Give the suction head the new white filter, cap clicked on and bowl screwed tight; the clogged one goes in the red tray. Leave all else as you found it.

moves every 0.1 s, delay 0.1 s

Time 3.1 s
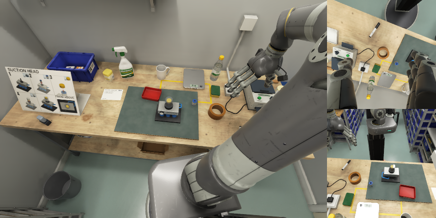C556 R599627367500600500401500484152t500408676i530590678m500590678r470590678e557525284

hold
Ri500503499r500503499
Ri500513494r500513494
Ri500520490r500520490
Ri500527483r500527483
Ri500521485r500521485
Ri500514489r500514489
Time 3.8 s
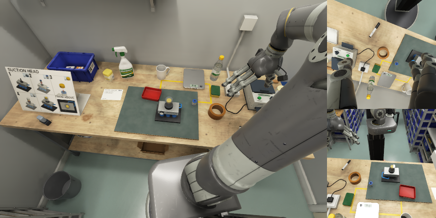C556 R599627367500600500401500484152t500407676i530620661m500590678r470620661e557525284

Ri500507494r500507494
hold
Rt500501500m500499500
R491504502500510500500t500509500m500491500
R476510505500526500500t500512500m500488500
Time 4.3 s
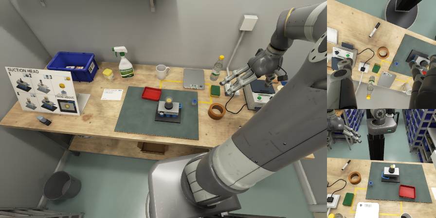C556 R597628367500600500400500490152t500410676i530624657m500587679r470624657e557525284

R464514507500534500500t500511499m500489499
R457516508500534500500t500509499m500490499
R456517508500533500500t500507500m500489500
R457518508500533500500t500507500m500488500
R457518508501532500500t500507500m500488500
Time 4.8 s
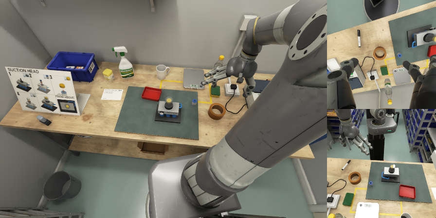C556 R575637372500600499415501553119t500425676i530625657m500568678r470625657e551524287

R457517508501531500500t500507500m500488500
R458516508500531501500t500508500m500488500
R458516508501531501500t500508500m500488500
R459517508501530501500t500509500m500495500
R459516508501530501500t500509499m500495500
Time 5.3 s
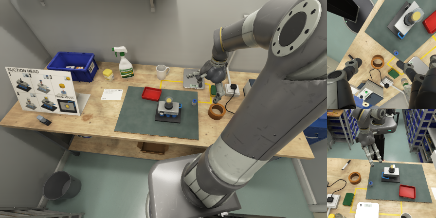C556 R549648377500600500467500594091t500437676i530625657m500551678r470625657e549525293

R459516508500531500500t500510499e501505516
R458517508500531500500t500510500
R458517508501531501500t500504500m500499500
R458517508501531501500t500503500i500498502m500491499r500498502
R459516508501532500500t500502500i500501500m500499500r500501500
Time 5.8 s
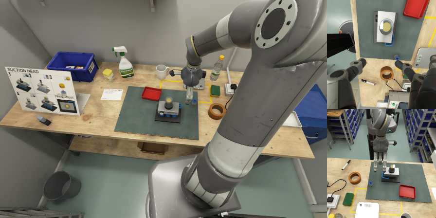C556 R526657381500600499527501596075t500446676i530624657m500544678r470624657e547528304

R461515507501534500500t500504500i500500501m500496500r500500501
R464514507501536500500t500504500i500500499m500504500r500500499
R470512506501537500500m500503500
R477510504501537501500i500501499r500501499
R487505502501524501500
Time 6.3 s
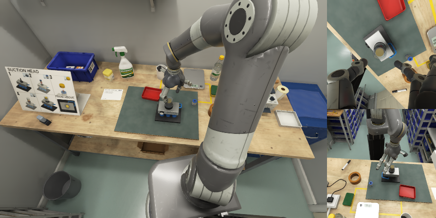C556 R510664384500600500579500561074t500449676i530624657m500547678r470624657e539532314

R495501501500509500500
hold
hold
R500505500501521501500t500503500m500498500
R500510500501543501500m500496500e495501504
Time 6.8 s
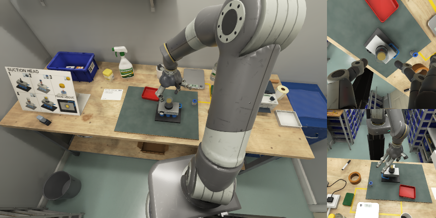C556 R508666385500600500594500533073t500451676i530625657m500547678r470625657e537532315

R500512500500548500500t500511499i500495504m500484498r500495504
R501513500500548500500t500503500i500500501m500496500r500500501
R500514500500549500500i500501499m500502500r500501499
R500513500500550500500m500506501
R500512500500549499500
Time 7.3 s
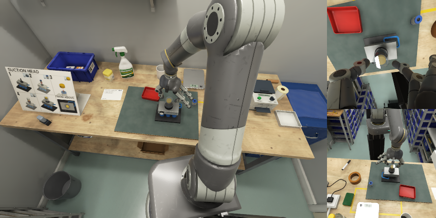C556 R508673385499600500586500449064t500455676i530624657m500542678r470624657e531534318

R500511500500549499500e488503504
R500510500501550500500e489503503
R500509499501548500500
R500507499500537500500e478502499
R500504499500524500500e470502496
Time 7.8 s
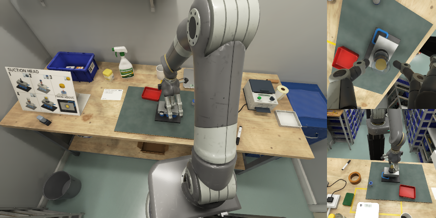C556 R508678385499600500515500401065t500455676i530625657m500543678r470625657e522536320

R499502500500517499500e467503495
R500502500500516499500e467504495
R500502500500517500500e467506495
R500502500500515500500e470507495
R500501500500508500500
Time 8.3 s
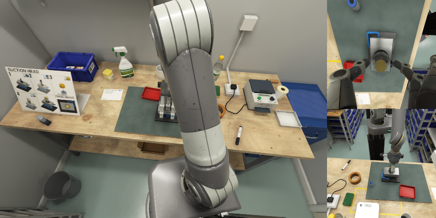C556 R508679385500600500482500402065t500455676i530625657m500543678r470625657e504538317

hold
hold
hold
R500499501t500505500m500495500e495501498
R500498501t500512500m500488500e493501498
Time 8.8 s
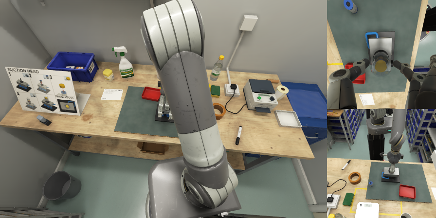C556 R508679385500600500480500402064t500455676i530625657m500542678r470625657e503539317

Rt500512500m500488500e496500499
R500500501t500512500m500488500
Rt500505500
Rt500506498i500497503m500488497r500497503
Rt500514496i500495505m500476492r500495505
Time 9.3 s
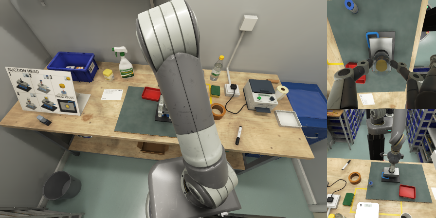C556 R508679385500600500480499402045t500465676i530624657m500533679r470624657e502539317

Rt500521493i500493506m500467487r500493506
R500500500i500492506r500492506
R500500500501497500500t500522493i500492506m500467488r500492506
R500500500501482500500i500492506r500492506
R500499500500466500500i500492505r500492505
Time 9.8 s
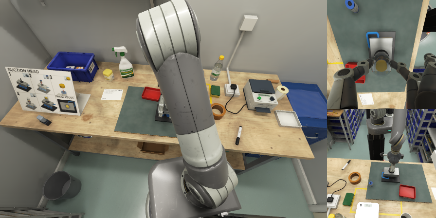C556 R508679385500600500491500400043t500466676i530613666m500532678r470613666e503539317

R500499500500457500500i500492505r500492505
R500500500500452500500i500492505r500492505
R500499500500449500500i500492505r500492505
R500499500500449500500i500492504r500492504
R500500500500449500500
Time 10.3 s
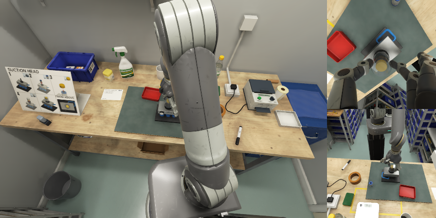C556 R508679385500600500574500433042t500466676i530600674m500532678r470600674e511537318

R500499500500449500500
R500499499500449501500i500496501r500496501
R500500499500449501500
R500499499500449500500
R500499499500449500500
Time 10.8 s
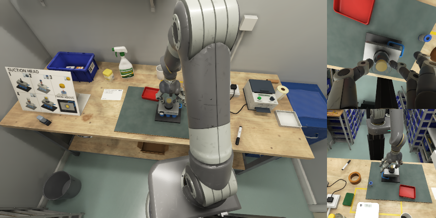C556 R508679385501600500593499536042t500466676i530594676m500532678r470594676e519536320

R500500499500449501500
R501499499500449501500
R501499499500450500500
R500500500500450500500
R501500500499449500500
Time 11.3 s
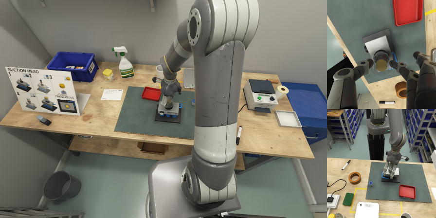C556 R508679385500600501530499595042t500466676i530594676m500532678r470594676e527536321

R501499500499449500500
R501499500500450500500
R501500499500449500500e518503504
R501500500499449500500
R501499500499449500500
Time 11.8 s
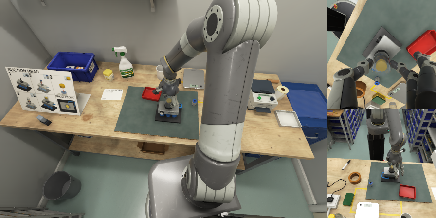C556 R508679385500600500436500577042t500466676i530594676m500532678r470594676e536537323

R501499500500449500500
R501500500500450500500
R501500500500450500500
R500499500500449500500
R500499500500449499500
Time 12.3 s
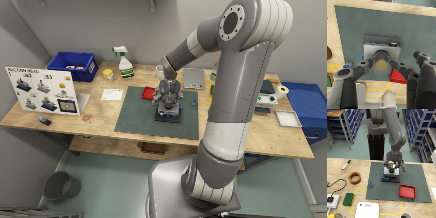C556 R508678385500600500403500477042t500466676i530594676m500532678r470594676e544539325

R500500500500449499500
R500500500500449500500
R500499500500449500500
R500499500500450500500
R500500500500449500500e522511506
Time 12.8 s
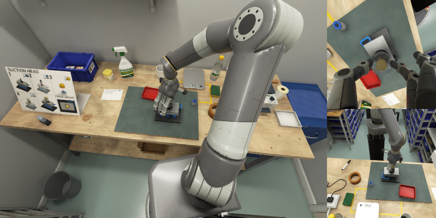C556 R508678385500600500457500410042t500466676i530594676m500532678r470594676e553542327

R500500500500461500500
R500499500500482500500
hold
R500500500
hold
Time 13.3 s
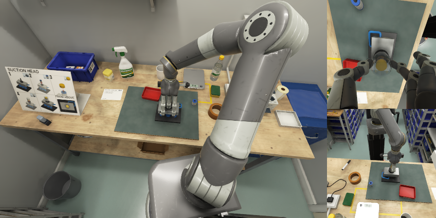C556 R508678385500600500492500400042t500466676i530594676m500532678r470594676e557545328

Rt500511497m500482495
Rt500499500m500499500
Rt500498500m500501500
Rt500498500m500502500
Rt500497500m500503500
Rt500492500i500509496m500508500r500509496
Ri500519490r500519490
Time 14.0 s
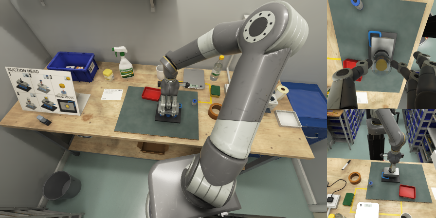C556 R508678385500600500492500400052t500461676i530596675m500537678r470596675e557545328

Rt500495500m500505500r500518490
Ri500516490r500516490
Ri500513491r500513491
Ri500510492r500510492
Ri500506495r500506495
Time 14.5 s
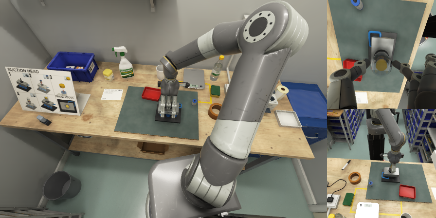C556 R508678385500600500492500400061t500456676i530621660m500541678r470621660e557545328

Ri500503497r500503497
Ri500502498
R500500500500512500500
R500500500500533500500
R499499500500547500500
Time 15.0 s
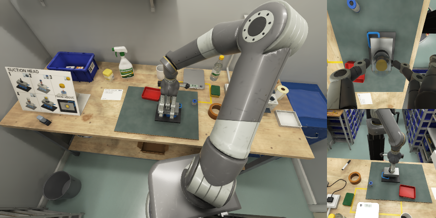C556 R508678385500600500459500409062t500456676i530624657m500541678r470620661e555544328

R500499500500551499500r500503497
R500500499500551500500
R500500500500551500500e488495496
R500500500500551500500r500503497
R500499500500551500500
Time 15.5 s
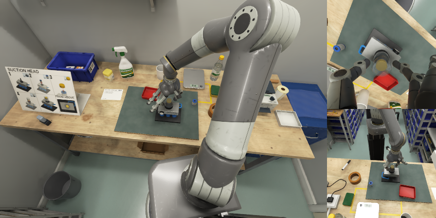C556 R508678385500600500401500486062t500456676i530625657m500541678r470618663e547540326

R500499500500550500500r500506495
R500500500500550500500r500507494
R500500500500551500500r500505496
R500500500500551500500r500503497
R500500499500550500500
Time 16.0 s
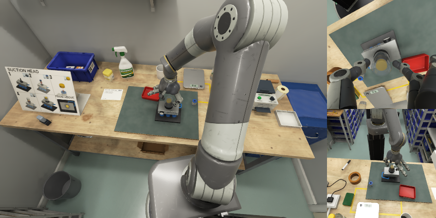C556 R508678385500600500435500576062t500456676i530625657m500541678r470624658e538538324

R500499499500550500500
R500500500500550500500
R500500500500551500500
R500500500500551500500
R500500500500550500500e489498498
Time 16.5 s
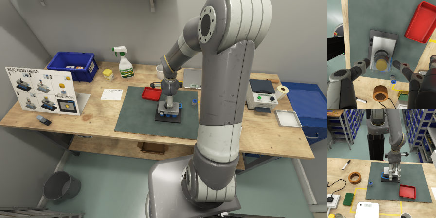C556 R508678385500600500520500598062t500456676i530625657m500541678r470625657e529536322

R500500500500550500500
R501500500500551500500
R500500500500550500500
R499499500500550499500
R500500500500551499500
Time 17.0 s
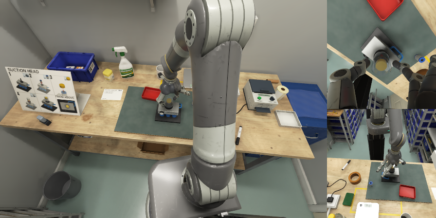C556 R508678385500600500593500537062t500456676i530625657m500541678r470625657e522536320

R500500500500551500500
R500500500500550500500
R500500500500550500500e488501497
R500500500500551500500
R500500500500551499500
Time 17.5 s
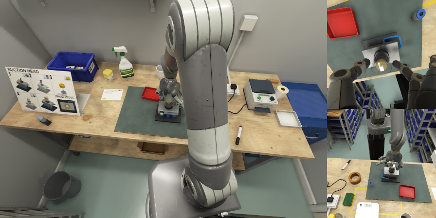C556 R508678385499600500581500441062t500456676i530625657m500541678r470625657e514536319

R500500500500550499500
R500500500500550500500
R500500499500551500500
R500500499500551499500e484503496
R500500500500539499500
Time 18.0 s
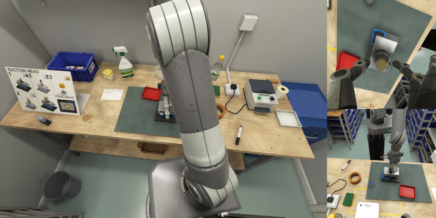C556 R508678385500600500494500400062t500456676i530625657m500541678r470625657e504538316

R501500501500517500500
R501500500500503500500
hold
hold
Rt500508500m500492500
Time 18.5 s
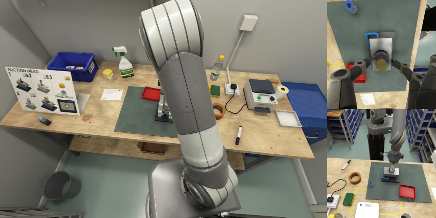C556 R508678385500600500479500402061t500457676i530625657m500541678r470625657e503538316

Rt500512500m500488500e496501499
Rt500512500m500488500
Rt500512500m500488500
Rt500503499i500499501m500494498r500499501
R500500500t500510497i500494505m500482494r500494505
Rt500518493i500493506m500470488r500493506
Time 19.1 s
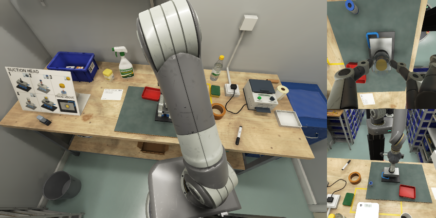C556 R508678385500600500479500402044t500465676i530624657m500532679r470624657e502539316

Rt500521493i500492506m500468488r500492506
Rt500522493i500492506m500467487r500492506
Ri500492506r500492506
Ri500492505r500492505
Ri500492505r500492505
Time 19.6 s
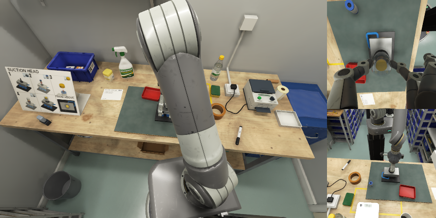C556 R508678385500600500479500402042t500466676i530612667m500531678r470612667e502539316

Ri500492505r500492505
Ri500492505r500492505
R500499500500490500500i500492505r500492505e499499499
R500499500500473500500i500493503r500493503
R500499500500462500500
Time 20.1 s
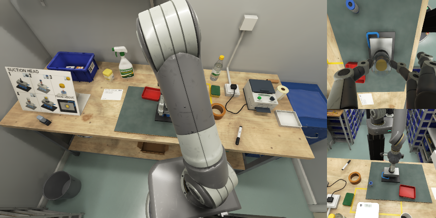C556 R508678385500600499499499400042t500466676i530598675m500531678r470599675e503539316

R500499500501455500500
R500499500500451500500i500498501r500498501
R500499500500449500500
R500499500500449501500
R500498499500449501500
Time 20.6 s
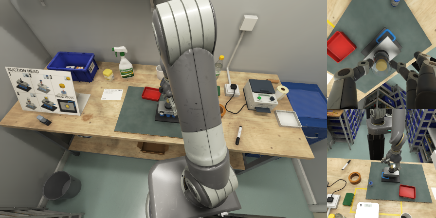C556 R508678385500600500580500441042t500466676i530595676m500531678r470595676e512537318

R500498499500449500500
R500498499500449500500
R500498499500449500500
R500498499500450500500
R500498499500450501500
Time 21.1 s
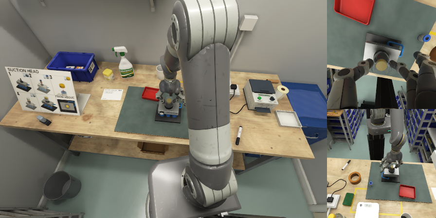C556 R508678385501600500596499527042t500466676i530595676m500531678r470595676e519536319

R500498499500449501500
R501498499500449500500
R501498499500449500500
R501498499499449500500e518501504
R501498500499449500500
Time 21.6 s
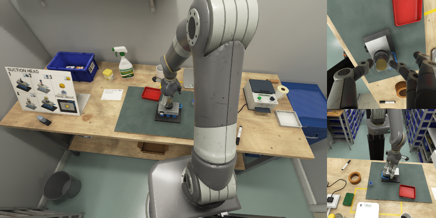C556 R508678385500600500530500595042t500466676i530595676m500531678r470595676e528536321

R501498500500449500500
R501498499500449500500
R501498500500449500500
R501498500500449500500
R501497500500450500500
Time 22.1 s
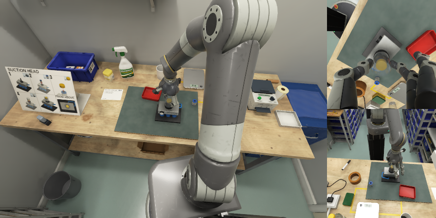C556 R508678385500600500436500576042t500466676i530595676m500531678r470595676e536537322

R501498500499450500500
R501498500499449500500
R501497500500449500500
R500497500500449500500
R500497500500449500500
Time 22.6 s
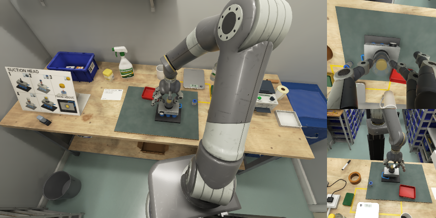C556 R508678385500600500403500477042t500466676i530595676m500531678r470595676e544539324

R500497500500449500500
R500497500501449500500
R500497500501449500500e518506503
R500497500500449500500
R500497500500453500500e520509504
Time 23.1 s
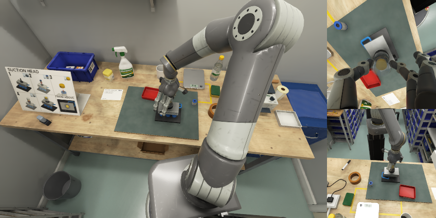C556 R508677385500600500467500406042t500466676i530595676m500531678r470595676e553542327

R500497500500472500500
R500500499500491500500
hold
hold
R501489500
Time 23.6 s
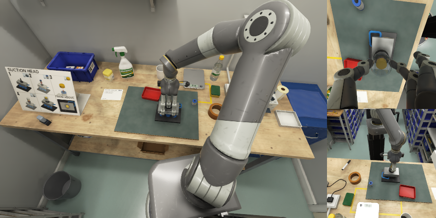C556 R508677385500600500492500400042t500466676i530595676m500531678r470595676e557544327

R501475500
R500460499500502500500
R496454499500503500500
R479465498499503500500
R460484497499504500500
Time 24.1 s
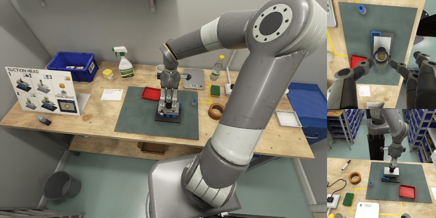C556 R507659385500600501489501401041t500466676i530595676m500531678r470595676e554536317

R447502497500504500500
R444515496500504500500
R449527496500505500500
R456536497500505500500
R467546498500504500500
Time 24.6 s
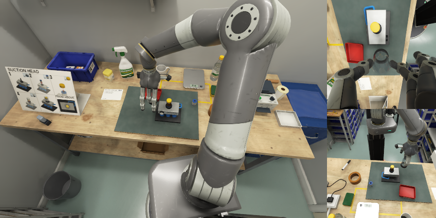C556 R479666383500600500480500402041t500466676i530595676m500531678r470595676e540543331

R478552498500504501500
R488552499501504501500
R495549499501504501500e489525523
R498541499501504501500e493522519
R501532500501504500500
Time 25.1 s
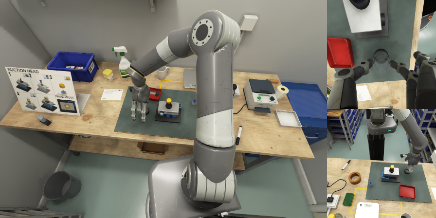C556 R470693382500600499472499404041t500466676i530595676m500531678r470595676e531558346

R502522500
R501514499
R500507499
R500506499
Rm500469489
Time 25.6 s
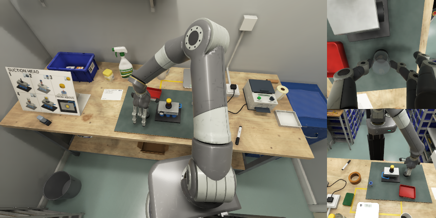C556 R469701383500600500470500405041t500466676i530595676m500530677r470595676e529561348

hold
R500500501
hold
hold
R500501499
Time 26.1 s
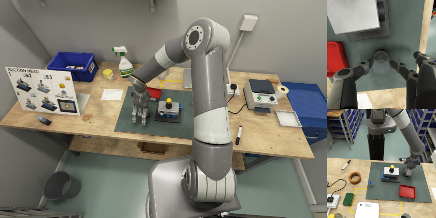C556 R470700383500600500470500405041t500466676i530595676m500531677r470595676e530561348

hold
R500500500
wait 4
Rt500513497m500482495
Rt500501500m500498500
Rt500499500m500501500
Rt500497500m500502500
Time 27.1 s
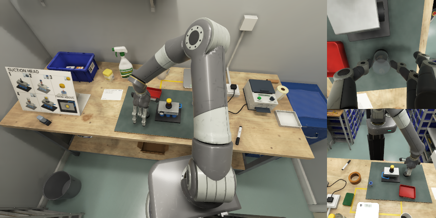C556 R470700383500600500470500405045t500464676i530595676m500533678r470595676e529561348

Rt500497500m500503500
Rt500493500i500507497m500507500r500507497
Rt500492500i500517491m500509500r500517491
Rt500494500i500517490r500520488
Ri500516489r500519487
Ri500515489r500514490
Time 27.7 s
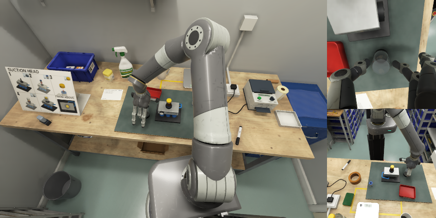C556 R470701383500600500470500405062t500456676i530610668m500542678r470612667e529561348

Ri500511491r500509493
Ri500507494r500505496
hold
Ri500503497r500501499
R500496500i500503497
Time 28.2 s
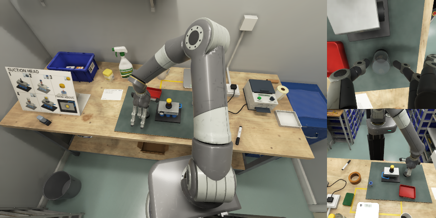C556 R470701383500600500470500405063t500456676i530620661m500542678r470624657e529561348

R500487499
R505474499500501500500i500503497
R512459500500503500500i500503497r500502498
R523454502500504500500i500503497
R536460503499504500500i500503497
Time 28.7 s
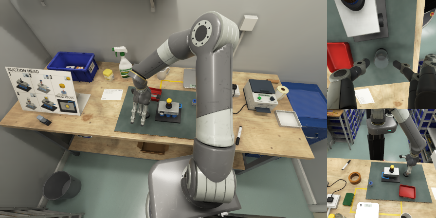C556 R475684383500600501466501406063t500455676i530618663m500542678r470623659e536550339

R545468504499504500500i500503497
R550473504499504500500
R550477503499504500500i500505496
R544481503499504500500
R535488503i500506495
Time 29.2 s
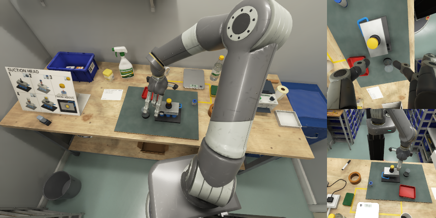C556 R499670384500600500460500408063t500455676i530617663m500542678r470623659e550539324

R524498502500502500500i500505496
R514503501i500504496
R506502501
hold
hold
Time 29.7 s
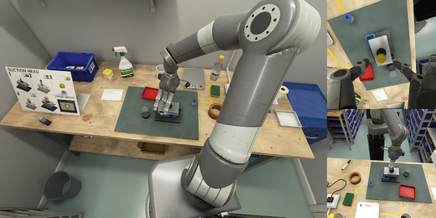C556 R508669385499600500458500409063t500455676i530624658m500542678r470623659e553538321

R500506500t500503500m500497501r500502498
R500512501t500505500m500495501
R500514500t500505500
R500513500t500505500m500495500
R500509500t500506499i500499501m500492498r500502498
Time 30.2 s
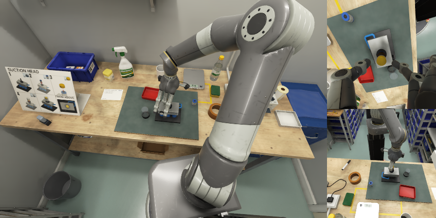C556 R508674385500600500458500409055t500459676i530624657m500538678r470622659e553541325

R500505500t500502500i500501500m500498500r500503497
Rr500504496
hold
Rm500501500
hold
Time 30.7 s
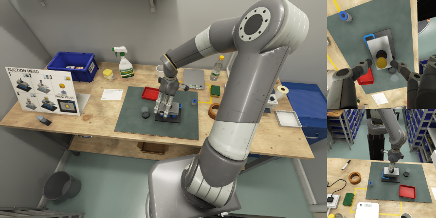C556 R508676385500600500458500409050t500462676i530623658m500535678r470622660e553542326

Rt500504500m500495500r500503497
Rt500512500m500488500
R501500499t500512500m500488500
Rt500512500m500487500
R500500500t500511500m500494500
Rt500501500m500498499
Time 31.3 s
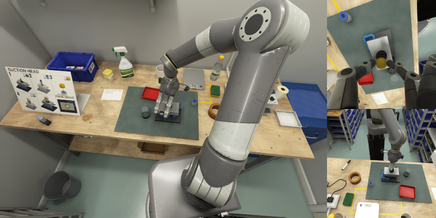C556 R508676385500600500458500409026t500474676i530623659m500523679r470621661e553541326

Rt500506497i500499500m500487495r500502498
Rt500513494i500496503m500476490r500499501
Rt500519492i500493506m500469486r500495504
Rt500518493i500494505m500471487r500493505
Rt500518493i500495504m500470487r500492506
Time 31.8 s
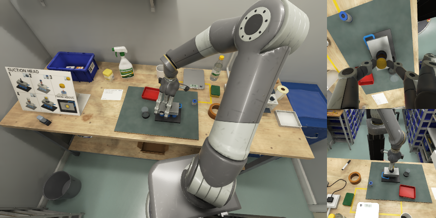C556 R508676385500600500458500409023t500476675i530614666m500522678r470615665e553542326

Ri500495503r500492505
Ri500496503r500492505
hold
Ri500501499r500493504
hold
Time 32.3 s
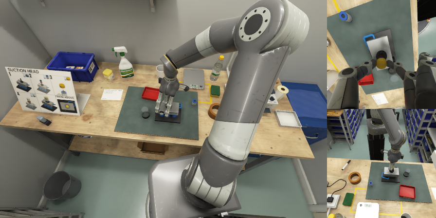C556 R508676385500600500458500409023t500476675i530608671m500522678r470605672e553542326

Rr500495503
R500496500r500496502e503501500
R500491500
R503480499
R509474496m500471487r500498501
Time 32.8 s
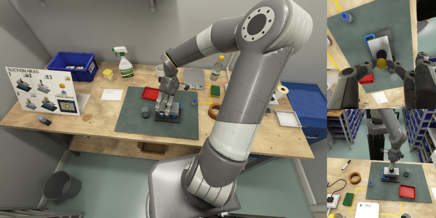C556 R509670385500600501458500409022t500476675i530603673m500521678r470598675e554540323

R524485488499501500500
R541501481499502500500
R548512479500503500500
R547519479500503500500
R541528481499503500500
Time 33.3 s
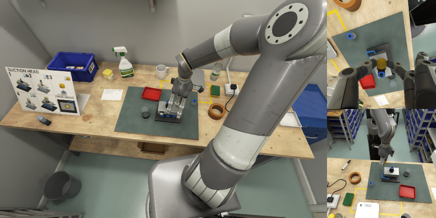C556 R529672376500600501454500411022t500476675i530603673m500521678r470597676e560535311

R535536485499503499500
R526544489500503499500
R518549492500503500500
R509547495500503500500
R504542498501503499500
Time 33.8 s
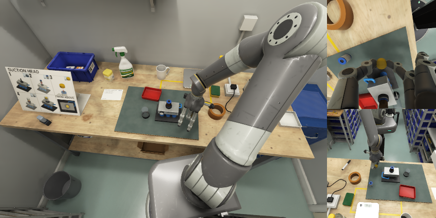C556 R542697370499600499449499414022t500476675i530603674m500521678r470597676e568545323

R501535500501503499500
R499527500
R500519500500501499500
R500512500
R500505500
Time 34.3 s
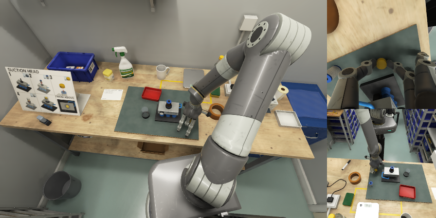C556 R543711370500600500446500416022t500476675i530603674m500521678r470597676e565553333

hold
hold
R500500500
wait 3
Rt500511496i500503498m500482493
Rt500502499i500501500m500497499
Rt500499500m500501500
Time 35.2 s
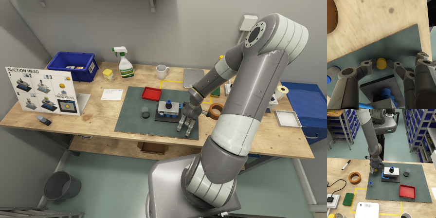C556 R543711370500600500446500416024t500475675i530602674m500522678r470597676e565552333

Rt500498500m500502500
Rt500497500i500500501m500503500
Rt500494500i500503498m500507500r500505497
Rt500490500i500512492m500511500r500515491
Rt500489500i500513491m500511500r500520487
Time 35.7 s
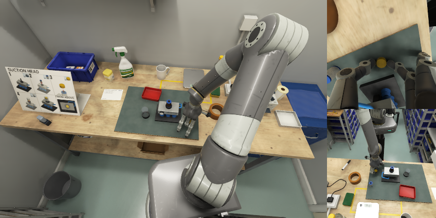C556 R543711370500600500446500416040t500467675i530608670m500531678r470606671e565552333

Rt500490500i500510493m500509500r500516489
Rt500497500i500511491m500506500r500513490
Rt500502500i500510492r500509493
hold
Ri500504496m500500501
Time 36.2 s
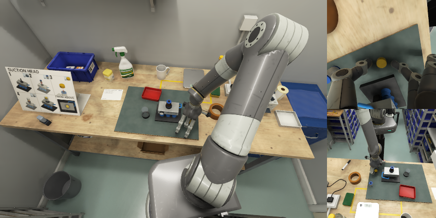C556 R543711370500600500446500416051t500463675i530623659m500537678r470623658e565552333

Rt500503499m500495499
R500496500t500511498i500499501m500482496r500494505
R500486500t500518495i500496503m500471491r500493506
R499472500500502500500t500516496i500493505m500477493r500492506
R498459500500505500500t500493502i500505495m500512504r500505496
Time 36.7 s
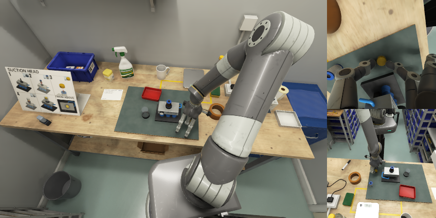C556 R543704369500600500445500416011t500478672i530616664m500512671r470617663e566548328

R495451502500507500500t500487504
R490448505500508501500
R482451508500509501500
R471457513499509500500
R462467518499509500500
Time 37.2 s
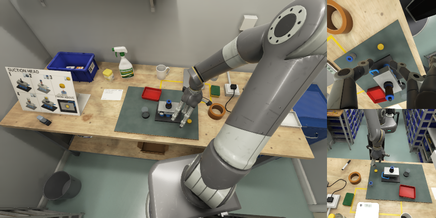C556 R534677373500600501433501426043t500465676i530624657m500532678r470625657e559535312

R455479521499509500500
R454487521499509501500
R459492519500508501500
R467496515500507500500
R477503510500504500500
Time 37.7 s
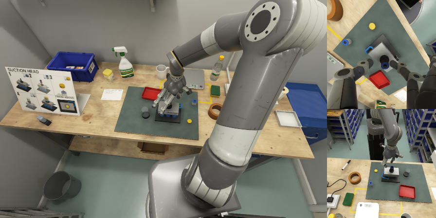C556 R512670384500600499422500438044t500465676i530624657m500532678r470625657e550537319

R486507506501502501500
R494505503
R500501500500500500500
hold
hold
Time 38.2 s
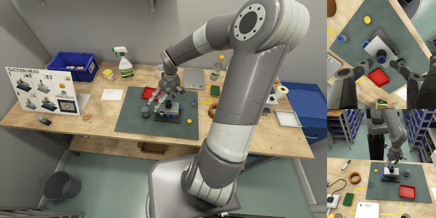C556 R508672385500600500421500439044t500465676i530624657m500532678r470625657e549538323

R500507500
R500514500
R499517500
R500516500
R501511500
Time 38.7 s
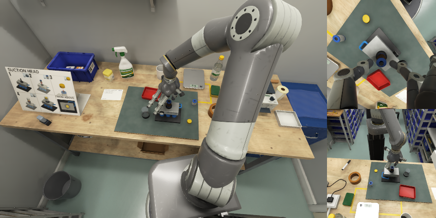C556 R508679385500600500421500439044t500465676i530624657m500532678r470625657e549541327

R500505500
R500502500
hold
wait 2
Rt500508500m500492500
Rt500512500m500489500
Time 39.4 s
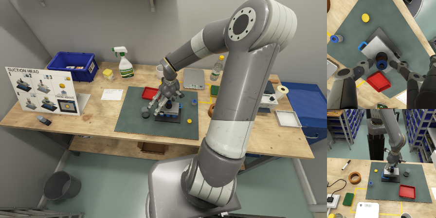C556 R508680385500600500421500439043t500465676i530624657m500532678r470625657e549542328

Rt500512500m500489500
Rt500501500m500499500
Rt500503499i500498502m500494498r500499501
Rt500506497i500495505m500488496r500495505
Rt500509497i500493506m500486495r500491508
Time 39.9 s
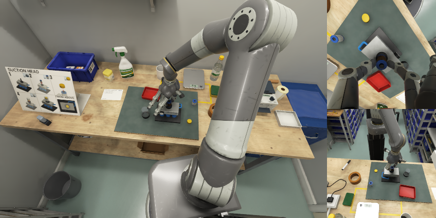C556 R508680385500600500421500439026t500474676i530624658m500523678r470624658e549542328

Ri500492506r500492507
Rt500509497i500492506m500486495r500492506
Ri500492506m500487496r500492506
Ri500492505r500494504
Ri500492505
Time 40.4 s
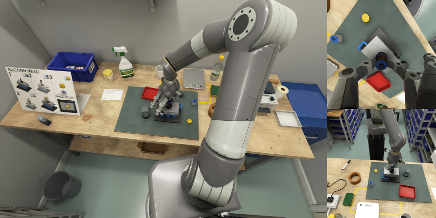C556 R508680385500600500421500439024t500475675i530610668m500522677r470609670e549542328

Ri500492505
Ri500492505r500502499
Ri500492504
hold
R500490500
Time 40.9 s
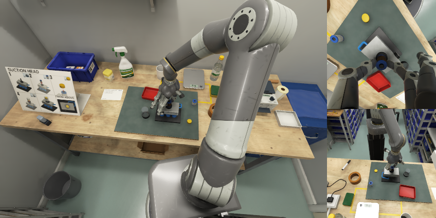C556 R508680385500600500421500439024t500475675i530598675m500522677r470606671e549542328

R500474500i500496501
R500458499500501500500
R500446500500503500500
R493459509500505500500
R482490524500506500500
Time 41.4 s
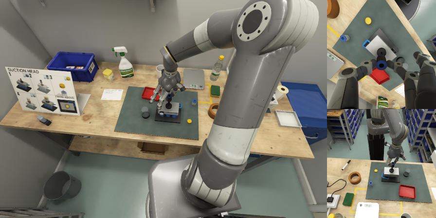C556 R508661386500600501419501442024t500475675i530594676m500522677r470607671e547534316

R475518536499507500500
R473533539499507500500e492534550
R473538537500506500500
R473539536501506500500
R472539537501507500500
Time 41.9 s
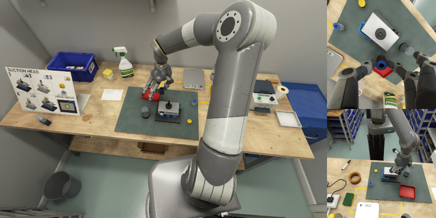C556 R494674405500600499412499452024t500475675i530594676m500522677r470607671e541552341

R472539538501507500500
R474539535502507500500
R478537531502507500500
R483535523502506501500
R490533513502506501500
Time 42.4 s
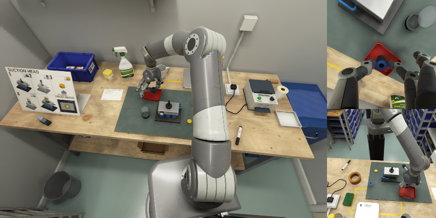C556 R481695424501600499406500465024t500475675i530594676m500522677r470607671e528575357

R496526506501505500500
R499518502
R500510501
R500504499
R500500499501500501500
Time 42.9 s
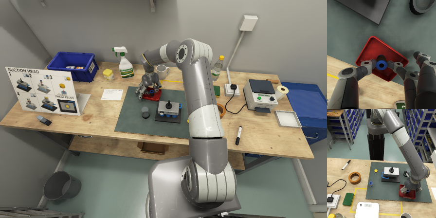C556 R479706426500600499405500470024t500475675i530594676m500522677r470607671e526582359

hold
hold
Rt500504499m500493498r500501500
Rt500499500m500499500
Rt500498500m500501500
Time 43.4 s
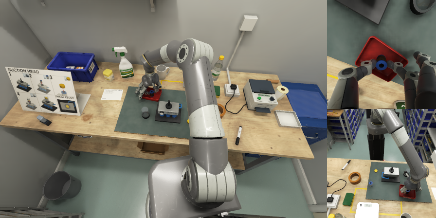C556 R479706426500600500405500470024t500475675i530594676m500523678r470606671e526581359

Rt500497500m500503500r500500501
Rt500497500m500504500r500498501
Rt500493500i500509496m500508500r500504497
Ri500519490m500507500r500511492
Rt500495500i500518490r500513491
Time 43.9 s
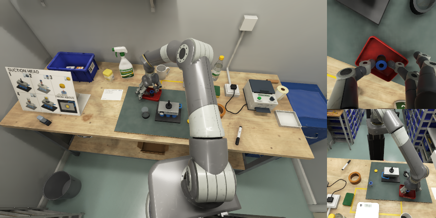C556 R479706426500600500405500470039t500468676i530603672m500530678r470607671e526581359

Rt500497500i500516490r500516487
Ri500512491m500501500r500509492
R501500500i500510492r500508493
hold
R500500500i500504497
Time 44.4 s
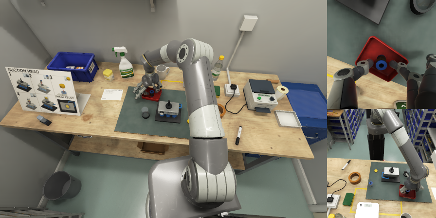C556 R479706426500600500405500470044t500465676i530623659m500532678r470624658e526581359

hold
R500494500
R500482500
R507471498500502500500
R518465495500506500500
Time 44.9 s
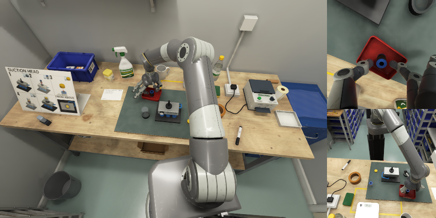C556 R479701426500600500405500470044t500465676i530625657m500532678r470624657e528576357

R531471492499510500500
R544485489499513500500
R552498487499515500500e530482488
R553503486499515500500e530485488
R553504486500514499500e527487488
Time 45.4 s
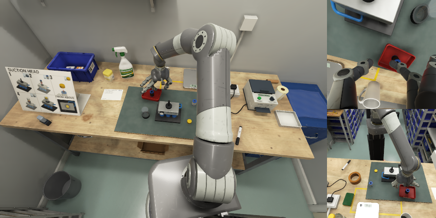C556 R501691420499600500400499493044t500465676i530625657m500532678r470624657e542563349

R553504486500514499500e525488487
R552503486499515500500
R553504486499515500500
R553504486500515500500
R551503487500514500500
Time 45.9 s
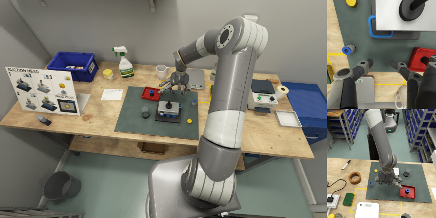C556 R531693412500600500402500521044t500465676i530625657m500532678r470624657e555557342

R547503488499514500500
R541504489499514500500
R531506492500510500500
R520510495500504499500
R510510497500501499500
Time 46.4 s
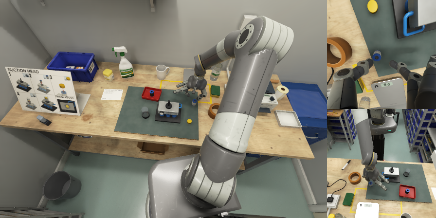C556 R553696407499600500410500543044t500465676i530625657m500532678r470624657e563557338

hold
hold
hold
R500500500
R500502500
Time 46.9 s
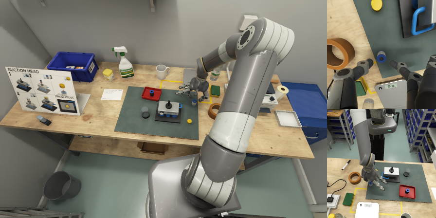C556 R554698406500600500410500543044t500465676i530625657m500532678r470624657e563557339

R500508499
R500514498
R500516499
R500515500
R500511499
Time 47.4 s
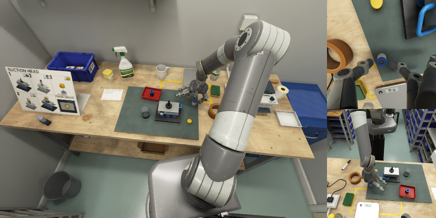C556 R554705406500600500410500543044t500465676i530625657m500532678r470624657e564561342

R500506499
hold
hold
hold
Rt500508500m500492500
R500500501t500512500m500489500
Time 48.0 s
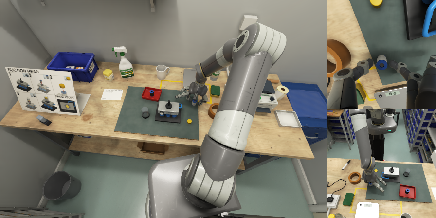C556 R554706405500600500410500543041t500466676i530625657m500531678r470624657e564562342

Rt500512500m500489500
Rt500501500m500499500
Rt500502499i500499501m500495498r500498502
Rt500506498i500495504m500489496r500493506
Rt500509497i500491508m500485495r500493506
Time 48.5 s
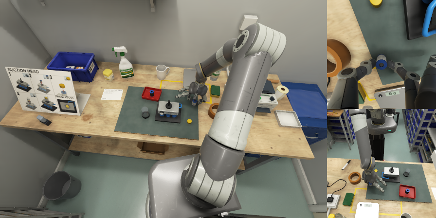C556 R554706406500600500410500543025t500474676i530621660m500522677r470621661e564562342

Rm500487496r500492506
Rt500509497i500492506m500487496r500492506
Ri500492506r500492506
Ri500492505r500492505
Ri500493505r500492505
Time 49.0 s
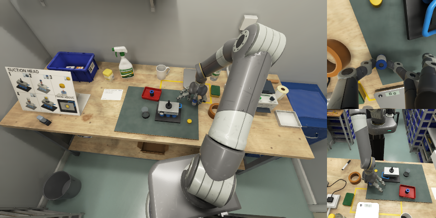C556 R554706406500600500410500543024t500475675i530610669m500522677r470610669e564562342

Ri500495503r500492505
Ri500496503r500492505
Ri500499500r500494503
hold
R500491500i500502499
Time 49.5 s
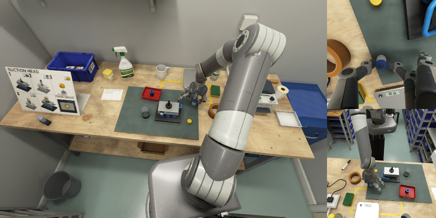C556 R554706406500600500410500543024t500475675i530603674m500522677r470599675e564562342

R500476500r500497501
R498461499500497500500
R495451497500492500500r500496501
R488449494500488500500
R478451490499485500500
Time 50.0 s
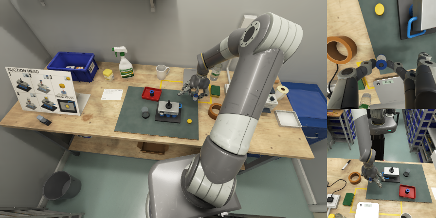C556 R550682404500600501405500530024t500475675i530606672m500522677r470594676e562549331

R468458486499484500500
R460467483499484500500
R454474480499484500500e487483483
R451480479499484500500e487486485
R453484479499484500500e484488488
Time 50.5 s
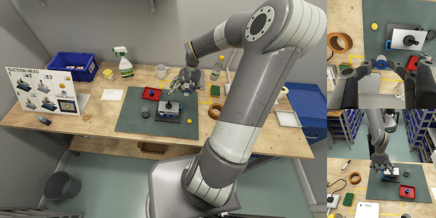C556 R529667395501600501400501503024t500475675i530606672m500522677r470594676e554538320

R455485480499484501500
R460489482499484501500
R467496485499484500500
R477504490499488500500
R488511495500494501500
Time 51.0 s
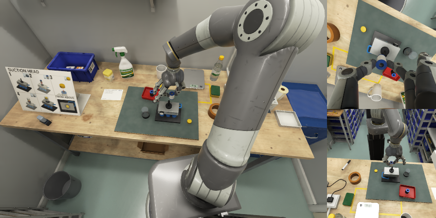C556 R510664386501600500403501474024t500475675i530606672m500522677r470594676e547534317

R496511498
hold
R500501500
hold
R500500500
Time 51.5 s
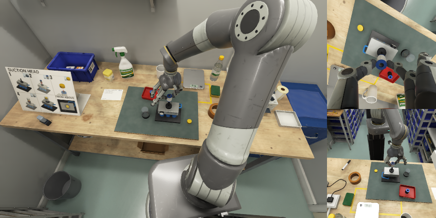C556 R508667385500600500404500472024t500475675i530606672m500522677r470594676e547535319

R500501500
R499503500
R499505500
R499505500
R500506500
R500508500
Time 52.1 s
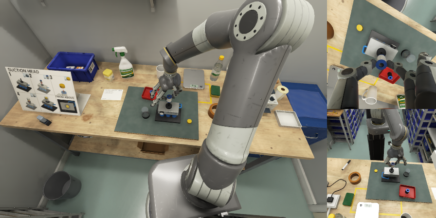C556 R508669385500600500404500472024t500475675i530606672m500522677r470594676e547537320

R500511500
R501514500
R500516500
R500517500
R500514500
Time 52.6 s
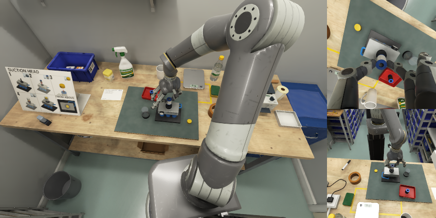C556 R508677385500600500404500473024t500475675i530606672m500522677r470594676e547540325

R500510499
R500506500
R500504500
hold
hold
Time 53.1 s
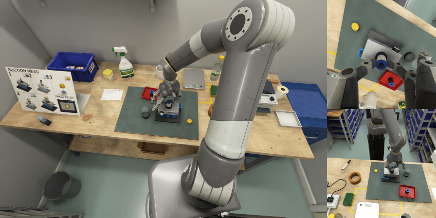C556 R508681385500600500404500472024t500475675i530606672m500522677r470594676e547541327

hold
Rt500505499i500501499m500493498
Rt500500499i500501500m500499500
Rt500498500i500501500m500501500
Rt500497500m500503500
Rt500496500m500504500
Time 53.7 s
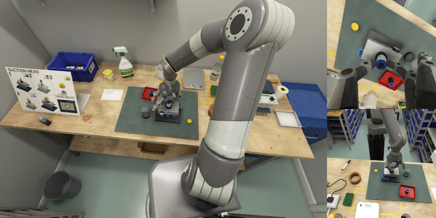C556 R508681385500600500404500473028t500472675i530606671m500524678r470594676e547541327

Rt500492500i500505497m500509500r500509496
Rt500491500i500512491m500510500r500519490
Ri500509493
Ri500509493r500516489
Ri500510492r500513490
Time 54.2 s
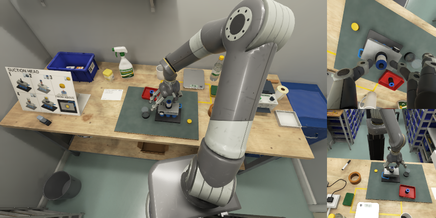C556 R508681385500600500404500473047t500464675i530615665m500534678r470611667e547541327

Rr500510492
Ri500505495r500506495
Rr500504497
Ri500502498
R500493500i500503497
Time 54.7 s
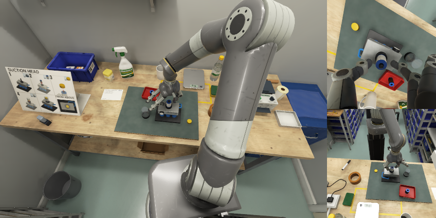C556 R508681385500600500404500473049t500463675i530620661m500535678r470624657e547541327

R500480500i500503497
R507470497500496500500i500505496
R518467492500489500500
R532478486500484500500i500505496
R546500480499482500500
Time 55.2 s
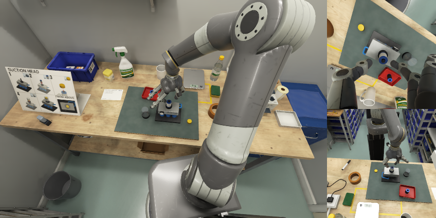C556 R516667382500600501409500459049t500463675i530623658m500535678r470625657e550534315

R551518478499482500500
R550527480500482500500
R542536482500482499500
R531545486500483499500
R520549492500482500500
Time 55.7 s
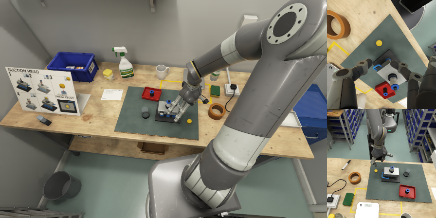C556 R540685371500600500429500429049t500463675i530625657m500535678r470625657e563538315

R510547496500482500500e516526530
R503540498500486499500e507524529
R500531499500492499500
R499520500
hold
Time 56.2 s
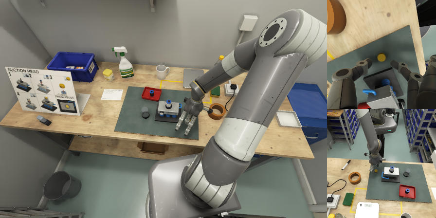C556 R543704370499600499446499416049t500463675i530625657m500535678r470625657e568549328

hold
hold
R500500500
R500503500
R499508500
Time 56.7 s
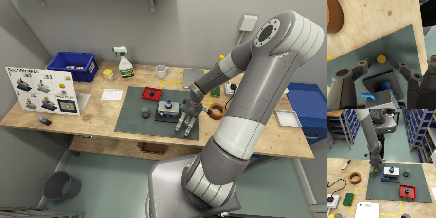C556 R543705370500600500446500416049t500463675i530625657m500535678r470625657e568550329

R499512500
R499513500
R500509500
R500505500
R500503500
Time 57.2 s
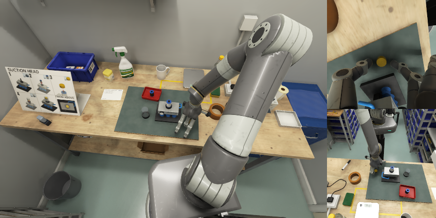C556 R542711370500600500446500416049t500463675i530625657m500535678r470625657e567553333

R500501500
hold
Rt500499501
Rm500500501
Rt500507501m500493501
Rt500512500m500488500
Rt500513500m500487500
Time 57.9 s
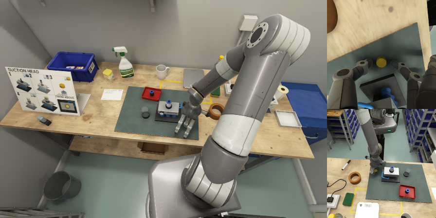C556 R542711370500600500446500416042t500467676i530625657m500532679r470625657e566553333

Rt500513499m500486499
Rt500504499m500496499
Rt500508497i500496503m500490496r500495504
Rt500512496i500493506m500483494r500493506
Rt500513495i500493506m500482493r500493506
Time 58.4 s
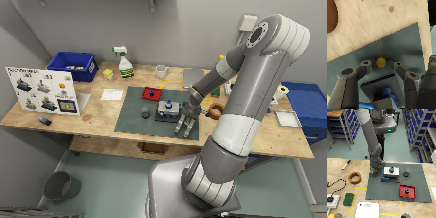C556 R542711370500600500446500416024t500474676i530620661m500521677r470620661e566553333

Rt500513496i500492506r500492506
Ri500492506r500492506
Ri500492506r500492506
Ri500492505r500492505
Ri500492505r500492505
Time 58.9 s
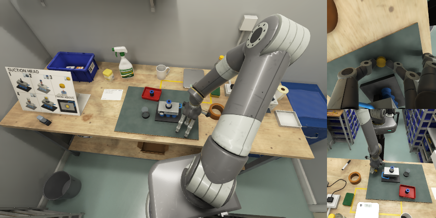C556 R542711370500600500446500416024t500474675i530609669m500521677r470609669e566553333

Ri500493504r500492505
Ri500492504r500492505
hold
R500499500i500494503r500497501
R500497500i500495502
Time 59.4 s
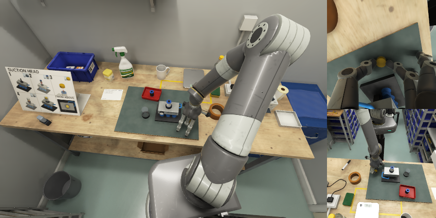C556 R542710370500600500446500416023t500475675i530598675m500521677r470599675e566553333

R500487500
R500474499r500497501
R497462500500499500500
R493453503500498500500
R486450507500497500500
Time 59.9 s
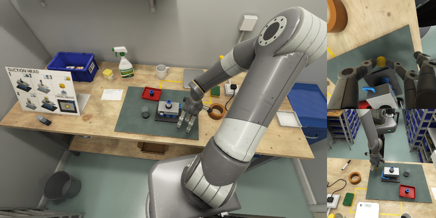C556 R541694370500600500447500415023t500475676i530595676m500521677r470596676e567543321

R477453510499496500500
R468459515499496500500
R461466518500497500500
R458471519500497501500
R458475519499497501500
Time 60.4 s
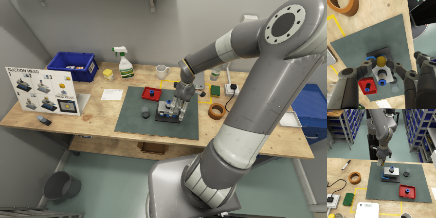C556 R523672378500600500453501412023t500475676i530595676m500521677r470596676e559536315

R463483517499497500500
R468491514500496500500
R477500510
R489508505
R497510502500499501500
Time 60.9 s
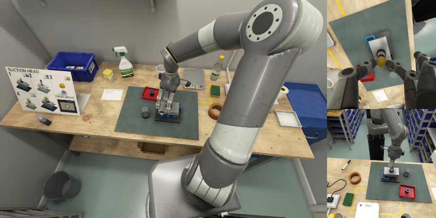C556 R508670385500600499457500410023t500475676i530595676m500521677r470596676e554539322

hold
R500501500501500500500
hold
hold
R499502500
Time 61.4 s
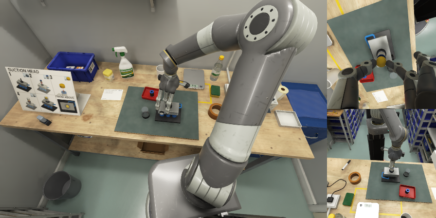C556 R508671385500600500457500409023t500475676i530595676m500521677r470596676e554540323

R499504500
R499505500
R499506500
R500506500
R501506500
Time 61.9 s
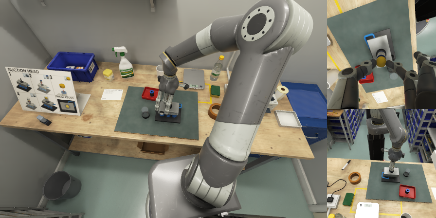C556 R508673385500600500457500410023t500475676i530595676m500521677r470596676e554541325

R500506500
R500506500
R500506500
R500507499
R500507499
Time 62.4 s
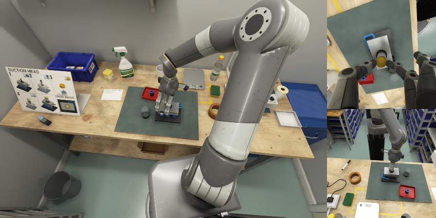C556 R508675385500600500457500410024t500475675i530595676m500522677r470596676e553542326

hold
hold
hold
R500500499t500506498m500491498
R500497499t500501500m500499500
R500497499t500499500m500501500
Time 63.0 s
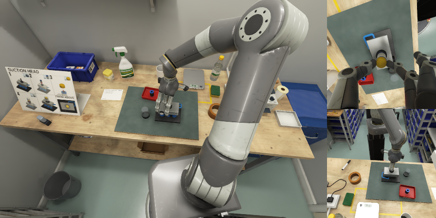C556 R508675385500600500457500410025t500474676i530595676m500522677r470596676e554542326

Rt500498500m500502500
Rt500497499m500503499
R500497500t500492500i500508496m500508500r500508496
R500488500t500483500i500519490m500517501r500517491
R497481500500499500500t500483500i500520488m500517501r500517490
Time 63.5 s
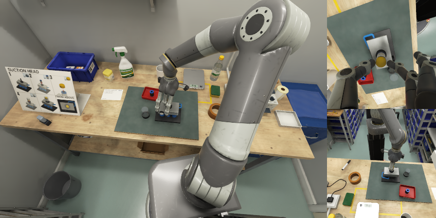C556 R508674385500600500457500409037t500468676i530599674m500529677r470600674e553540324

R482487498500498500500t500488500i500518488r500516489e496498499
R466499498500497500500i500512491m500506500r500513490
R457514498500496500500i500508493m500503500r500510492
R454523497500496500500
R456526496500496500500i500502498
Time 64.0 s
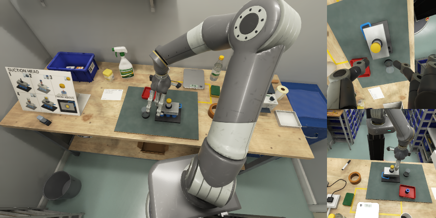C556 R490675384500600500463500407066t500454676i530621661m500544678r470623658e546544331

R458525496500496500500i500505496
R462522497500496500500i500505496r500501499
R468519497501497501500
R479517498501498501500
R489516499500498500500i500501499
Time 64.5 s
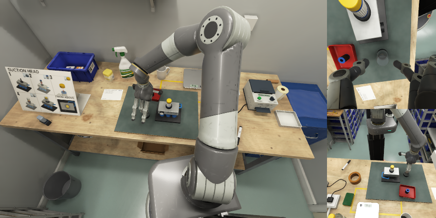C556 R472686382500600500469500405067t500454676i530624658m500544678r470624657e534553342

R496510500
R499503500
Ri500502498
hold
R500502500
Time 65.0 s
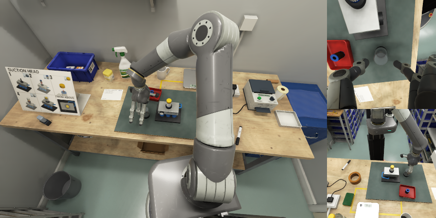C556 R470690382500600500470500405067t500454676i530623659m500544678r470624657e532555343

R500511501
R501520501
R501524501
R500522501
R500515500
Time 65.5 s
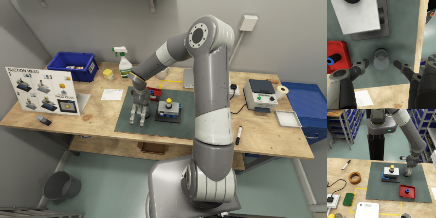C556 R470700383501600499470500405067t500454676i530623659m500544678r470624657e530561348

R500508500
hold
R500501500
R500500500
hold
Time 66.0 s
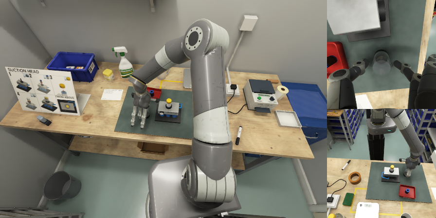C556 R470702383500600500470500405067t500454676i530623659m500544678r470624657e529562349

Rt500504500i500502498m500496500
Rt500512500m500488500
Rt500512500m500488500
Rt500512500m500488500
Rt500512500m500488500
Rt500503499m500495499
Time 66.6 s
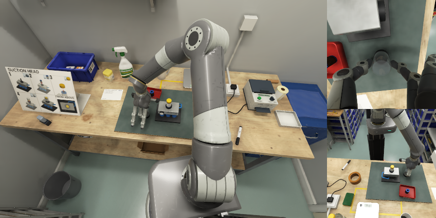C556 R470702383500600500470500405045t500465676i530622660m500533679r470624657e530562349

Rt500509497i500499500m500484495r500495505
Rt500516494i500496504m500473490r500493506
Rt500519494i500493506m500471489r500493506
Rt500521494i500493505m500469489r500492506
Rt500520494i500493505r500492506
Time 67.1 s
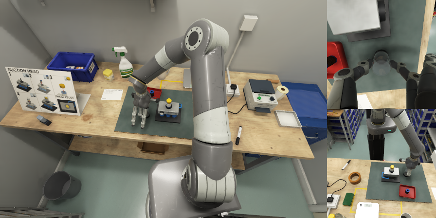C556 R470702383500600500470500405042t500466676i530615666m500531678r470617664e529562349

Ri500493505r500492506
Ri500493505r500492505
Ri500495503r500492505
Ri500499501
Ri500501499r500494503
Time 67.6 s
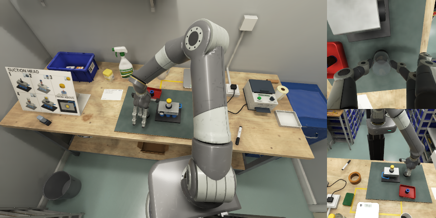C556 R470702383500600500470500405042t500466676i530604673m500531678r470604672e529562349

R500497500
R500483500r500496502
R500466500r500496502
R503453500500499500500e516476481
R508446500500498500500
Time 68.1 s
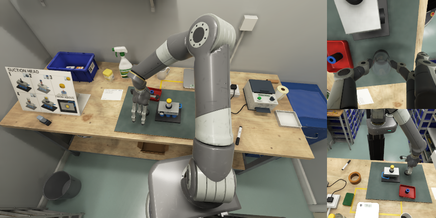C556 R470688383500600500470500404042t500466676i530603674m500531678r470598675e534554343

R517446501500498500500r500497501
R525449501499498500500
R535456502499498500500
R544464503499497500500
R550472503499497500500
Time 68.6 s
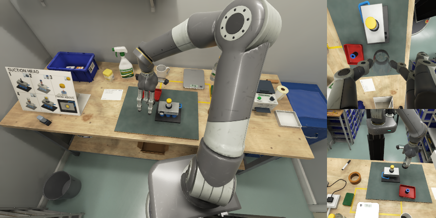C556 R486662384500600501475501403042t500466676i530603674m500531678r470595676e546539325

R550480503499498500500
R544489503499498499500
R536497503499498499500
R522507502
R509514501
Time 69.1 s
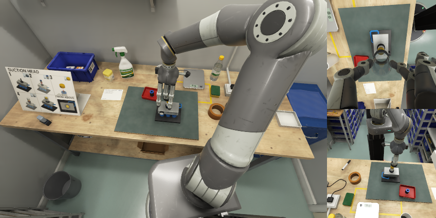C556 R508659385500600500479500402042t500466676i530603674m500531678r470595676e554536316

R502511500
hold
hold
hold
R500505500500497500500
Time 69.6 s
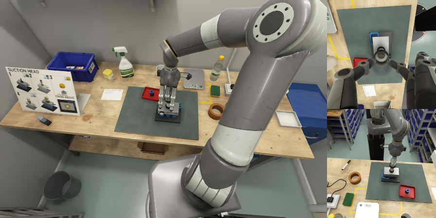C556 R508660385500600500479500402042t500466676i530603674m500531678r470595676e555537318

R500511500500495500500
R500517500500495500500
R500520500500495500500
R500521500500494500500
R500520500501495500500
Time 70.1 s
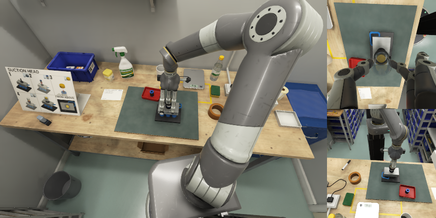C556 R508670385500600499489499401042t500466676i530603674m500531678r470595676e556541323

R500516500501497500500
R501511500
R500507499
R500506499
R500505500
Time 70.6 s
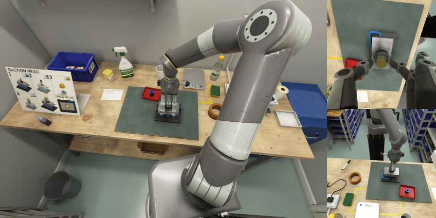C556 R508676385500600500492500400042t500466676i530603674m500531678r470595676e556543327

R500504500
R500503500
R500502500
hold
hold
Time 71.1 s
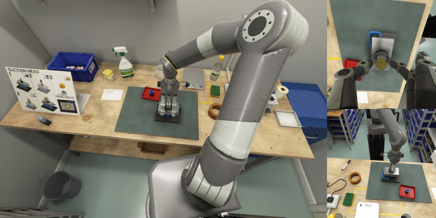C556 R508678385500600500492500400042t500466676i530603674m500531678r470595676e556544328

R500502499500522500500
R500502499500544500500e490496498
R500502499500551500500
R500502500500552500500
R500502500500552500500
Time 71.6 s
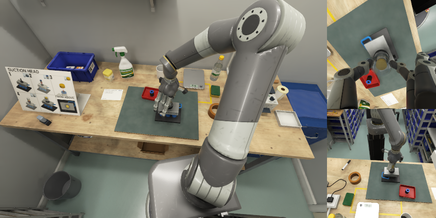C556 R508678385500600500421500439042t500466676i530603674m500531678r470595676e551541327

R500502500500552500500
R500502500500551500500
R500502500500552500500
R500502500500552500500
R500502500500552500500
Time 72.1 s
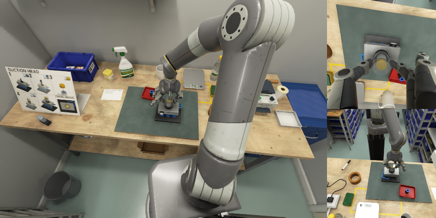C556 R508678385500600500403500524042t500466676i530603674m500531678r470595676e542538324

R500502500500552500500
R500502500500551500500
R500502500500551500500
R500502500500552500500
R500502500500552500500
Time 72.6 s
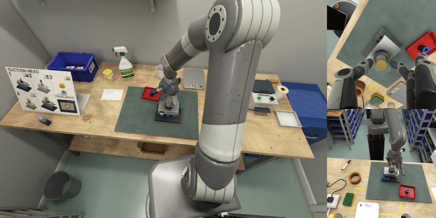C556 R508678385500600500478500598042t500466676i530603674m500531678r470595676e533537322

R500502500500551500500e489499499
R500502500500551500500
R501502500500552500500
R501502500500552500500
R500502500500552500500
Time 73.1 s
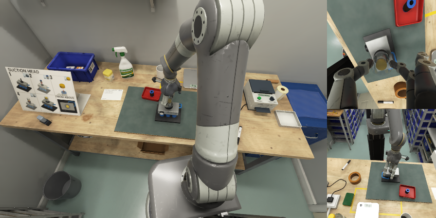C556 R508678385500600500562500578042t500466676i530603674m500531678r470595676e526536321

R501502500500552500500
R501502500500552500500
R501502500500551500500
R501502500500551500500
R500502499500552500500
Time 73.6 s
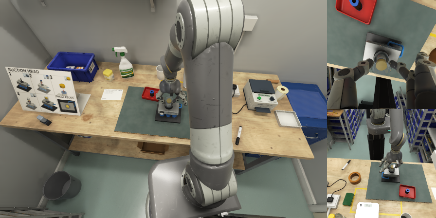C556 R508678385500600500600500491042t500466676i530603674m500531678r470595676e517536319

R500502499500552500500
R500502499500552500500e487502499
R500502499500552500500
R500502499500552500500
R500502499500551500500
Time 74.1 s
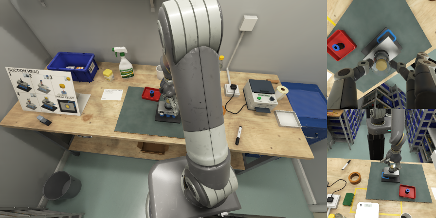C556 R508678385500600500537500407042t500466676i530603674m500531678r470595676e509537317

R500502499500551500500
R500502499500548500500
R500501499500530500500
hold
hold
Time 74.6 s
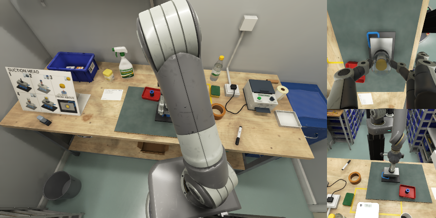C556 R508678385500600500481500402042t500466676i530603674m500531678r470595676e502539316

hold
R500500500t500510498i500503498m500484496
R500499500500501500500t500501500i500501500m500499500
Rt500499500m500501500
Rt500498500m500502500
Rt500497500i500500501m500503500
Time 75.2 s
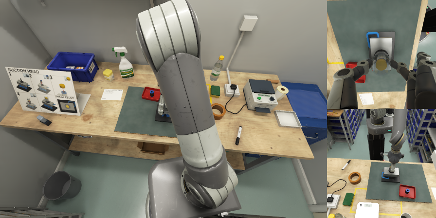C556 R508678385500600500481500402047t500463676i530603673m500534678r470595676e502539316

R500500500500497500500t500492500i500506496m500508500r500508496e498501499
R500500500500482500500t500491500i500513491m500508500r500517491e501500500
R500500500500466500500t500495500i500508494r500517490
R501499500500458500500i500514489m500502500r500516489
R501500500500453500500i500510492r500514489
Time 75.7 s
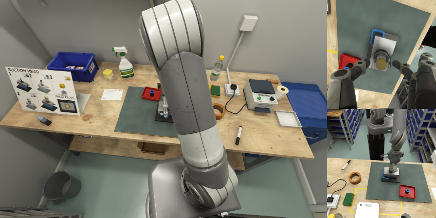C556 R508678385500600500525500403061t500456676i530610669m500541678r470613666e505538316

R500500500500450500500r500511492
R499500500500449500500r500507495
R500500500500450501500i500506495
R500500500499450501500
R500499500499449500500
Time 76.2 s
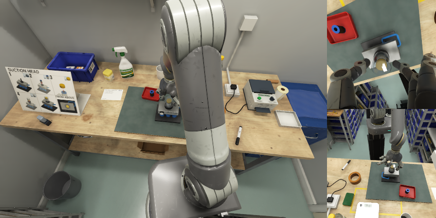C556 R508678385500600500598500478061t500456676i530616664m500541678r470623658e514536318

R500499500500449500500i500505496r500501499
R500500500500450500500i500505496
R501500500500450500500i500505496
R500500500500450501500i500505495r500502498
R500500500500450501500i500504496
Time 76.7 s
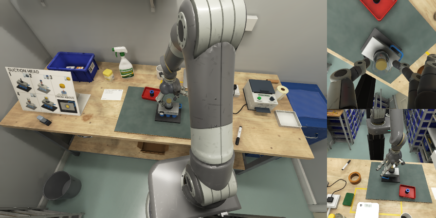C556 R508678385500600500578500563061t500456676i530621660m500541678r470623659e522536320

R500500500500449500500i500504496
R500500500500449500500i500503497
R500500500500450500500r500503497
R501500500500450500500e517502504
R501500499500449500500i500503497
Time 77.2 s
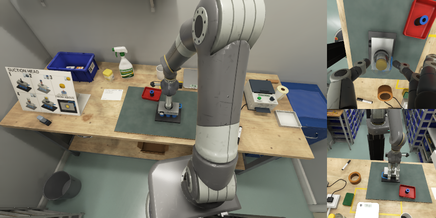C556 R508678385500600500490500599061t500456676i530619662m500541678r470623659e530536322

R500500500500449500500i500503497
R500500500499450500500i500503497
R500500500499450500500i500503497
R500500500500449500500i500503497
R500500500500450500500
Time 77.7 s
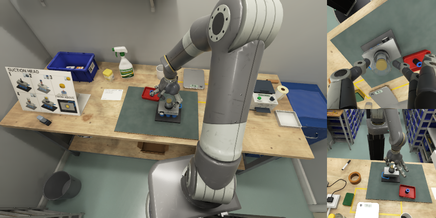C556 R508678385500600500411500545061t500456676i530616664m500541678r470622659e538538323

R500500500500450500500i500505496
R500500500500450500500i500506495
R500500500500449500500i500505496
R501500500500449500500i500505496
R501500500500450500500i500505496
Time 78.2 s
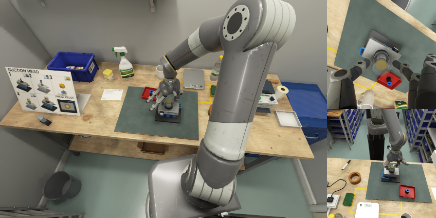C556 R508678385500600500414500449061t500456676i530620661m500541678r470622659e546540325

R500501500500450500500i500505496e518507505
R500501500500449500500
R500500500500450500500e521510505
R499500500500462500500i500502498
R500500500500483500500
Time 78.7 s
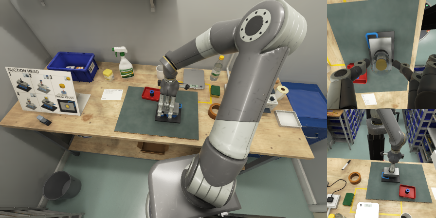C556 R508678385500600500488500401061t500456676i530623659m500541678r470622659e556544328

hold
R499500500500500500500
R500500500
hold
Rt500509500i500502498m500491500r500502498
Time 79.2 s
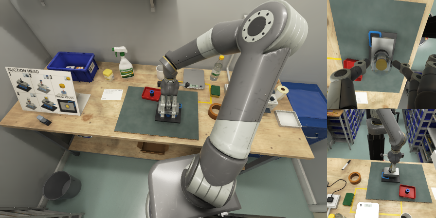C556 R508678385500600500492500400061t500457676i530623659m500541678r470622659e556544328

Rt500512500m500488500
Rt500512500m500488500
Rt500513500i500502498m500488500
Rt500504499m500493498
Rt500511496i500499501m500480493r500499500
Rt500519492i500495504m500468487r500496503
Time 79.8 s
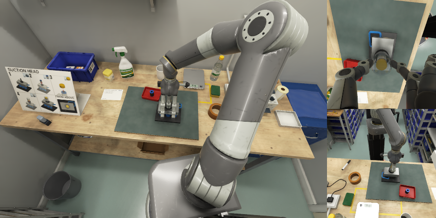C556 R508678385500600500491500400044t500465677i530622660m500533679r470621660e556544328

Rt500521492i500492506m500467487r500493505
Rt500523492i500491507m500466487r500495504
Rt500523493i500492506r500497502
Ri500492505r500499501
Ri500495503
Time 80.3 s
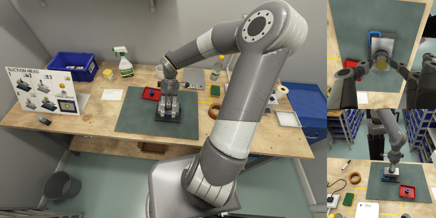C556 R508678385500600500491500400042t500466676i530611668m500531678r470610669e556544328

Ri500496502r500497502
Ri500494503r500498501
R500499500500512500500
R500499500500533500500i500494503r500498501
R500499500500547500500i500494503r500496502
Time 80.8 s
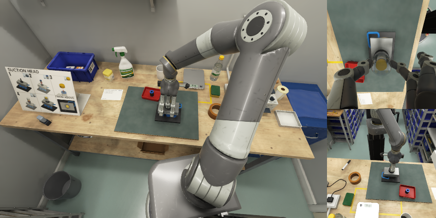C556 R508678385500600499468500405042t500466676i530601673m500531678r470607671e554543328

R500499500501552500500
R500499500501553500500i500496502r500496502
R500499500500553500500i500497501r500496502
R500499500500553500500
R500499500500553500500r500496502
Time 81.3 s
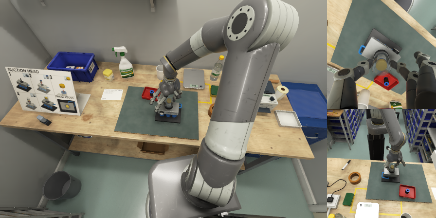C556 R508678385500600500402500479042t500466676i530595676m500531678r470601674e545539325

R500499500500553500500
R500499500500553500500
R500499500500553499500t500522493r500497501
R500499500500553499500e487497498
R500499500500553500500
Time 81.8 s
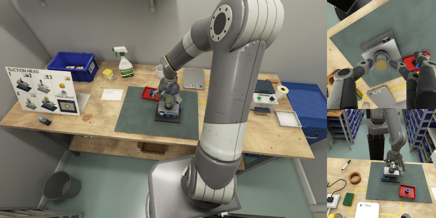C556 R508678385500600500433500574042t500466676i530594676m500531678r470596676e537537323

R501499500500553500500r500498500
R500499500500552500500
R500499500500552500500
R500499500500553500500
R500499500500553500500
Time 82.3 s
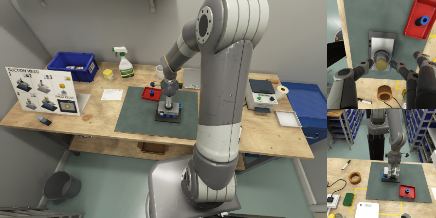C556 R508679385500600500529500596042t500466676i530594676m500531678r470594676e528536322

R500499500500553500500
R500499500500553500500
R500499500500553500500
R500499500500553500500
R500499500500553500500
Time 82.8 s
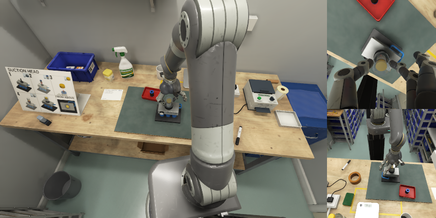C556 R508679385500600500597500523042t500466676i530595676m500531678r470594676e519536320

R500499500500553500500
R500499500500553500500
R500499500500553500500e488502497
R500499500500553500500
R500499500500553500500
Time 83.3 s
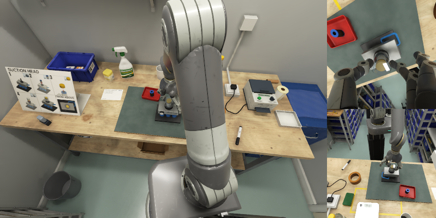C556 R508679385500600500569500427042t500466676i530595676m500531678r470594676e511537318

R500499500500549500500
R500499500500541500500
R500499500500532500500
R500499500500524500500
R500499500501518500500e489502497
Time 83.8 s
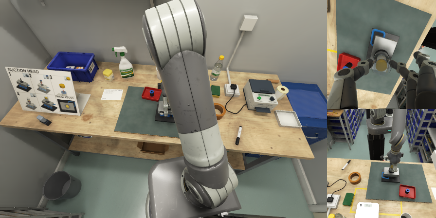C556 R508679385500600499503499400042t500466676i530594676m500531678r470594676e504539317

R500499500501514500500e485503496
R500499500500511500500
R500499500500511500500e488504497
R500499500500509500500
hold
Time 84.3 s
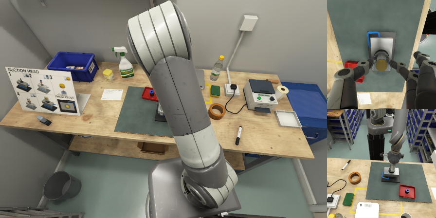C556 R508679385500600500484500401042t500466676i530594676m500531678r470594676e497540316

hold
R500499500500498500500t500518495m500473491e495501498
R500499500500493500500t500507498m500489497e493502498
Rt500499500m500501500
Rt500498500m500502500
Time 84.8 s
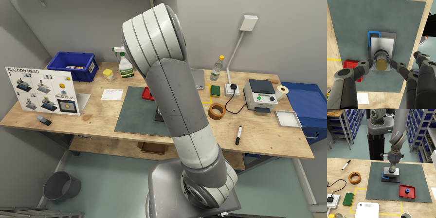C556 R508679385500600500490500400044t500465676i530594676m500533678r470594676e496541315

R500500500501500500500t500497500m500502500
R500498500t500496500m500503500
R500486499500499500500t500489500i500514493m500511500r500513494
R501474500500497500500t500482500i500517491m500518500r500520489
R501465500500493500500i500517490r500522487
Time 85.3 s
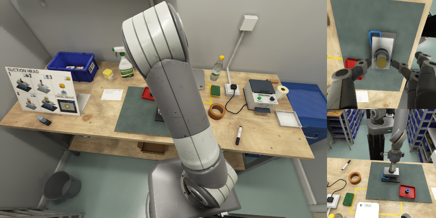C556 R508671385500600501494501400072t500452676i530608670m500547679r470609669e497538312

R500461499499490500500i500516489r500517488
R500465500499489500500i500513490r500511492
R500474501500489499500i500509492r500507495
R500486501500493499500
Ri500505496r500501499
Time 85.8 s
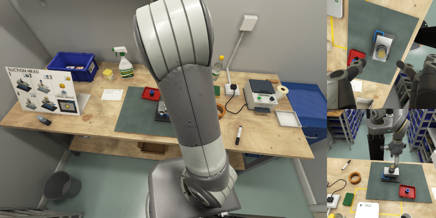C556 R508657385500600501511501401084t500445676i530619662m500553678r470623659e504532303

Ri500505496r500502498
hold
Ri500503497
hold
hold
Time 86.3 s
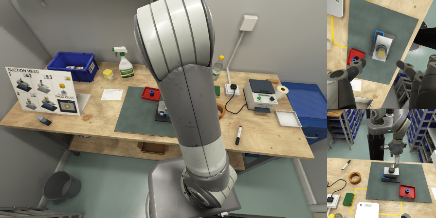C556 R508657385500600500511500401084t500445676i530624657m500553678r470623659e504532304

hold
hold
hold
hold
hold
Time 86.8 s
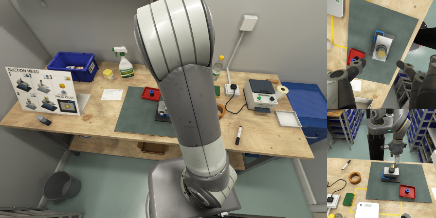C556 R508657385500600500511500401084t500445676i530625657m500553678r470623659e504532304

hold
hold
hold
hold
hold
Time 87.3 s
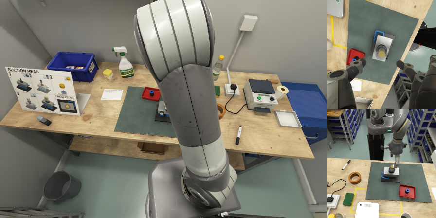C556 R508657385500600500511500401084t500445676i530625657m500553678r470623659e504532304

done
